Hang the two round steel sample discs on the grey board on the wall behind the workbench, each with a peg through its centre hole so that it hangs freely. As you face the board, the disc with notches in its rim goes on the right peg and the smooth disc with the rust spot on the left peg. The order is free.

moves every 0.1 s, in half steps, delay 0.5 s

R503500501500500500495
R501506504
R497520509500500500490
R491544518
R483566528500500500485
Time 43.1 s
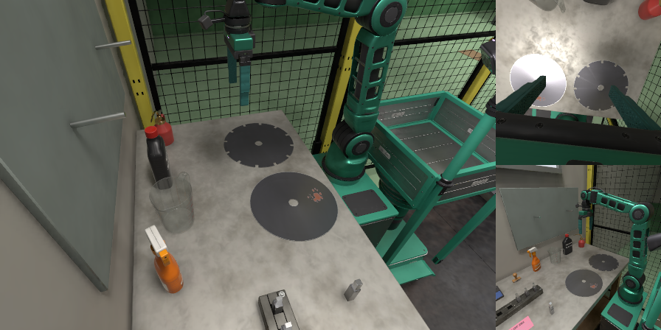C544 R497606435500600500474500596128e598553459

R477586537
R473594539498498501495
R473598539
R473596539501500502494
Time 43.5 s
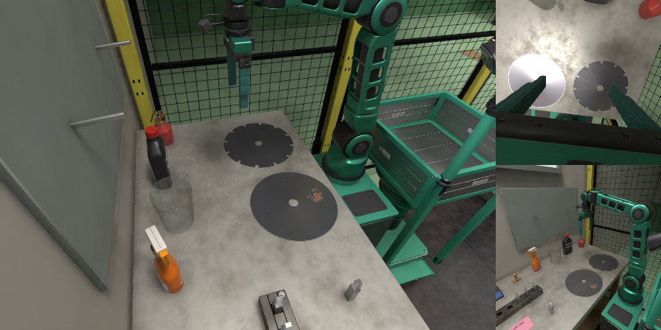C544 R496609436500600500474500596118e598553459

R473598539501500502500
R474598541501498502495
R474598541
R473600539501500502495
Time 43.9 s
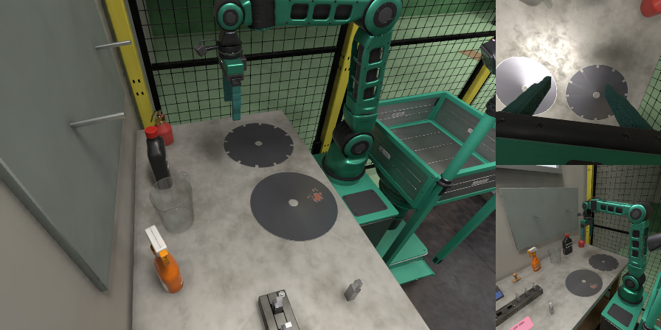C544 R491628443501600500473501596108e596553459

R473598539
R474598541
R474594541
R476590535498498501500
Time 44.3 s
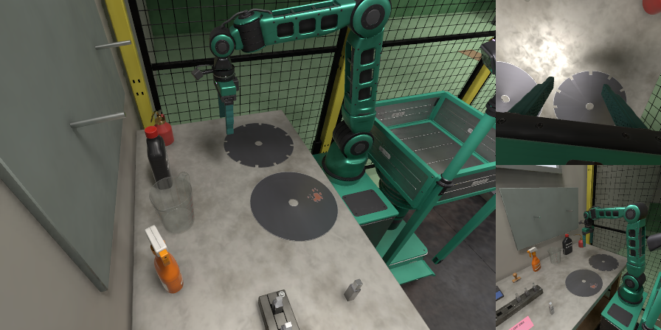C544 R485649451501600500472500596097e589554459

R479572530
R487548523501500502497
R493526512501500502497
hold
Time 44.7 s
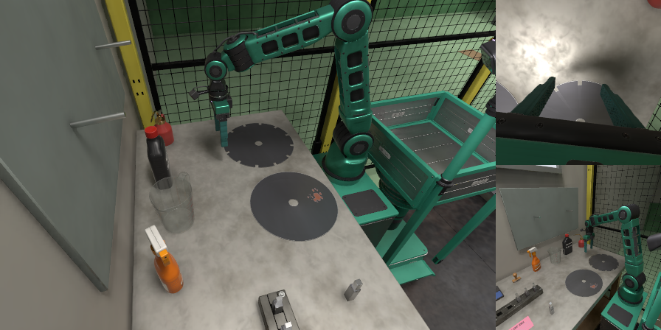C544 R479670460501600500472500596092e578557459

R501500502500500500497
hold
hold
hold
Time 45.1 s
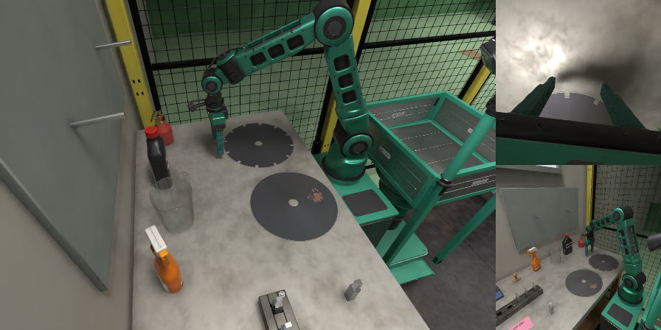C544 R475684465500600500472500596092e567561460

hold
hold
R504496499
R504494499
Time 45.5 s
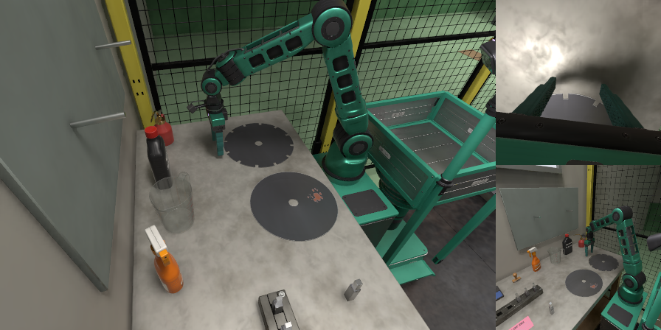C544 R474684465501600500472500596089e566561460

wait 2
R503500501
R509510496499498503500
R517522493499496503500
R521526496500496500500
R519524504
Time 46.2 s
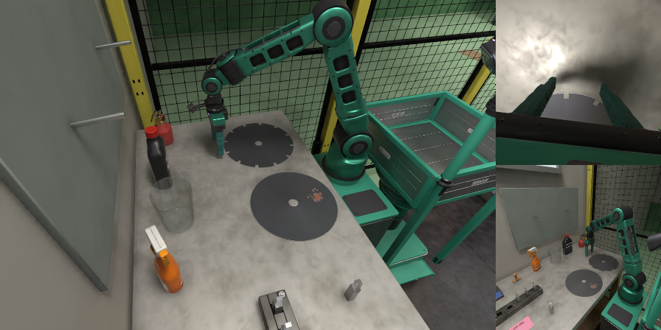C544 R475684465501600500472500596089e567561460

R524512508
R528504510
R535504510
R537504512
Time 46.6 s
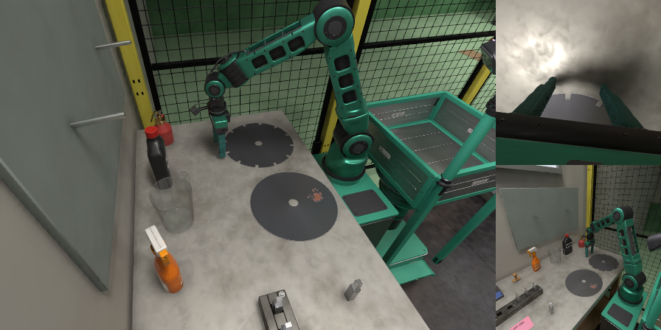C544 R477687464499600500470500595089e567561460

R542504513
R540504514
R540504514
R538504513
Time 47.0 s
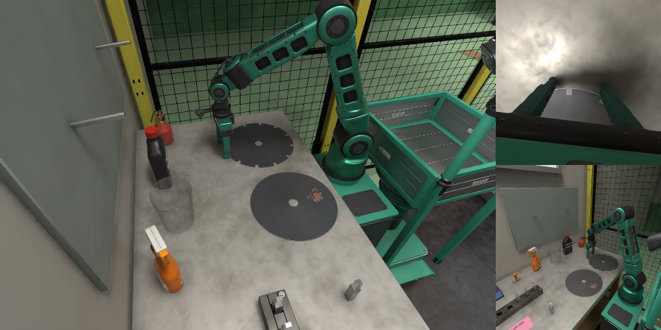C544 R481689465499600500469500595089e570560460

R538504513
R540504514
R539504515
R539504515
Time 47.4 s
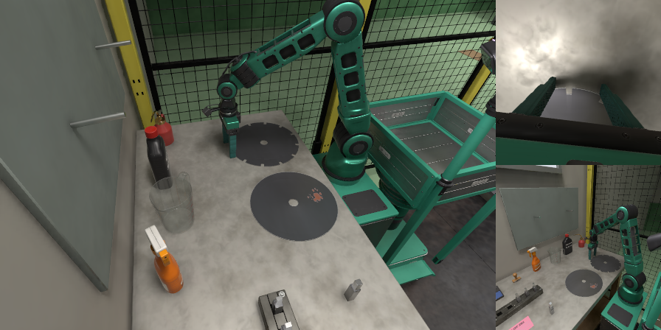C544 R487689467499600500469500595089e575558461

R540504514
R539504512
R540504514
R540504514
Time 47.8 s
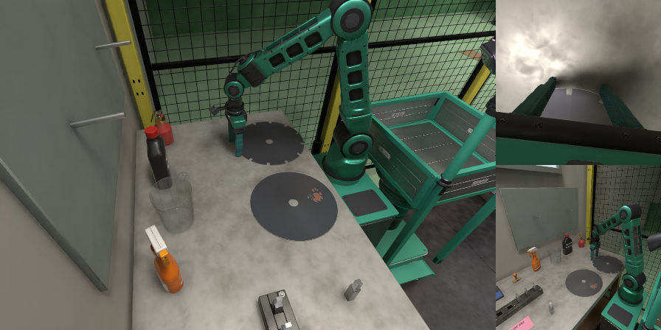C544 R493689469499600499469500595089e580556461

R538504513
R538504513
R538504513
R538504513
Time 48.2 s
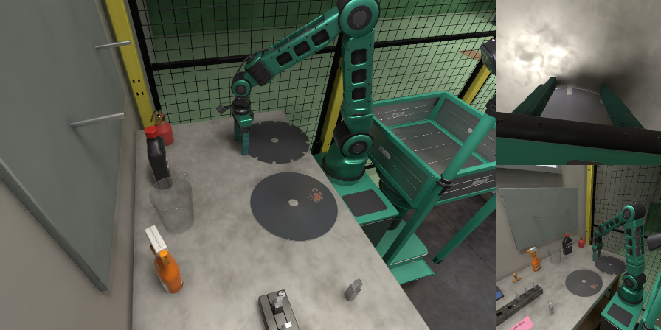C544 R499689471499600500469500595089e584555462

R538504513
R538504513
R538504513
R540504514
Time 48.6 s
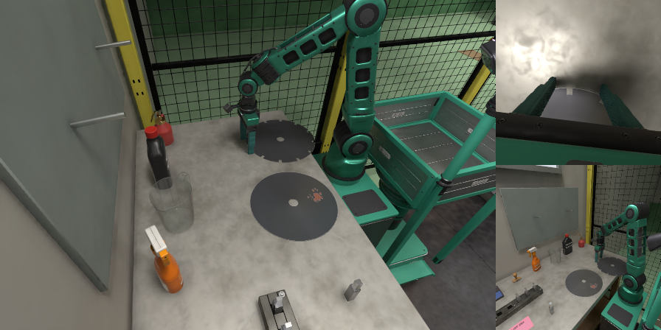C544 R505689473499600500469500595089e589554462

R524504508
hold
hold
hold
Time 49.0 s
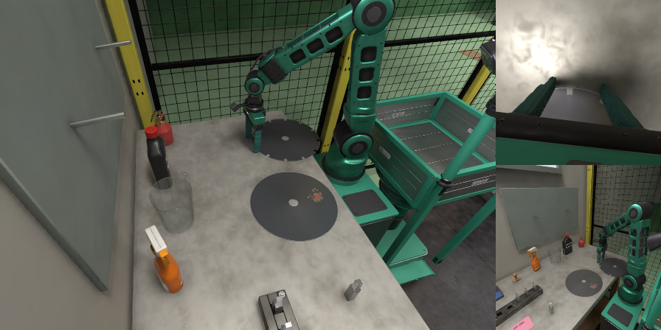C544 R511689475499600500470500595089e594553463

R506492501498502497500
R507480503495506496500
R518464512490512492500
R532454527485516488500
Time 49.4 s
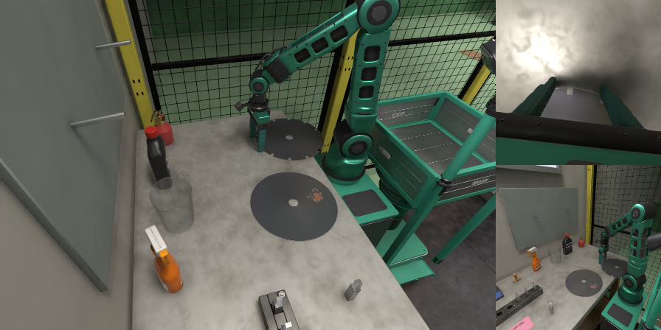C544 R514689476499600500470500595089e597553463

R553458547478520486500
R570470559477522484500
R579478568476524482500
R583480570476524482500
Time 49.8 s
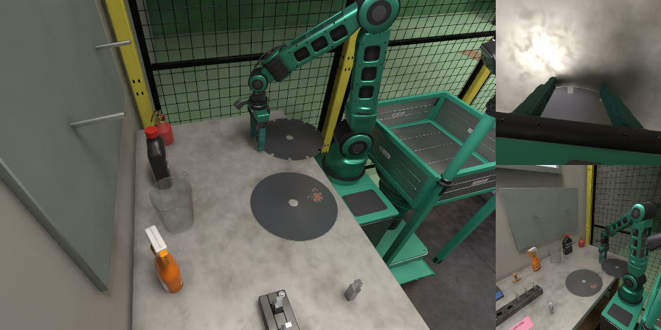C544 R515687476501600498472503596089e598553463

R585484573476524482500
R586488575476524482500
R583494574476524482500
R583496574479522483500
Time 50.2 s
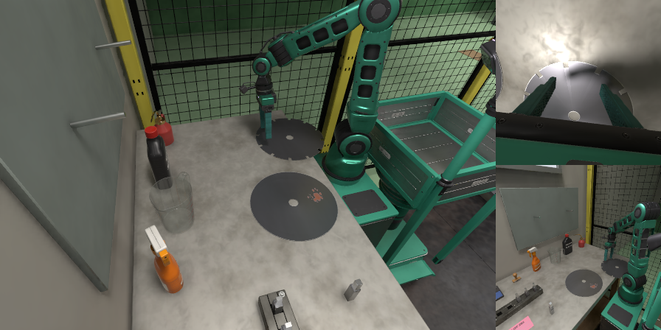C544 R529679488511597480490521597089e601553467

R579502572479522483500
R576510567477522484500
R565526551476520485500
R554538531473518489500
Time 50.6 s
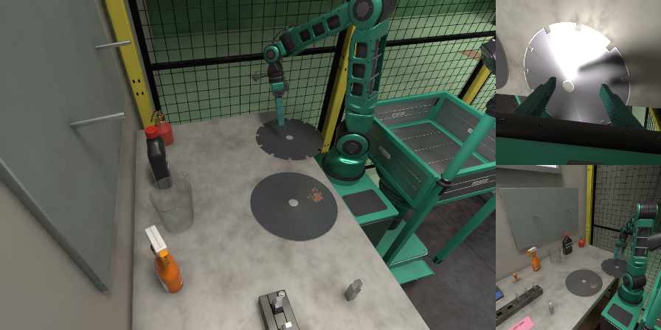C544 R546676503517591461510538592089e595554473

R539546501471512496500
R528548474467508505500
R518544452466504510500
R512536446465502516495
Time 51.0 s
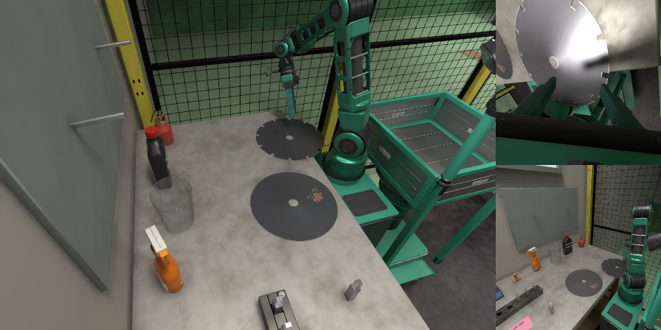C544 R559678515518582447526548584089e586557484

R508524444465500516500
R508514447465500516482
R505506449463500517500e505550580
R503500455466500518476e525548582
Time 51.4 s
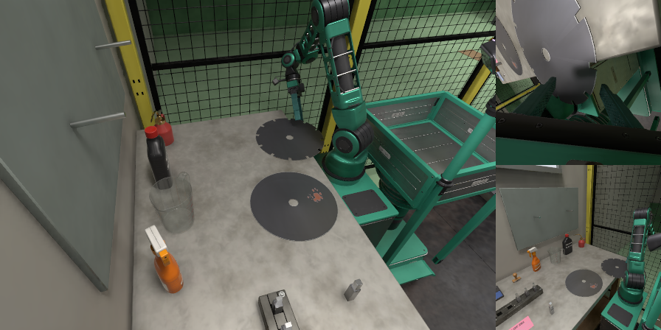C544 R566687513514569429533565569089e577566504

R505496461466502518500e534550580
R503492465469502515500e528550570
R505492475476500511500e520542556
R503492483486500507483e512530536
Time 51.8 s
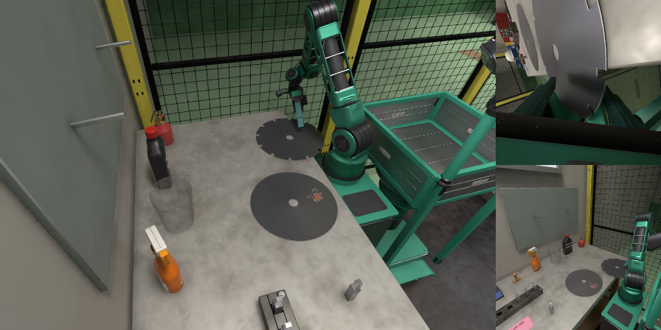C544 R568692502508550414525583550075e574575520

R502488492492500503500e511512517
R502480496497500502474e515500504
R503464498e529486493
R502452499503500501475e542478487
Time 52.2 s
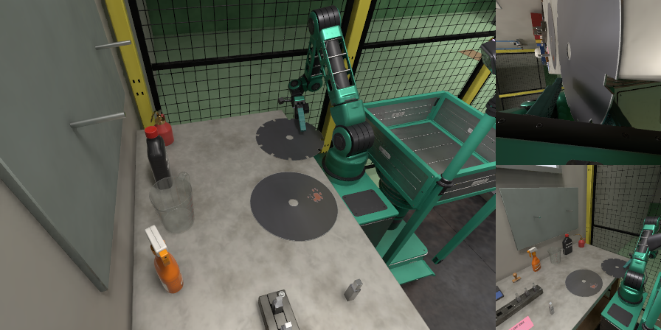C544 R568691493503528404513595528065e584586538

R501446497e546476486
R499450498e541476482
R500460500e526472473
R500474500e510474472
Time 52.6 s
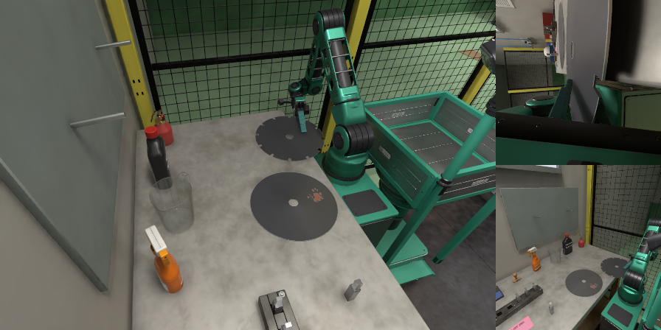C544 R568688492502524403512596524024e588587541

R500484500
hold
hold
hold
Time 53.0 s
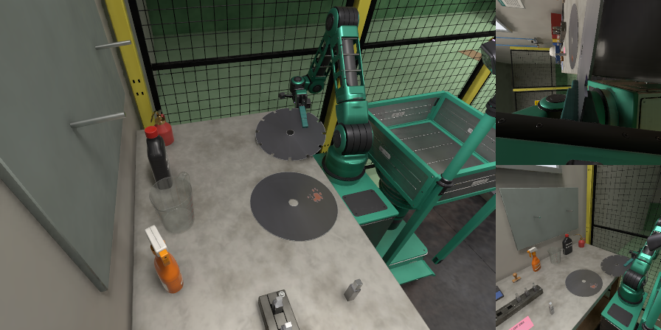C544 R568677491502521402510597521002e601585541

R496492505
R489486505501502502500e501506504
R476478499499504506500e512510511
R461470492494506513500e519516518
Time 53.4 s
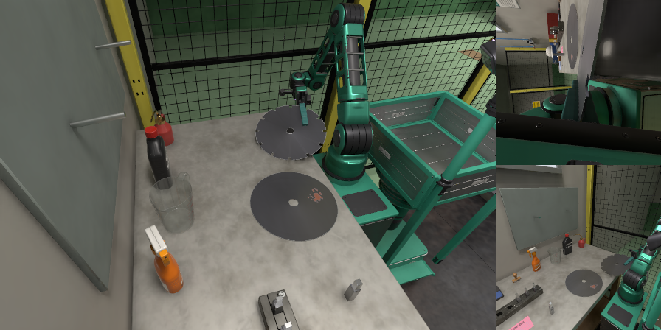C544 R567675491503524403512596524002e604582538

R440460482489508519500e526526528
R426448475487510523500e532534537
R416442467486512529500e531540539
R410440462483514533500e524546544
R405438458481514537500e510552548
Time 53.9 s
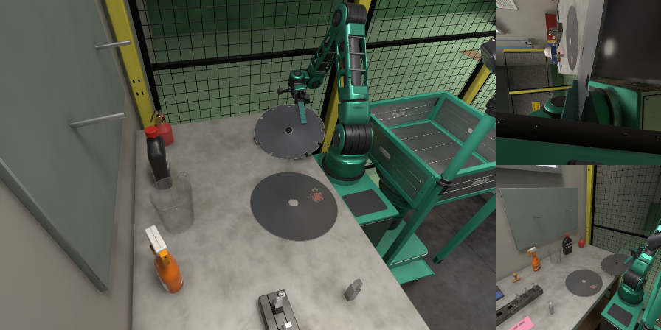C544 R565674491502526403513596526002e607581538

R407436461481514537500e495556551
R406432464483514535500e473552547
R409432467482514534500
R406428467482514534500
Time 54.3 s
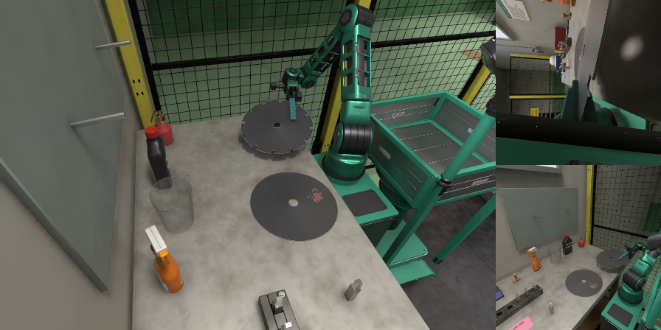C544 R547664485492520402501598520003e617587543

R407428468483512535500
R407426468483512535500
R411428470483510535500
R411426470483512535500
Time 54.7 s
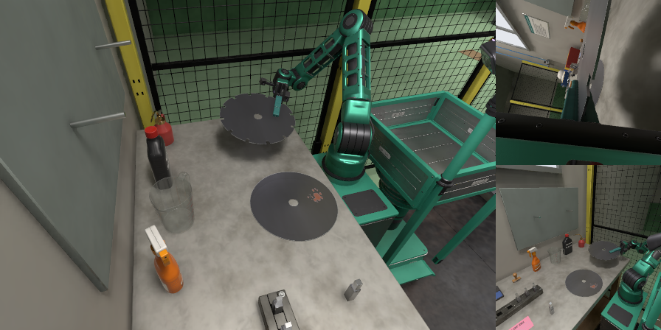C544 R527653476479507402482598511003e616593549

R411424470483512535500e406552524
R410422469483512535500
R412424469484512534500
R411424468486514533500
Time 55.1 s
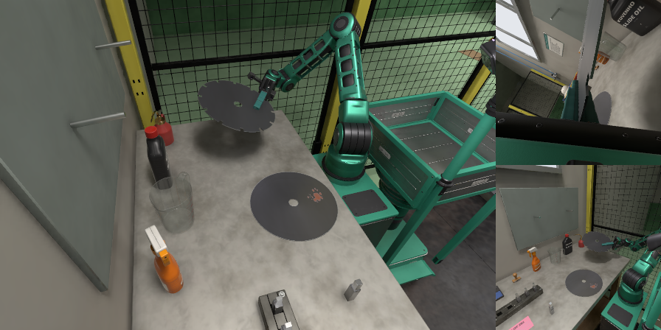C544 R510641470472494404466594504002e608596551

R415424470486514533500
R414422468487514535500
R417424469487514535500
R417424466489514534500
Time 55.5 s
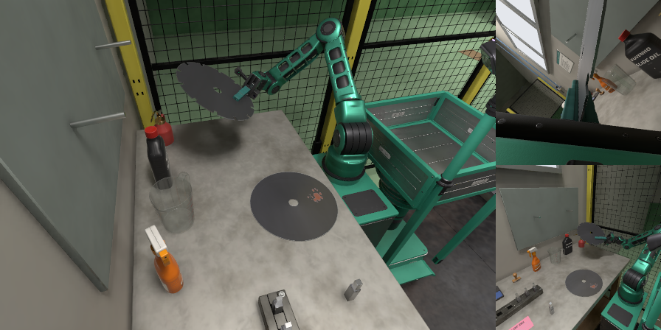C544 R488626463467476409445583498002e590603555

R417424469491514533500
R419422468491516533500
R421426471489516531500
R431434472490514528500
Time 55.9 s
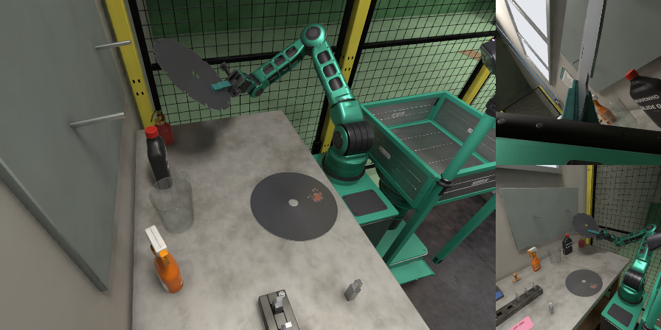C544 R471614458465463414431572498002e578607553

R447444478493512522500
R463458484494510516500
R478470493496506512500
R491482497
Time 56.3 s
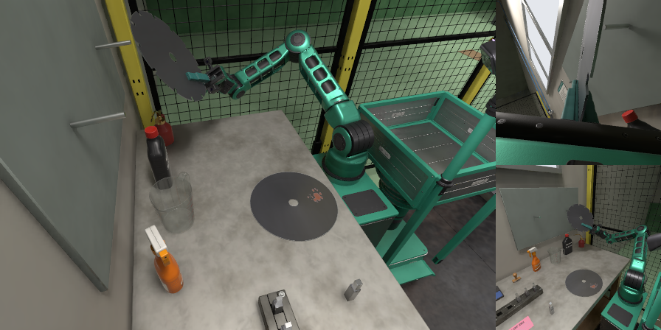C544 R451598450466449421416554502002e555614547

R501486497499502506500
hold
hold
hold
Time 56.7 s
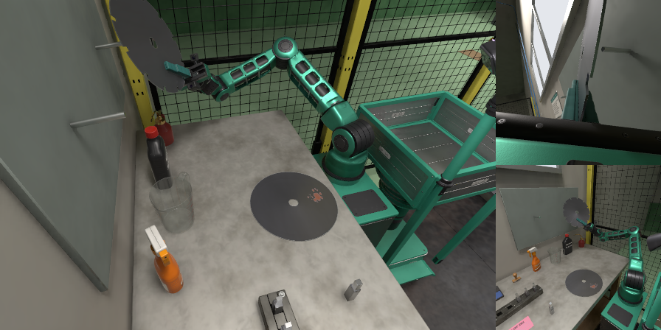C544 R441590446467441426410543506002e546617542

R504492499501500504500
R497492499501498504500
R488492496502494506500
R471492493502490506500
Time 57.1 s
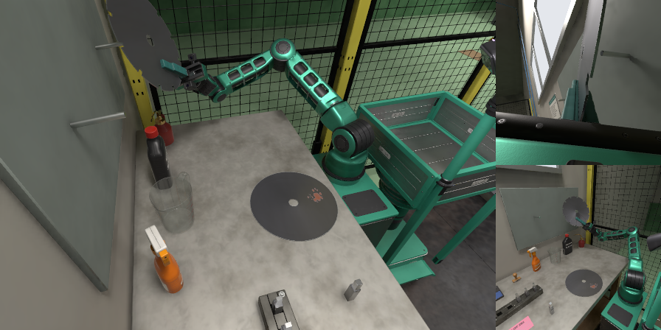C544 R440589445467440427409542507002e545617541

R461492488500488507500
R456494488499490506500
R462494489499494506500
R470494491499496506500
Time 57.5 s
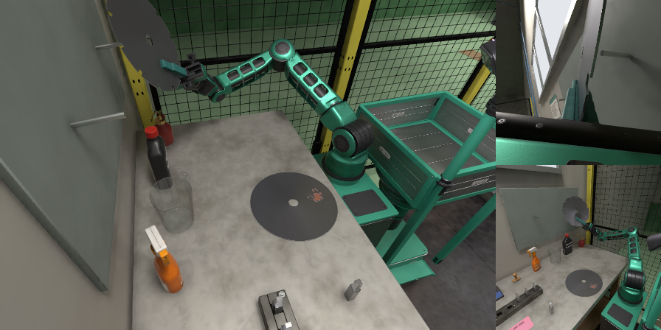C544 R438589445469441426409540505002e543619541

R474496493499496506500
R477498494501496504500
R481502496502496506500
R487504499502496506500
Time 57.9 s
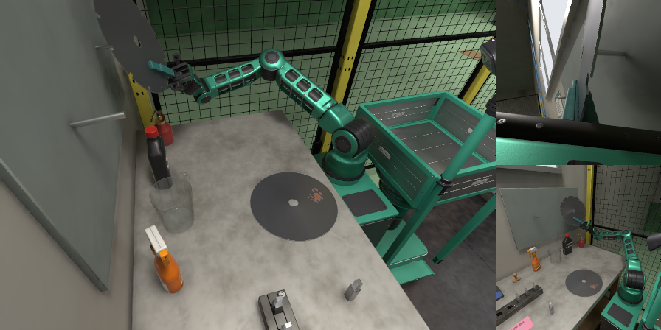C544 R430589443477441423408538499002e534626536

R490506499502498506500
R498498501501500504500
hold
hold
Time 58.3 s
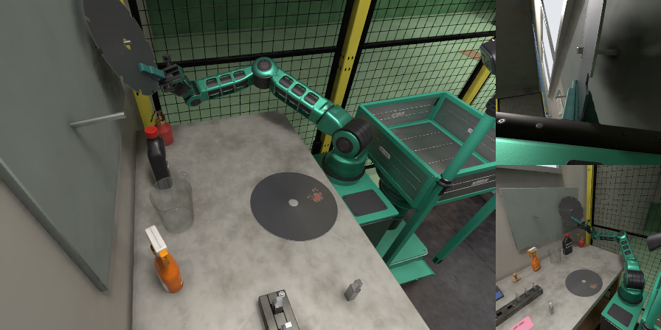C544 R424590442481441421407536496002e525634529

R504498499502498499540
R504498499502498499540
R504498499500500500540
R503498498500500500540
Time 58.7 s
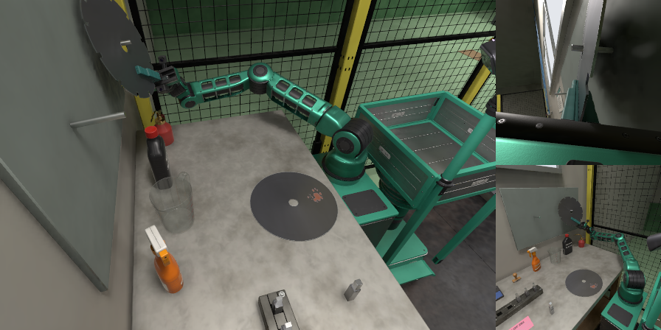C544 R421592442483442420406534495002e522637527

R503498501500500500540
R503500501500500500540
R506500501500500500540
R506498501500500500540
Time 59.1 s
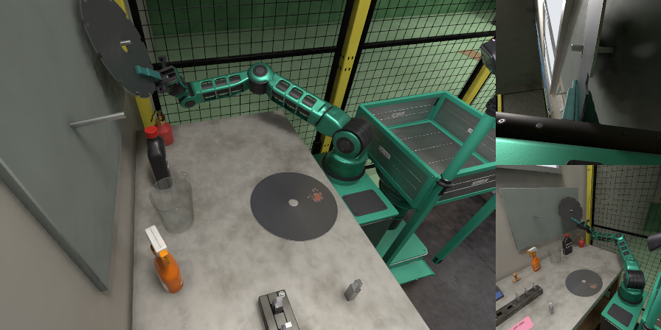C544 R422592442484442420406534495003e522637527

R504496502500500500540
R503496501500500500540
R504498499500500500540
R504498499500500500540
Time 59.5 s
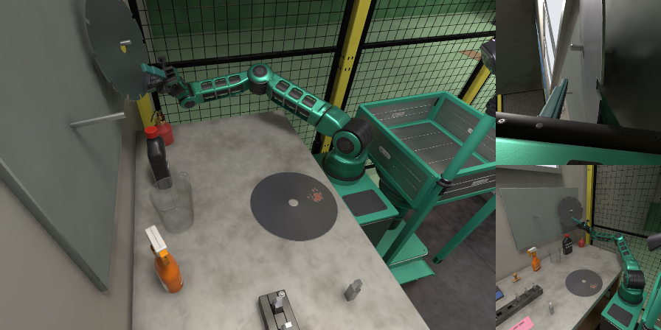C544 R421593442484442420406534494060e521637527

R504496502501500502519
R504496502
R504498499500500500500
hold
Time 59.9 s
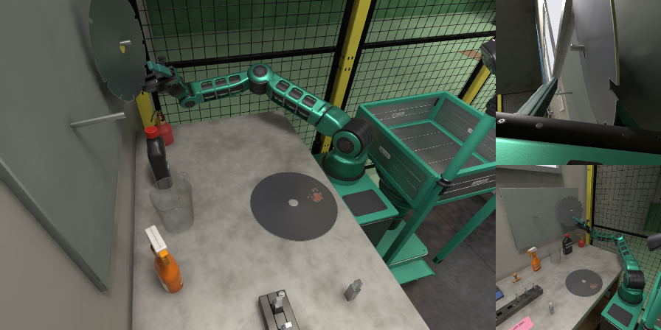C544 R421593442484442420406534494109e521637527

hold
hold
hold
hold
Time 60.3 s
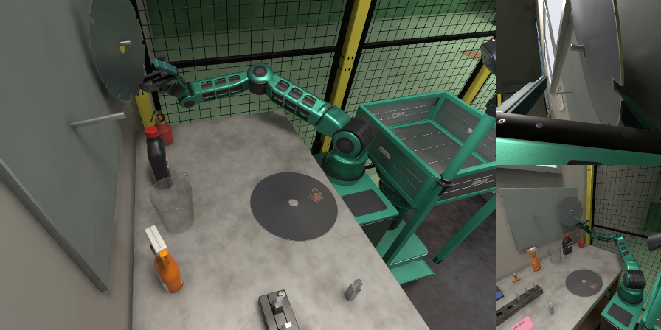C544 R421593442484442420406534495122e521637527

hold
R506496501
hold
R506494501
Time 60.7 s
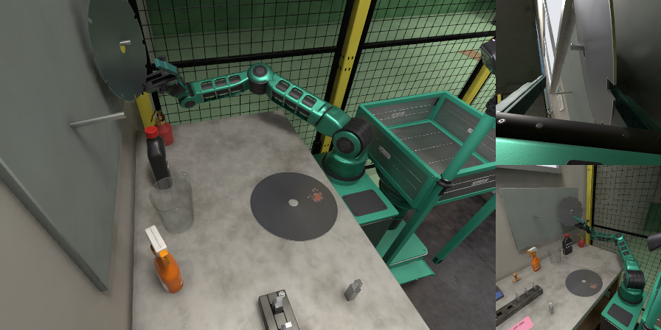C544 R421593442484442420406534495128e521637527

R506496501
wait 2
R499502503503504501493
R496510505506512501486
R489518509511522502500
R486526514517528503485
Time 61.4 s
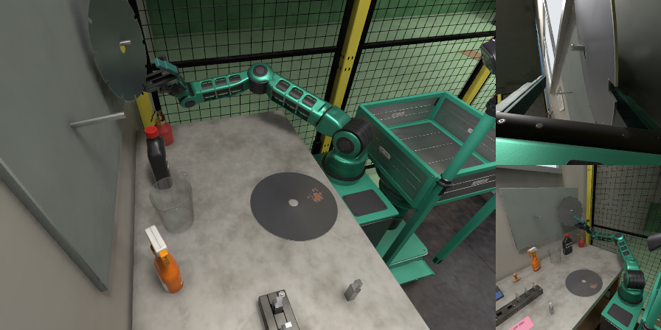C544 R422592442484442420406534495128e522637527

R482526519520532501500
R482522527520536501495e533454514
R482502538520536501500e538448511
R481484554520534501494
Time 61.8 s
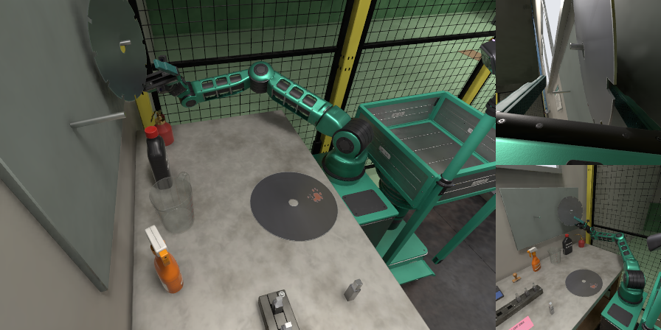C544 R421594442479444419406534501114e525633529

R483466564522534500500
R482462570522534500494
R484456573520536501500
R480460571520536501500
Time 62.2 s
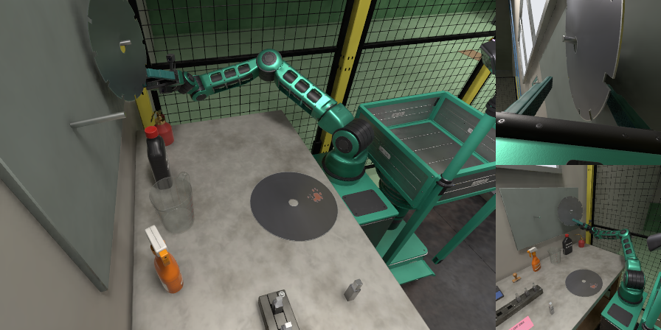C544 R416600447461455420409531527103e536620534

R481462565521534498500
R481464558521530498500
R479468545520528494500
R478480532519526489500
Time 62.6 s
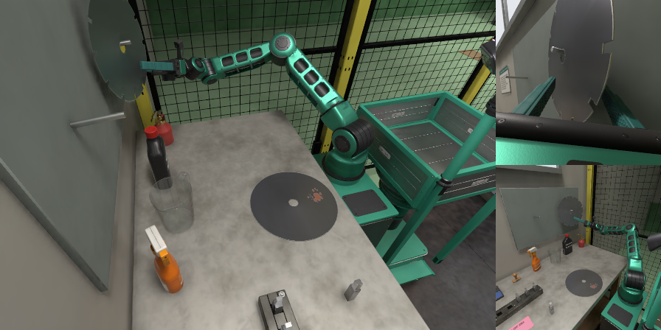C544 R412594458445465425417525550091e546607534

R488482525521526488500
R501490526520524487500
R532496529519520482500
R559506535519516478500
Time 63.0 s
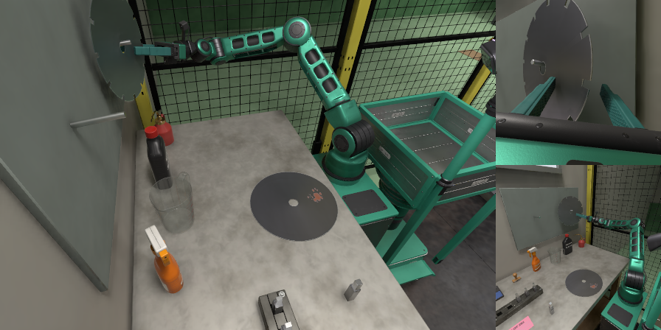C544 R408587472428475435431516571091e557592530

R581512532521512477500e562448452
R582522515521506477500e554458455
R575532479520496480500
R567540441521486484500
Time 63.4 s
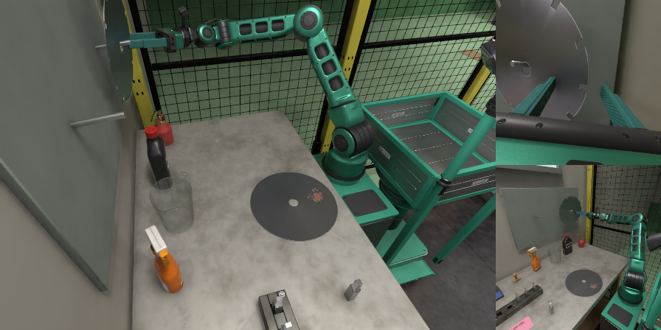C544 R404584478416490446446510583091e565580520

R560546417518478488500
R559546405518474488500
R559550401517474486500
R559548398518474488500
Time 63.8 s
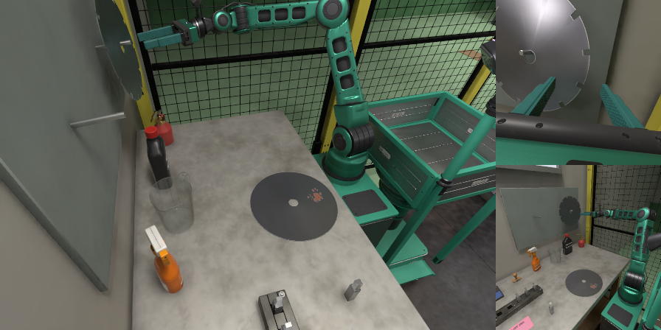C544 R418587483412510454454505589091e582566508

R558548404518474488500
R557546405518474488500e476504492
R558546404519476485500e476504492
R558544404520476487500
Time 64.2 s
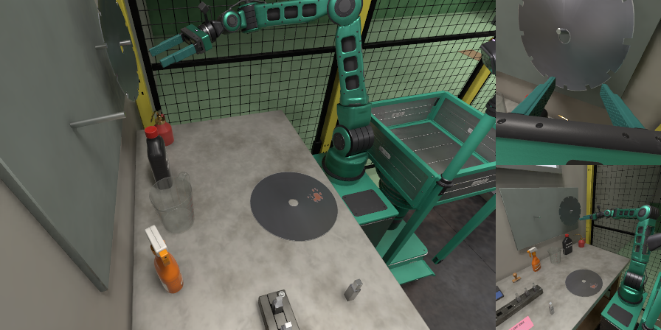C544 R432598465421528445442498581091e588560497

R558542404520476487500
R556542403520476487500
R556540400519476485500
R553538407519478485500
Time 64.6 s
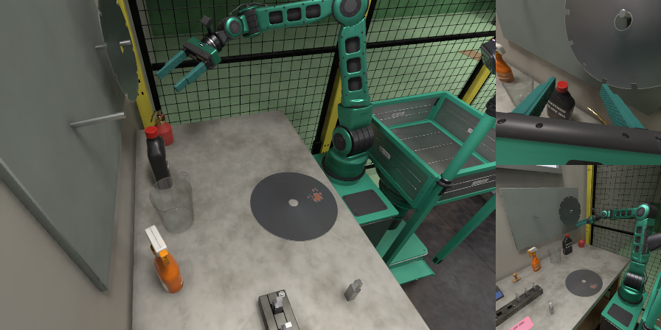C544 R441607447433540437430494571091e588559492

R555536406520478487500
R557536405521478488500
R559534408519480489500
R561532411519480489500e446514495
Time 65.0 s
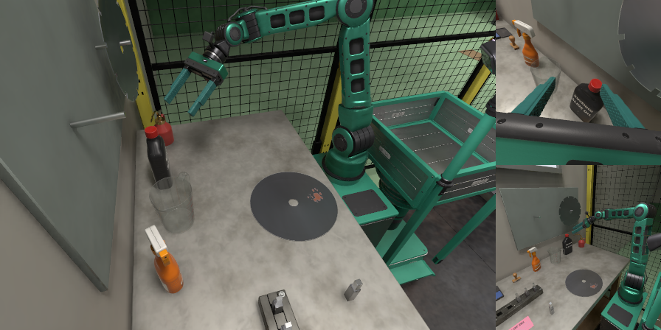C544 R452617426449555434418492557091e588557485

R567534412521480488500
R568534414522480490500
R575534414522480493500
R573534422522482493500
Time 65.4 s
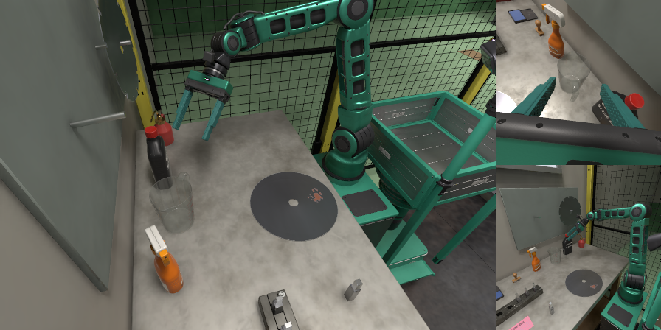C544 R463626406465568436410494542091e585557479

R578536429522482493500
R580540432522484493500
R584546442521484496500
R590552445522484497500
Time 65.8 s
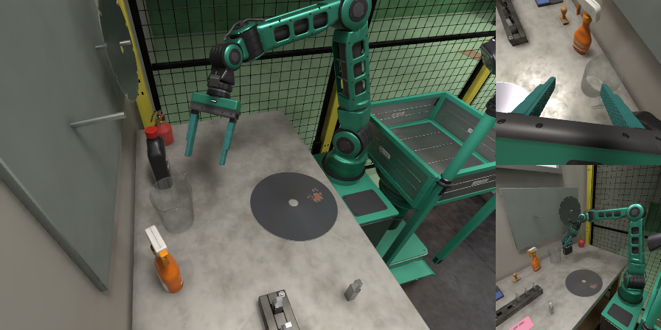C544 R475634387480580443404496528091e581557474

R588554459522484497500
R592556461522484497500
R592558468522486500500
R596558475522486500500
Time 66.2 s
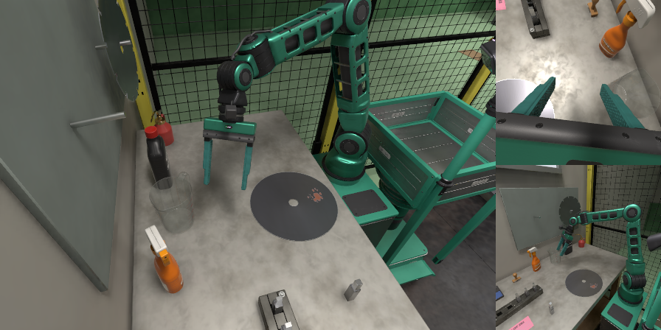C544 R493644369493589456401499514091e578557464

R597558479522486500500e462516458
R599558482520486501500e460516457
R601556486520484501500
R600554488518484502500
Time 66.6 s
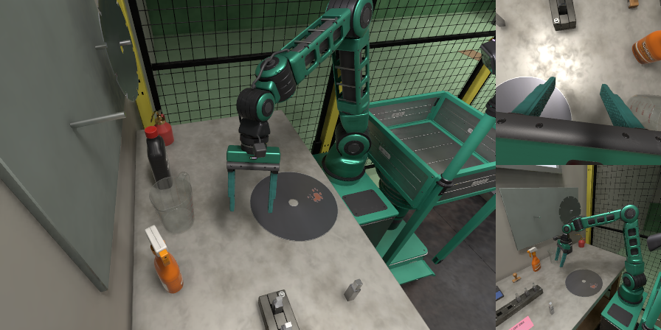C544 R508655361498595468400499503091e578557458

R599552490518486502500
R594550493517486503500
R573538495513490501500
R549524498508494502500
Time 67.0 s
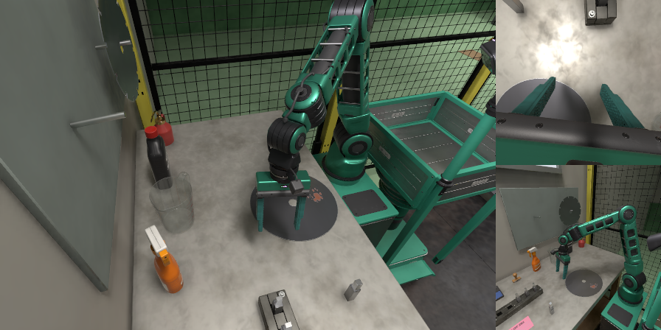C544 R528668356501599483400500493091e578558451

R526512499504496499500
hold
hold
hold
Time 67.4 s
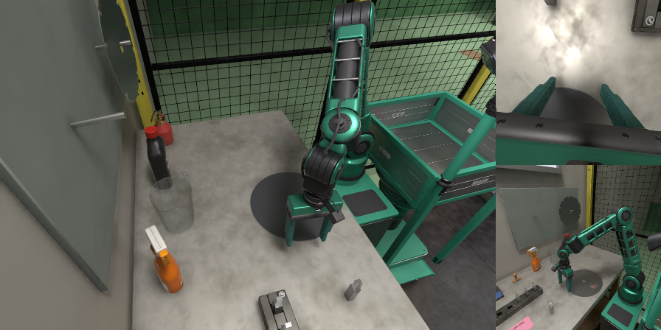C544 R550681353500600497402499481091e577559440

hold
hold
hold
R500498500
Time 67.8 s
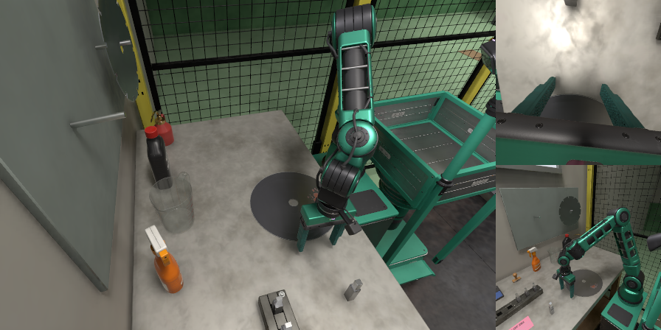C544 R554683353500600500402500479091e576560438

hold
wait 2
R500512507
R496526512500502500500
R495530518
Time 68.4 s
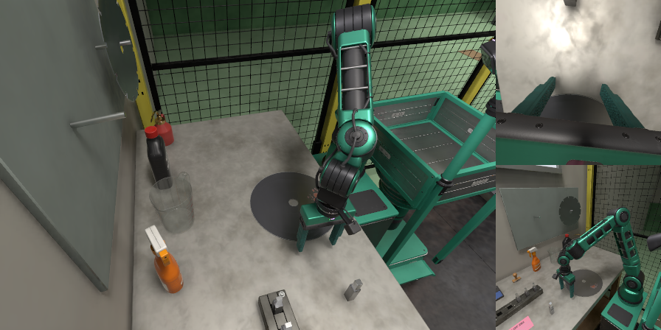C544 R554683353500600500402500479091e576560438

R496522519
R497510524
R496502527
R493500529500502500500
R489500531501504502500
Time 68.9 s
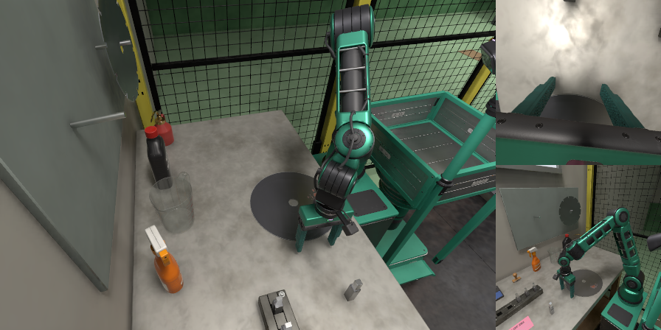C544 R553687354500600500402500480091e574561438

R489500534502506499500
R489500534
R488500532501504502500
R488500532501506502500
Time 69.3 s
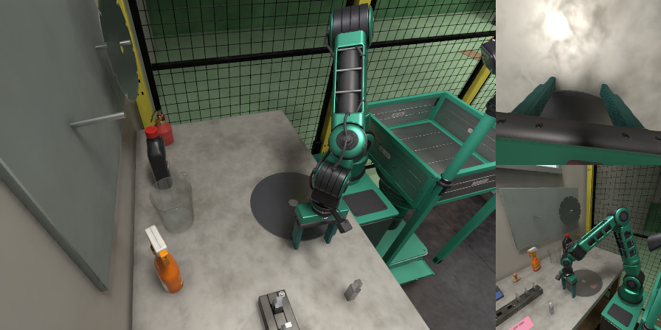C544 R552689359500600499402500480091e576559441

R487500535
R488500537502504499500
R487500535503504501500
R487500535503506501500
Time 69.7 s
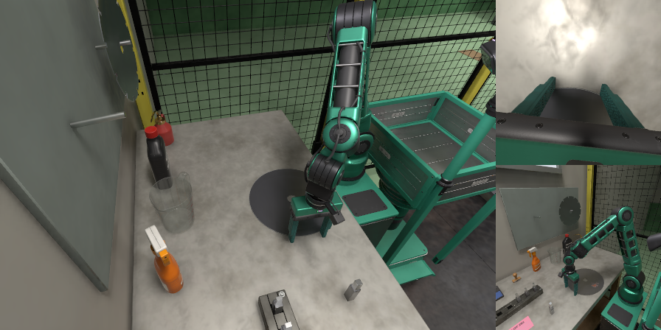C544 R550689364500600499402500482091e578558444

R490500535e474506508
R490500535500506500500
R490500535500506500500
R490500535501506502500
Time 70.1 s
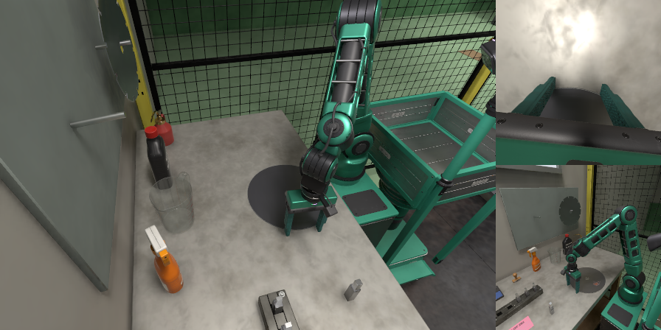C544 R547689370500600499401500485091e582557447

R488500537503508501500
R490500535502508499500
R488500537503506501500
R490500535503506501500
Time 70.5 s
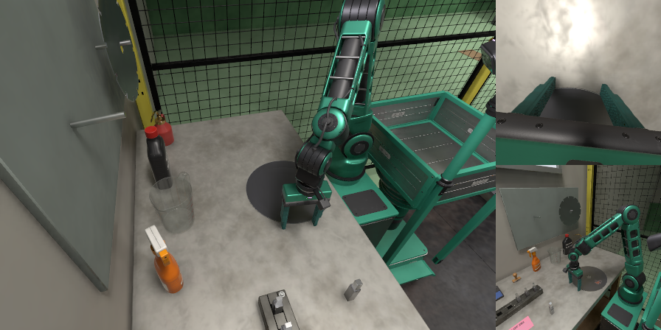C544 R545689375500600499401500489091e584556450

R491500533500508500500
R492500534500508500500
R491500537503506501500
R493500536503506501500
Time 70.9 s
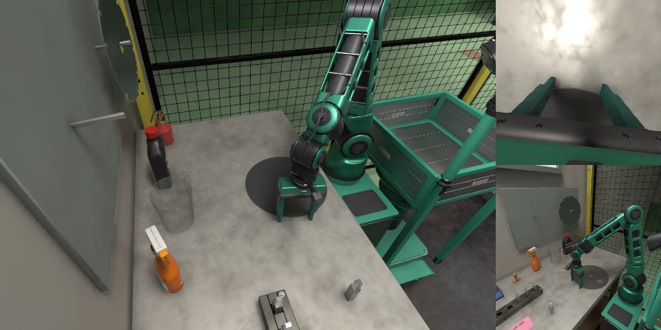C544 R543689381500600499400500493091e588555452

R493500536502508499500
R494500538502508499500
R494500538503508501500
R494500538503508501500
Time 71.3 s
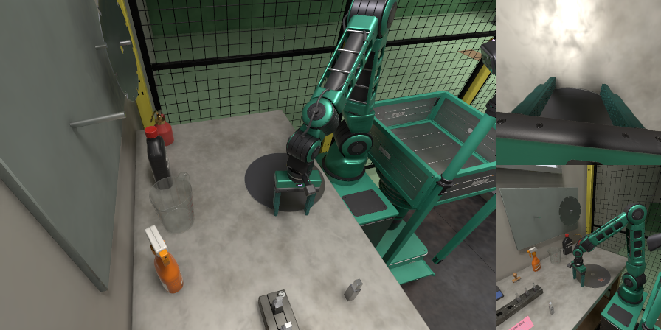C544 R540689387500600499400500497091e592554453

R494500538503508501500
R494500538502508499500
R494500538502508499500
R494500538503506501500
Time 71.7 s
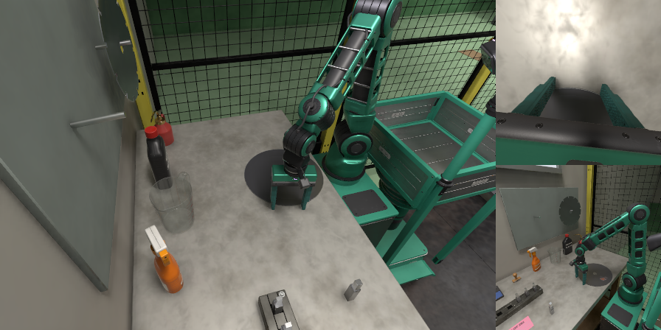C544 R538689393500600499400500501091e596553454

R498500540503508501500
R498500540500508500500
R499500539502508499500
R498500537503506501500
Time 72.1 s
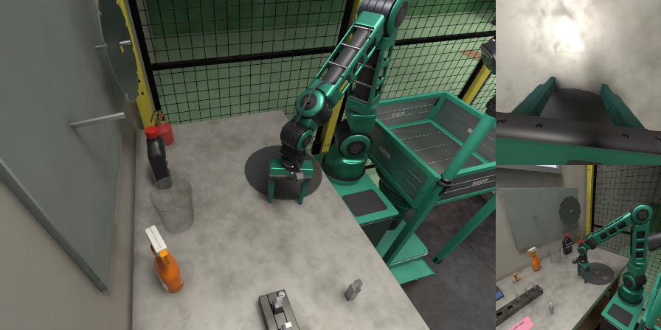C544 R537689399500600499400500506091e599553455

R498500537503508501500
R499500539502508499500
R499500539502508499500
R499500539503508501500
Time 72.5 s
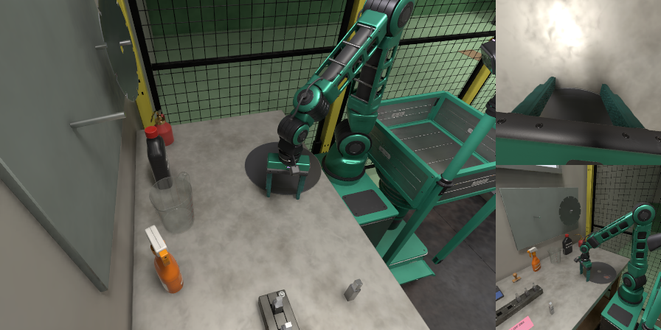C544 R536689405500600499401500510091e603553455

R499500539503508501500
R501500538502508499500
R502500539502506499500
R502500539502506499500
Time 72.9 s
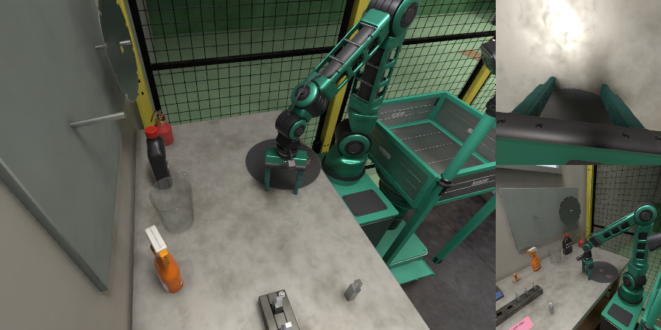C544 R535689412500600499401500515091e607552455

R504500538502508499500
R504500538503508501500
R504500538502508499500
R503502537502508499500
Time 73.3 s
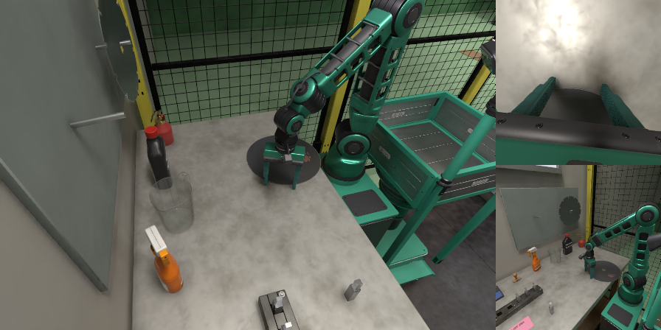C544 R534689418500600499402500519091e609552455

R504500538
R507500539503508501500
R505500540503508501500
R505500537503508498500
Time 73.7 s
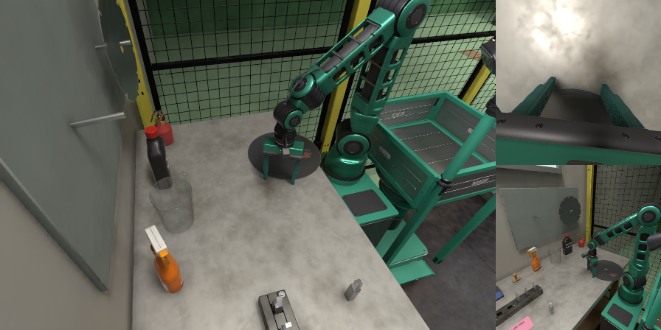C544 R534689424500600499403500523091e612552455

R507502539503506498500
R510500537502506499500
R511500538
R512500536502504499500
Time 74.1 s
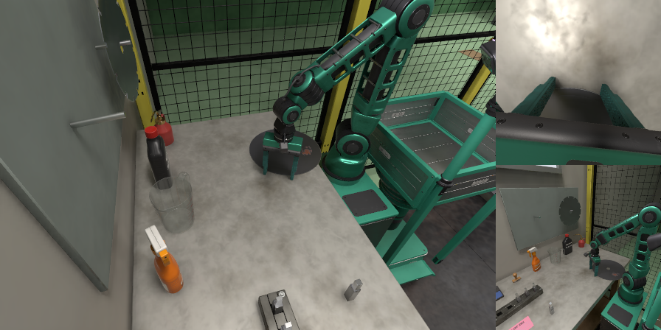C544 R534689431499600499404499528091e615552454

R510500537502506499500
R510500537502506499500
R512500540503506498500
R513500537503506498500
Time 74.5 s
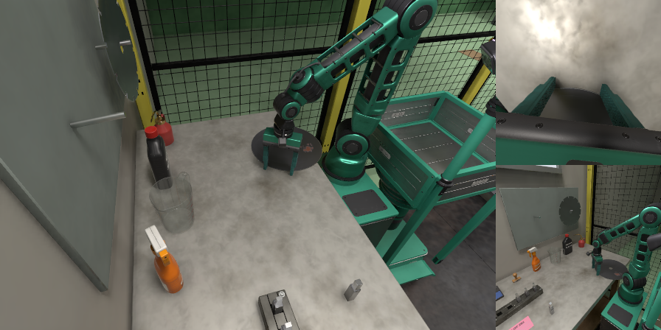C544 R535689437500600499405500531091e617553454

R512500536503506501500
R510500534502506499500
R509502525
hold
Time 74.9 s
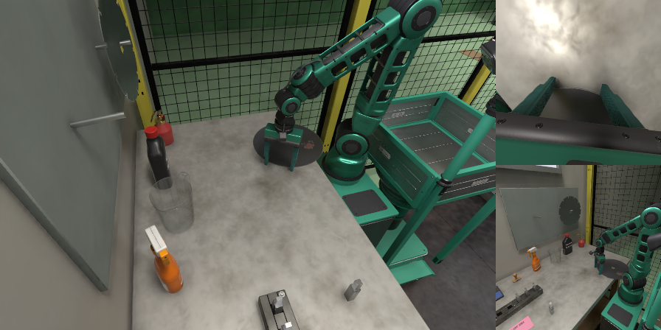C544 R536689443500600499406500534091e619553453

hold
hold
R505500504502502499500
R505498504
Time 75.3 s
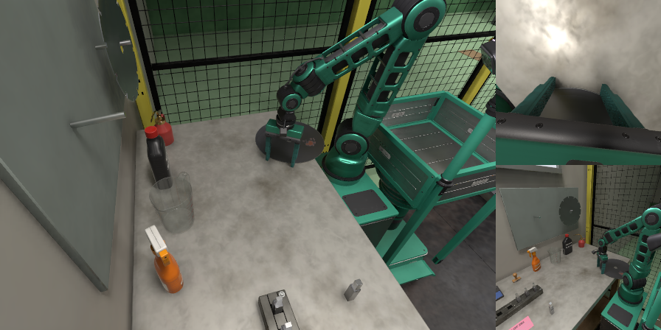C544 R537689449500600499407500536091e621553453

R505488504501506497500
R505476504498512494500
R509464511495522489500
R513460520493528486500
R520466537492534484500
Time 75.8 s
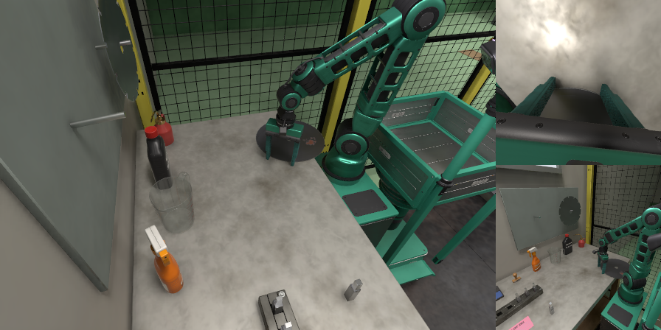C544 R537689450500600499407500537091e621553453

R524476551492534484500
R530484564491536482500
R532488565491534482500
R530488567491536482500
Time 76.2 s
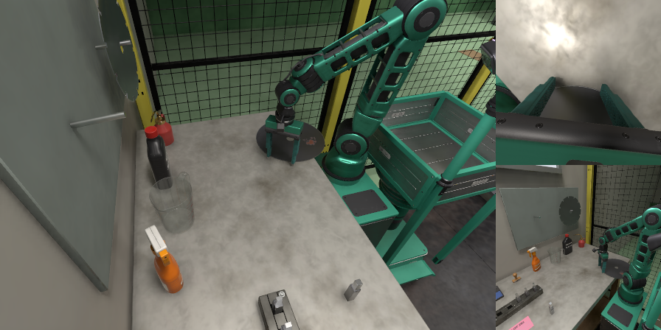C544 R538685450504600498410504544091e622553452

R530486567492536484500
R530488567492534484500
R530490567492534484500
R530492571491534482500
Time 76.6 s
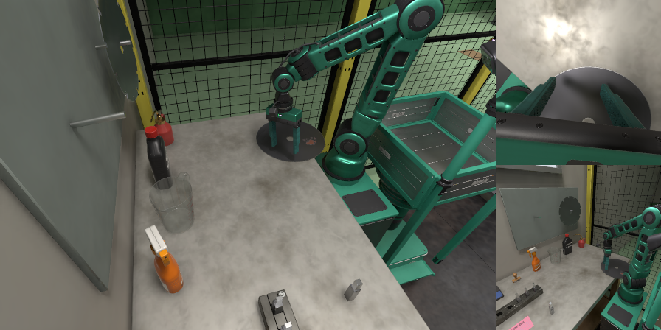C544 R543680460513599489425517564091e621553453

R533494572492534481500
R532496573492534481500
R530496571491534482500
R530498574491536482500
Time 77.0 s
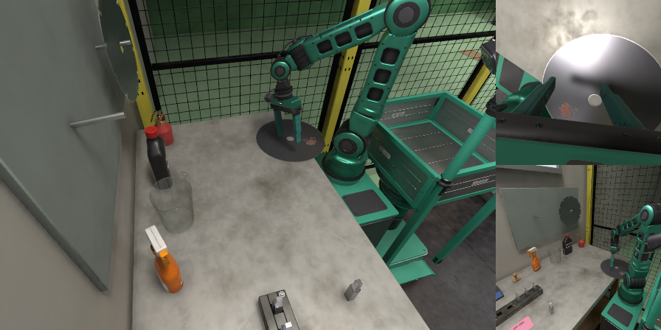C544 R549678473520595478446530579091e615552457

R532498573492534484500
R532498573493534483500
R529500569492534481500e454516579
R525508563491534482500
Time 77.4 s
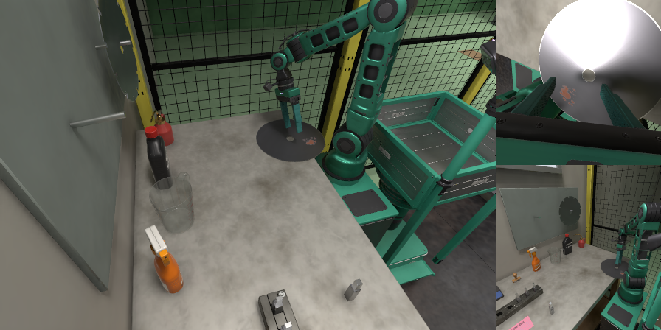C544 R555676489525590464475542587091e605552467

R522516555490534485500
R520526542490532485500
R517534525487528487500
R515540497481520496500
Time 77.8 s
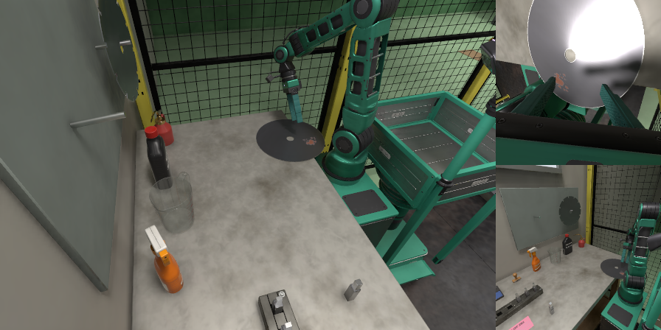C544 R561676502525585453499548588091e599554476

R515544476474514505500
R515542454469506511500
R513536443465502516494
R510524443464500519500
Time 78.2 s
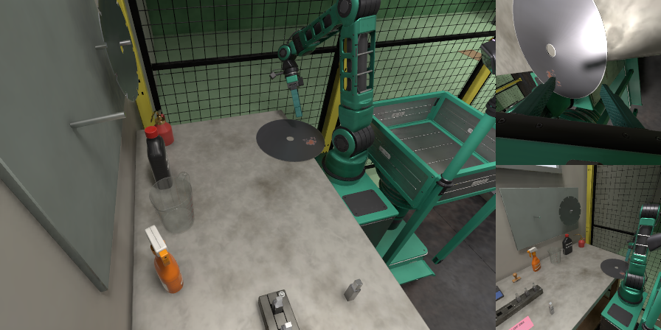C544 R565680514521577440529554579091e592559496

R508514447464500519481
R506506451464500519500
R505500453464500519489
R504496459465502516500
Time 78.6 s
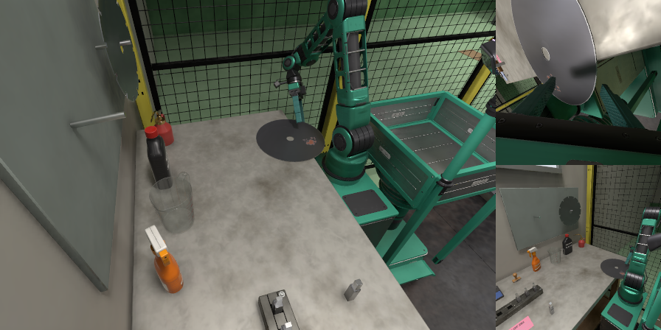C544 R568689508513564425533569565091e591566513

R503492465469502515500
R503492476476500511500
R503492483486500507483
R502488492492500503500
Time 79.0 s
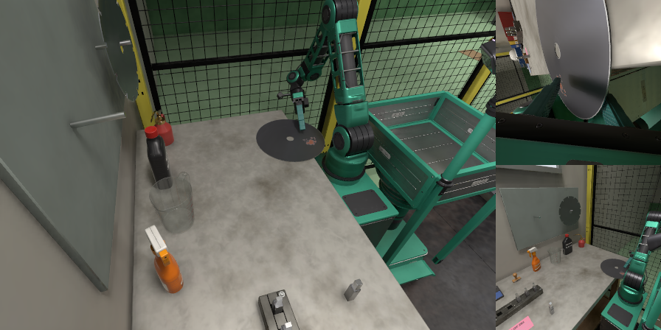C544 R569692497506544411522587544065e592576529

R502478496497500502474
R502464499
R502450499503500501475
R502446496e532480483
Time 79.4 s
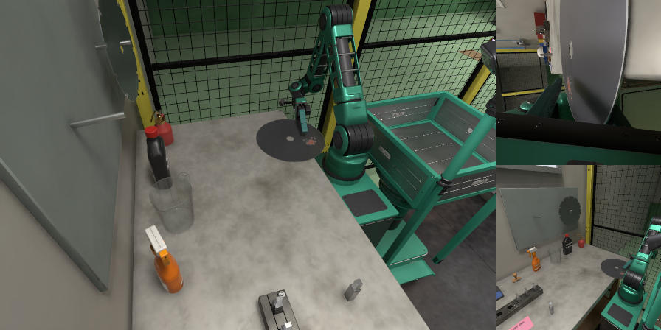C544 R569691491502528404514595528065e593583538

R501452497e539480483
R500464500e526478478
R501474502e509478474
R500484500
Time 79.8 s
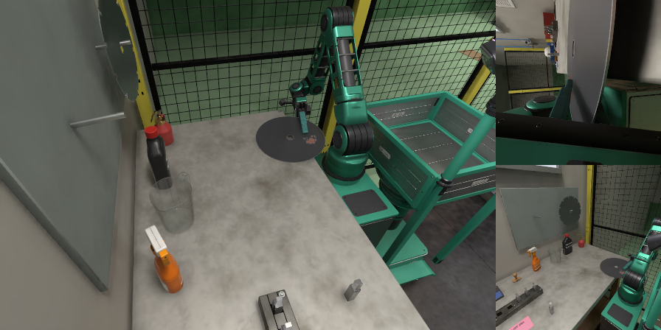C544 R569687489502523403512596524024e596584539

hold
hold
R501496502
R497492502
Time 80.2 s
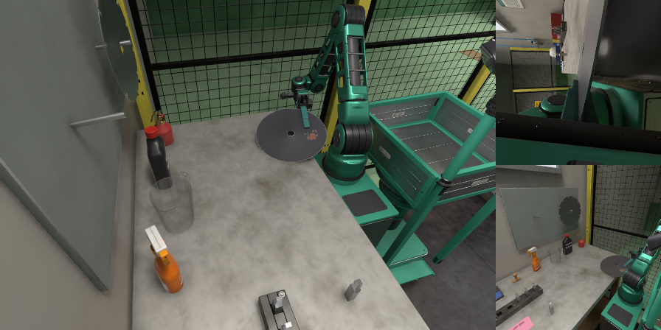C544 R569677488502521402511597521002e606582539

R489488502e501508509
R478480496499502506500e513514516
R467472486495502511500e514518522
R453462469489502517500e512526528
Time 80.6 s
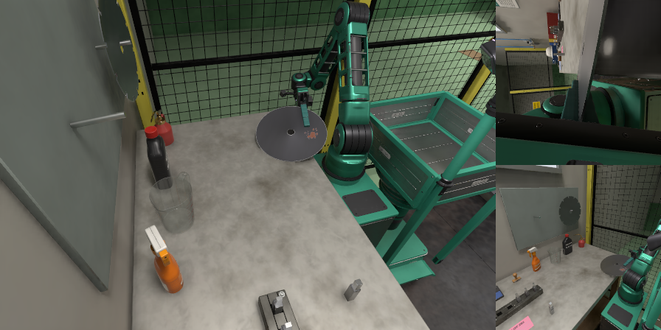C544 R568675488502524403513596524002e608580536

R442452457486500522500e511534538
R432448442483502525500e506540542
R429448432482502527500e481536537
R427448426481502529500e453530531
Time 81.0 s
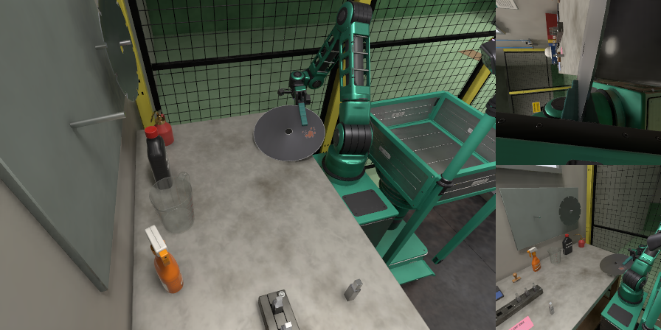C544 R565673487502526403513596526003e610580536

R427446426481502529500e436526526
R430446427481502529500e427528524
R430446427481502529500
R431444426481502529500
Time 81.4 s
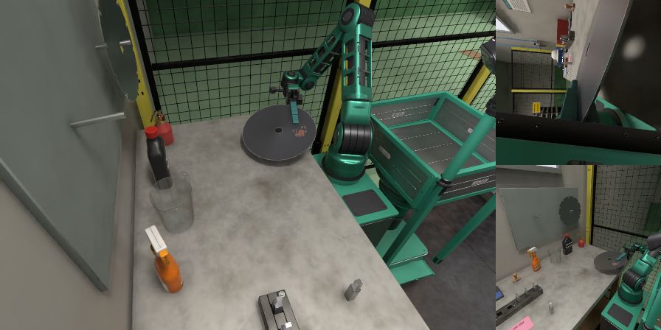C544 R550664475499518402501598518005e614584541

R434442426480504528500
R435442423480504528500
R437440419480506528500
R441440422482506527500
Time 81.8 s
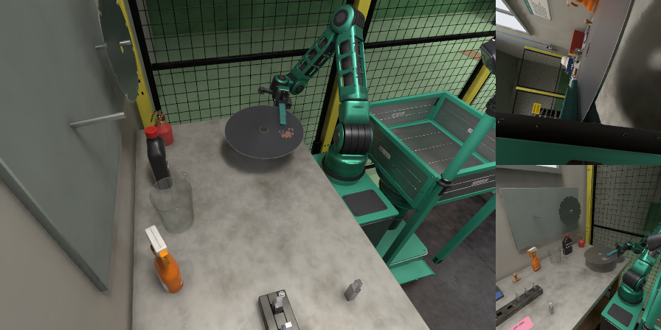C544 R534655460496507400484598508005e604586542

R443438418480508528500
R446438418481508529500e405538501
R446438416480510528500
R449436416482512527500
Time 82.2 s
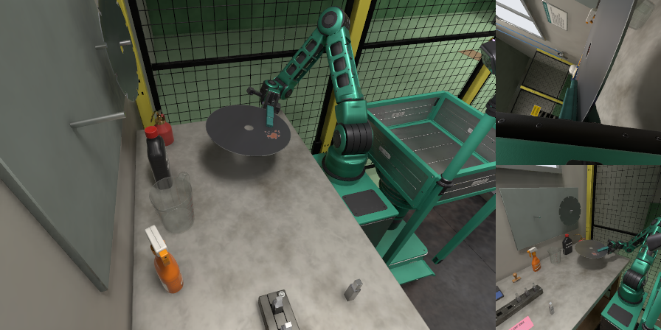C544 R521646446493497400471596499006e594587542

R451438415482512527500
R454436416483512528500
R451436415483514528500
R452434414484516527500
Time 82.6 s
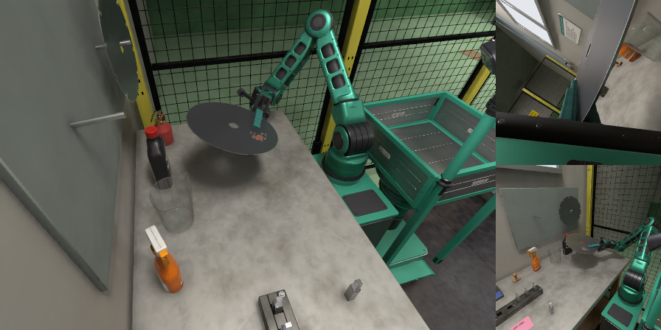C544 R509635428489485402456589491006e580589540

R454438416486516526500
R455436415486516526500
R454434413487516528500
R457436413489516527500
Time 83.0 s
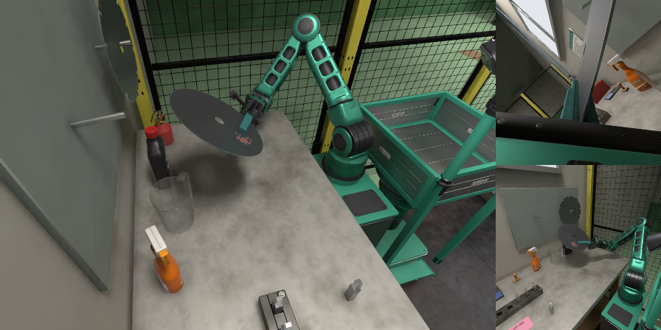C544 R496623408483471406440579486002e562592533

R458436415491516526500
R458436415489518524500
R457436413491520526500
R460438411492520524500
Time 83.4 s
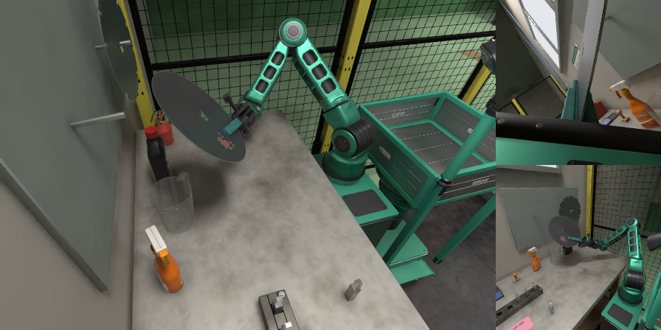C544 R486611390477460411428568488002e547594523

R464440416494518523500
R467444426494516521500e432542427
R473452441494514516500e442542438
R485464462495510511500e453536452
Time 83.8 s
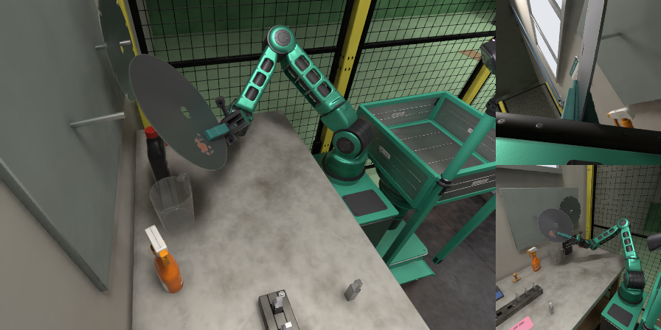C544 R476600372473451417417556495002e534597509

R491476472497506509500e465530461
R496482491
hold
hold
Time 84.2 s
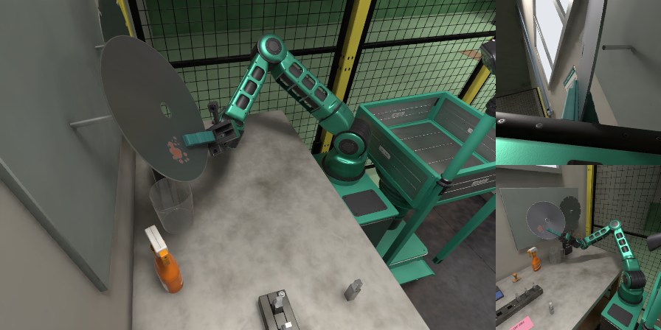C544 R469592358471446421411546502002e526599498

hold
R503492501501500504500
hold
R499492498501500504500
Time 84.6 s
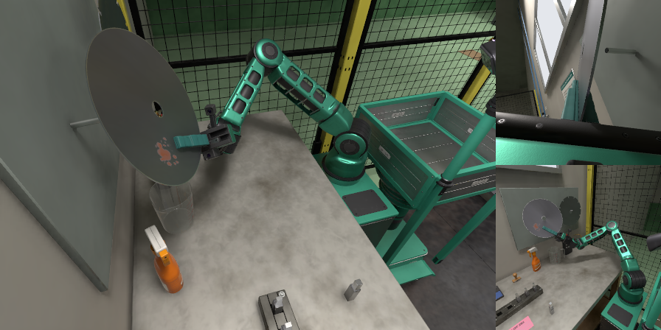C544 R467589353470443423410543504002e523600492

R491492497501498504500
R475492495500494507500
R461492492500490507500
R456496491502490506500
R458496492502492506500
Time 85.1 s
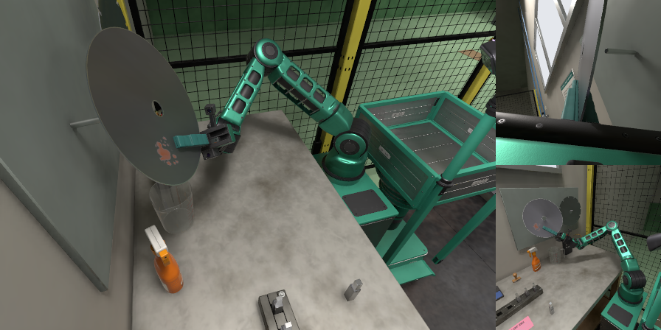C544 R467589353470443423409542504002e523600492

R465496494499494506500
R471494493498496504500
R476496497498498504500
R481496496501496504500
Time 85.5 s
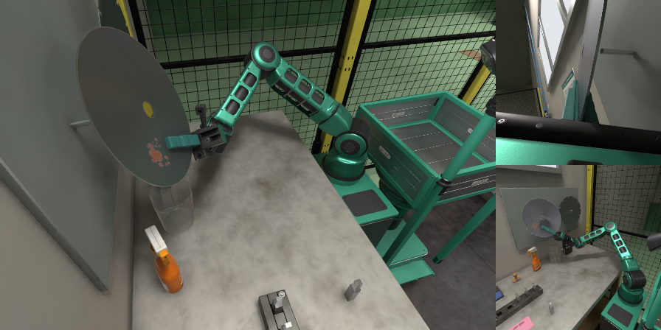C544 R461589352475443422408540500002e520604491

R479500497502496506500
R483502499502496506500
R489504498502496506500
R493502500
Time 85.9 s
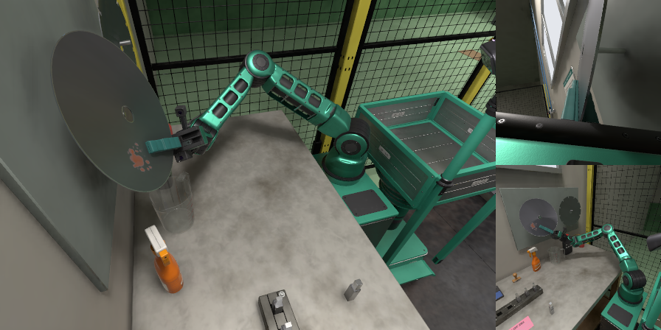C544 R453590350481443420407538495002e515609488

R496498501
hold
R504492502501500502500
R506492501
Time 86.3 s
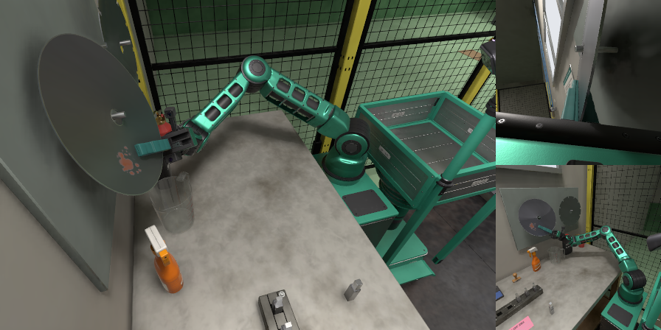C544 R448591350485444418407535493002e512613485

hold
R504496502498500501540
R504496502498500501540
R504496502499500503540
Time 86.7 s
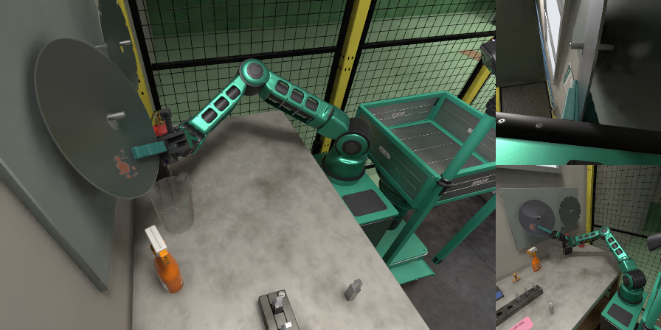C544 R446593349486445418407535492002e511615485

R504496502499500503540
R504496502500500500540
R503500501500500500540
R503500501500500500540
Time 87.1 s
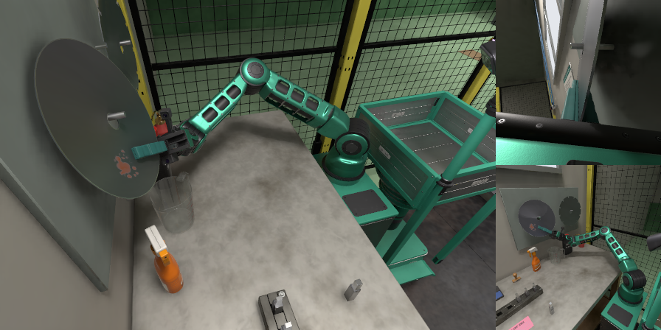C544 R447593350486445418407535492002e512614485

R501500502500500500540
R502498503500500500540
R504498502500500500540
R503496501500500500540
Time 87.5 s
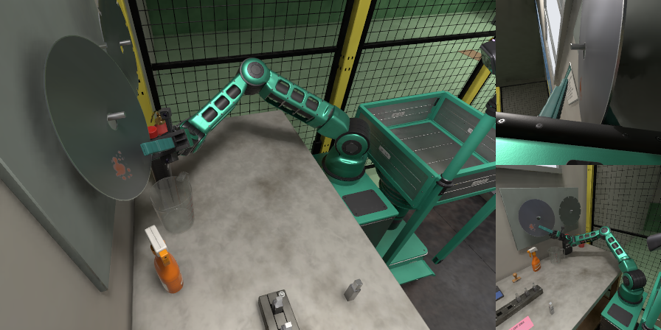C544 R447592350487445417407535492042e512614485

R503496501500500500540
R503496501500500500534
hold
hold
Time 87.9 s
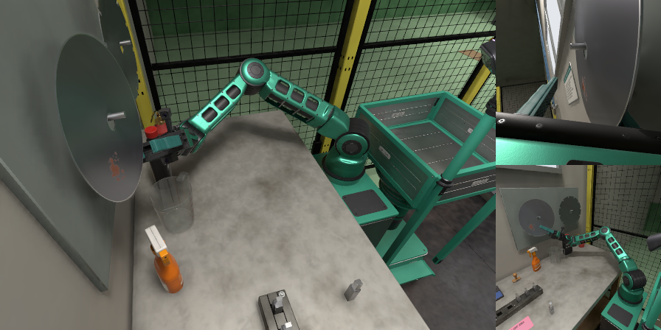C544 R447593350487445417407535492082e511615485

R504498502
hold
hold
R501500502501504502494
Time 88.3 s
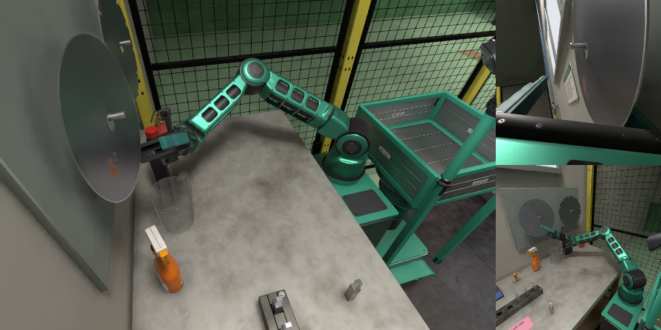C544 R447593350487445417407535492122e511615485

R498504504504508502500
R493512507508516502487
R485522510514524503500
R483526514518530505493
R478526522519532504500
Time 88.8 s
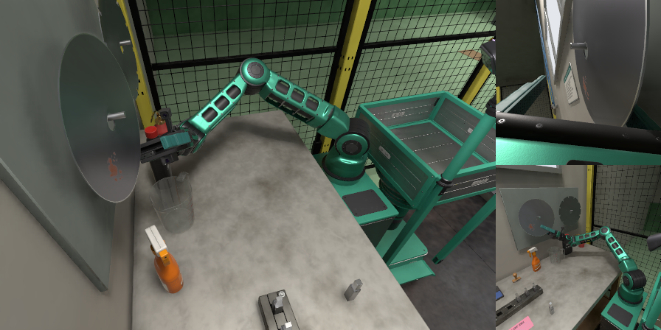C544 R447593350487445417407535492128e512614485

R477510534519532504493
R477488552521534503500
R473468568521534503493
R474454577521534503500e568432515
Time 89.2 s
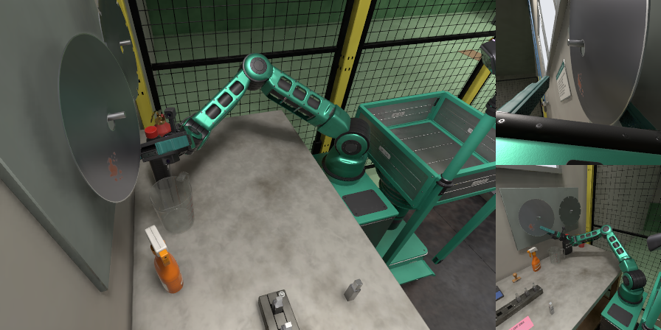C544 R444597351477451416406533507108e517607487

R469452580521534503496e569436510
R473450578519532504500e568440498
R474456570521530503500
R476464554521528498500
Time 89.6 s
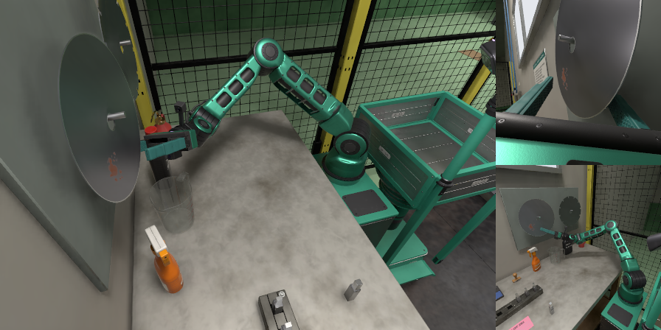C544 R439599357461461417409528530101e525596490

R479470540521526496500
R478480529520524494500
R487484528521524491500
R505490526521520488500
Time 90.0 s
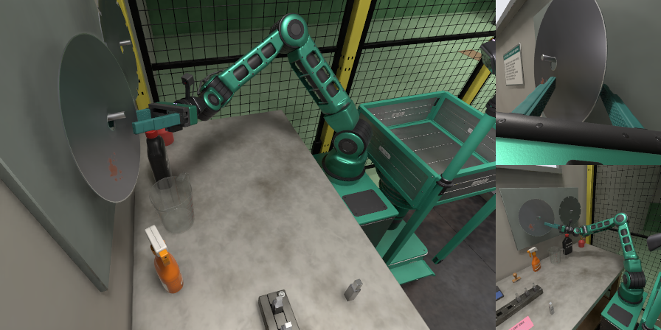C544 R433590373443471423418520554090e545578493

R535494532522518486500
R563504540521516481500
R589506540520514480500
R593508542518510483500
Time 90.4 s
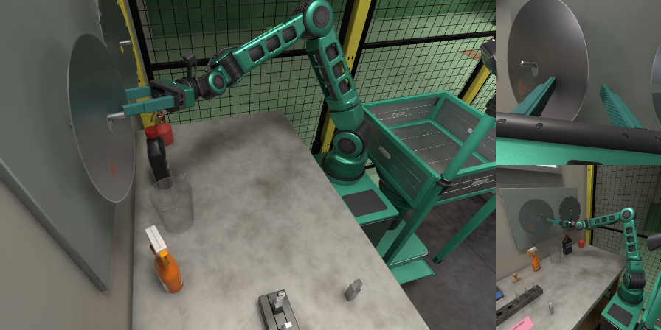C544 R427584383428485433431511571090e564564484

R596504537512506489500
R600502535507504493500
R590500524
R570498518
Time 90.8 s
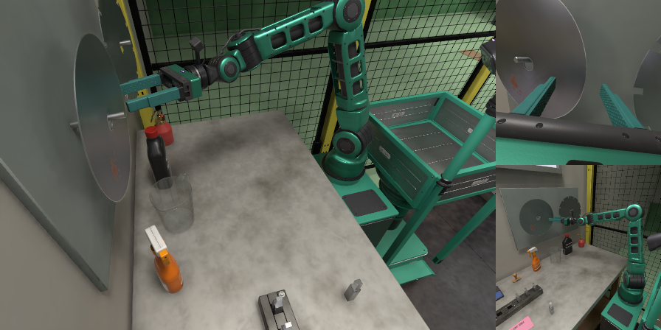C544 R435585389419503441441507581090e590554469

R544498512e503502493
R522498504
hold
hold
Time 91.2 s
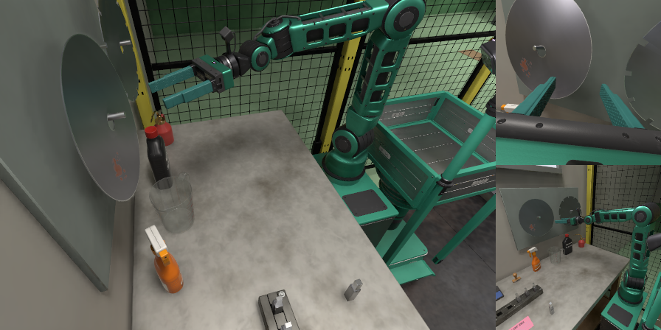C544 R454586396417514446446505584090e615554444

R503500501
hold
hold
R505500504
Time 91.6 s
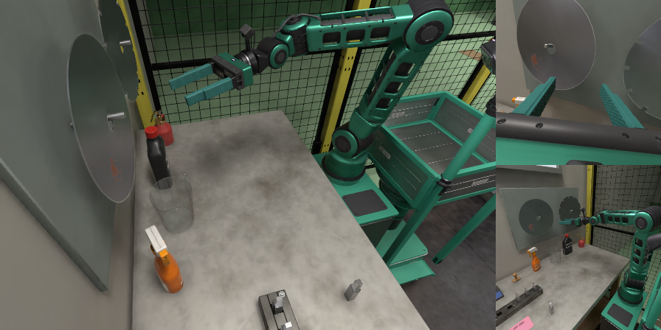C544 R461586398417514446446505584090e620555438

R503502505
hold
hold
hold
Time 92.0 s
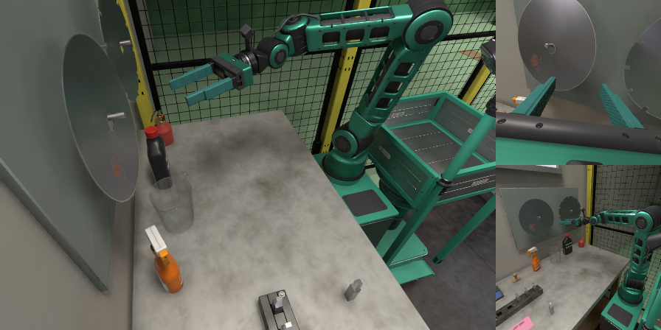C544 R461586398417514445445505584090e620555438

R504498502
hold
hold
hold
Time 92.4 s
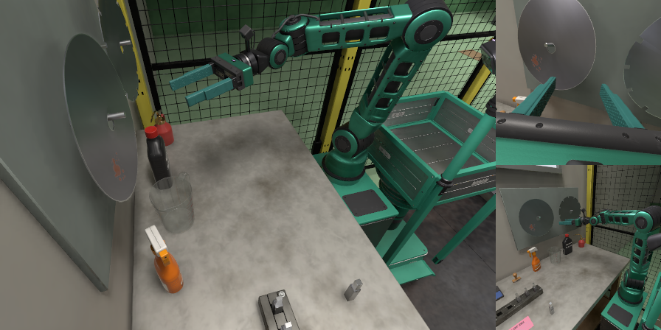C544 R461587398417514445445505584090e620555439

hold
hold
hold
hold
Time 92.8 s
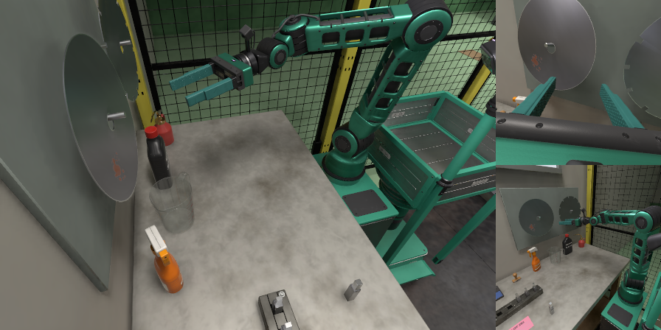C544 R461587398418514445445505584090e620555439

hold
hold
hold
hold
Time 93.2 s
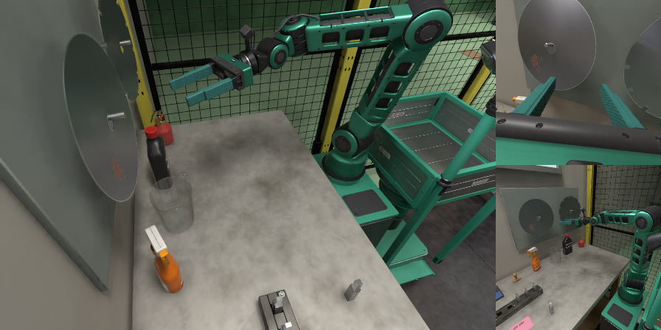C544 R461587398418514445445505584090e620555439

done
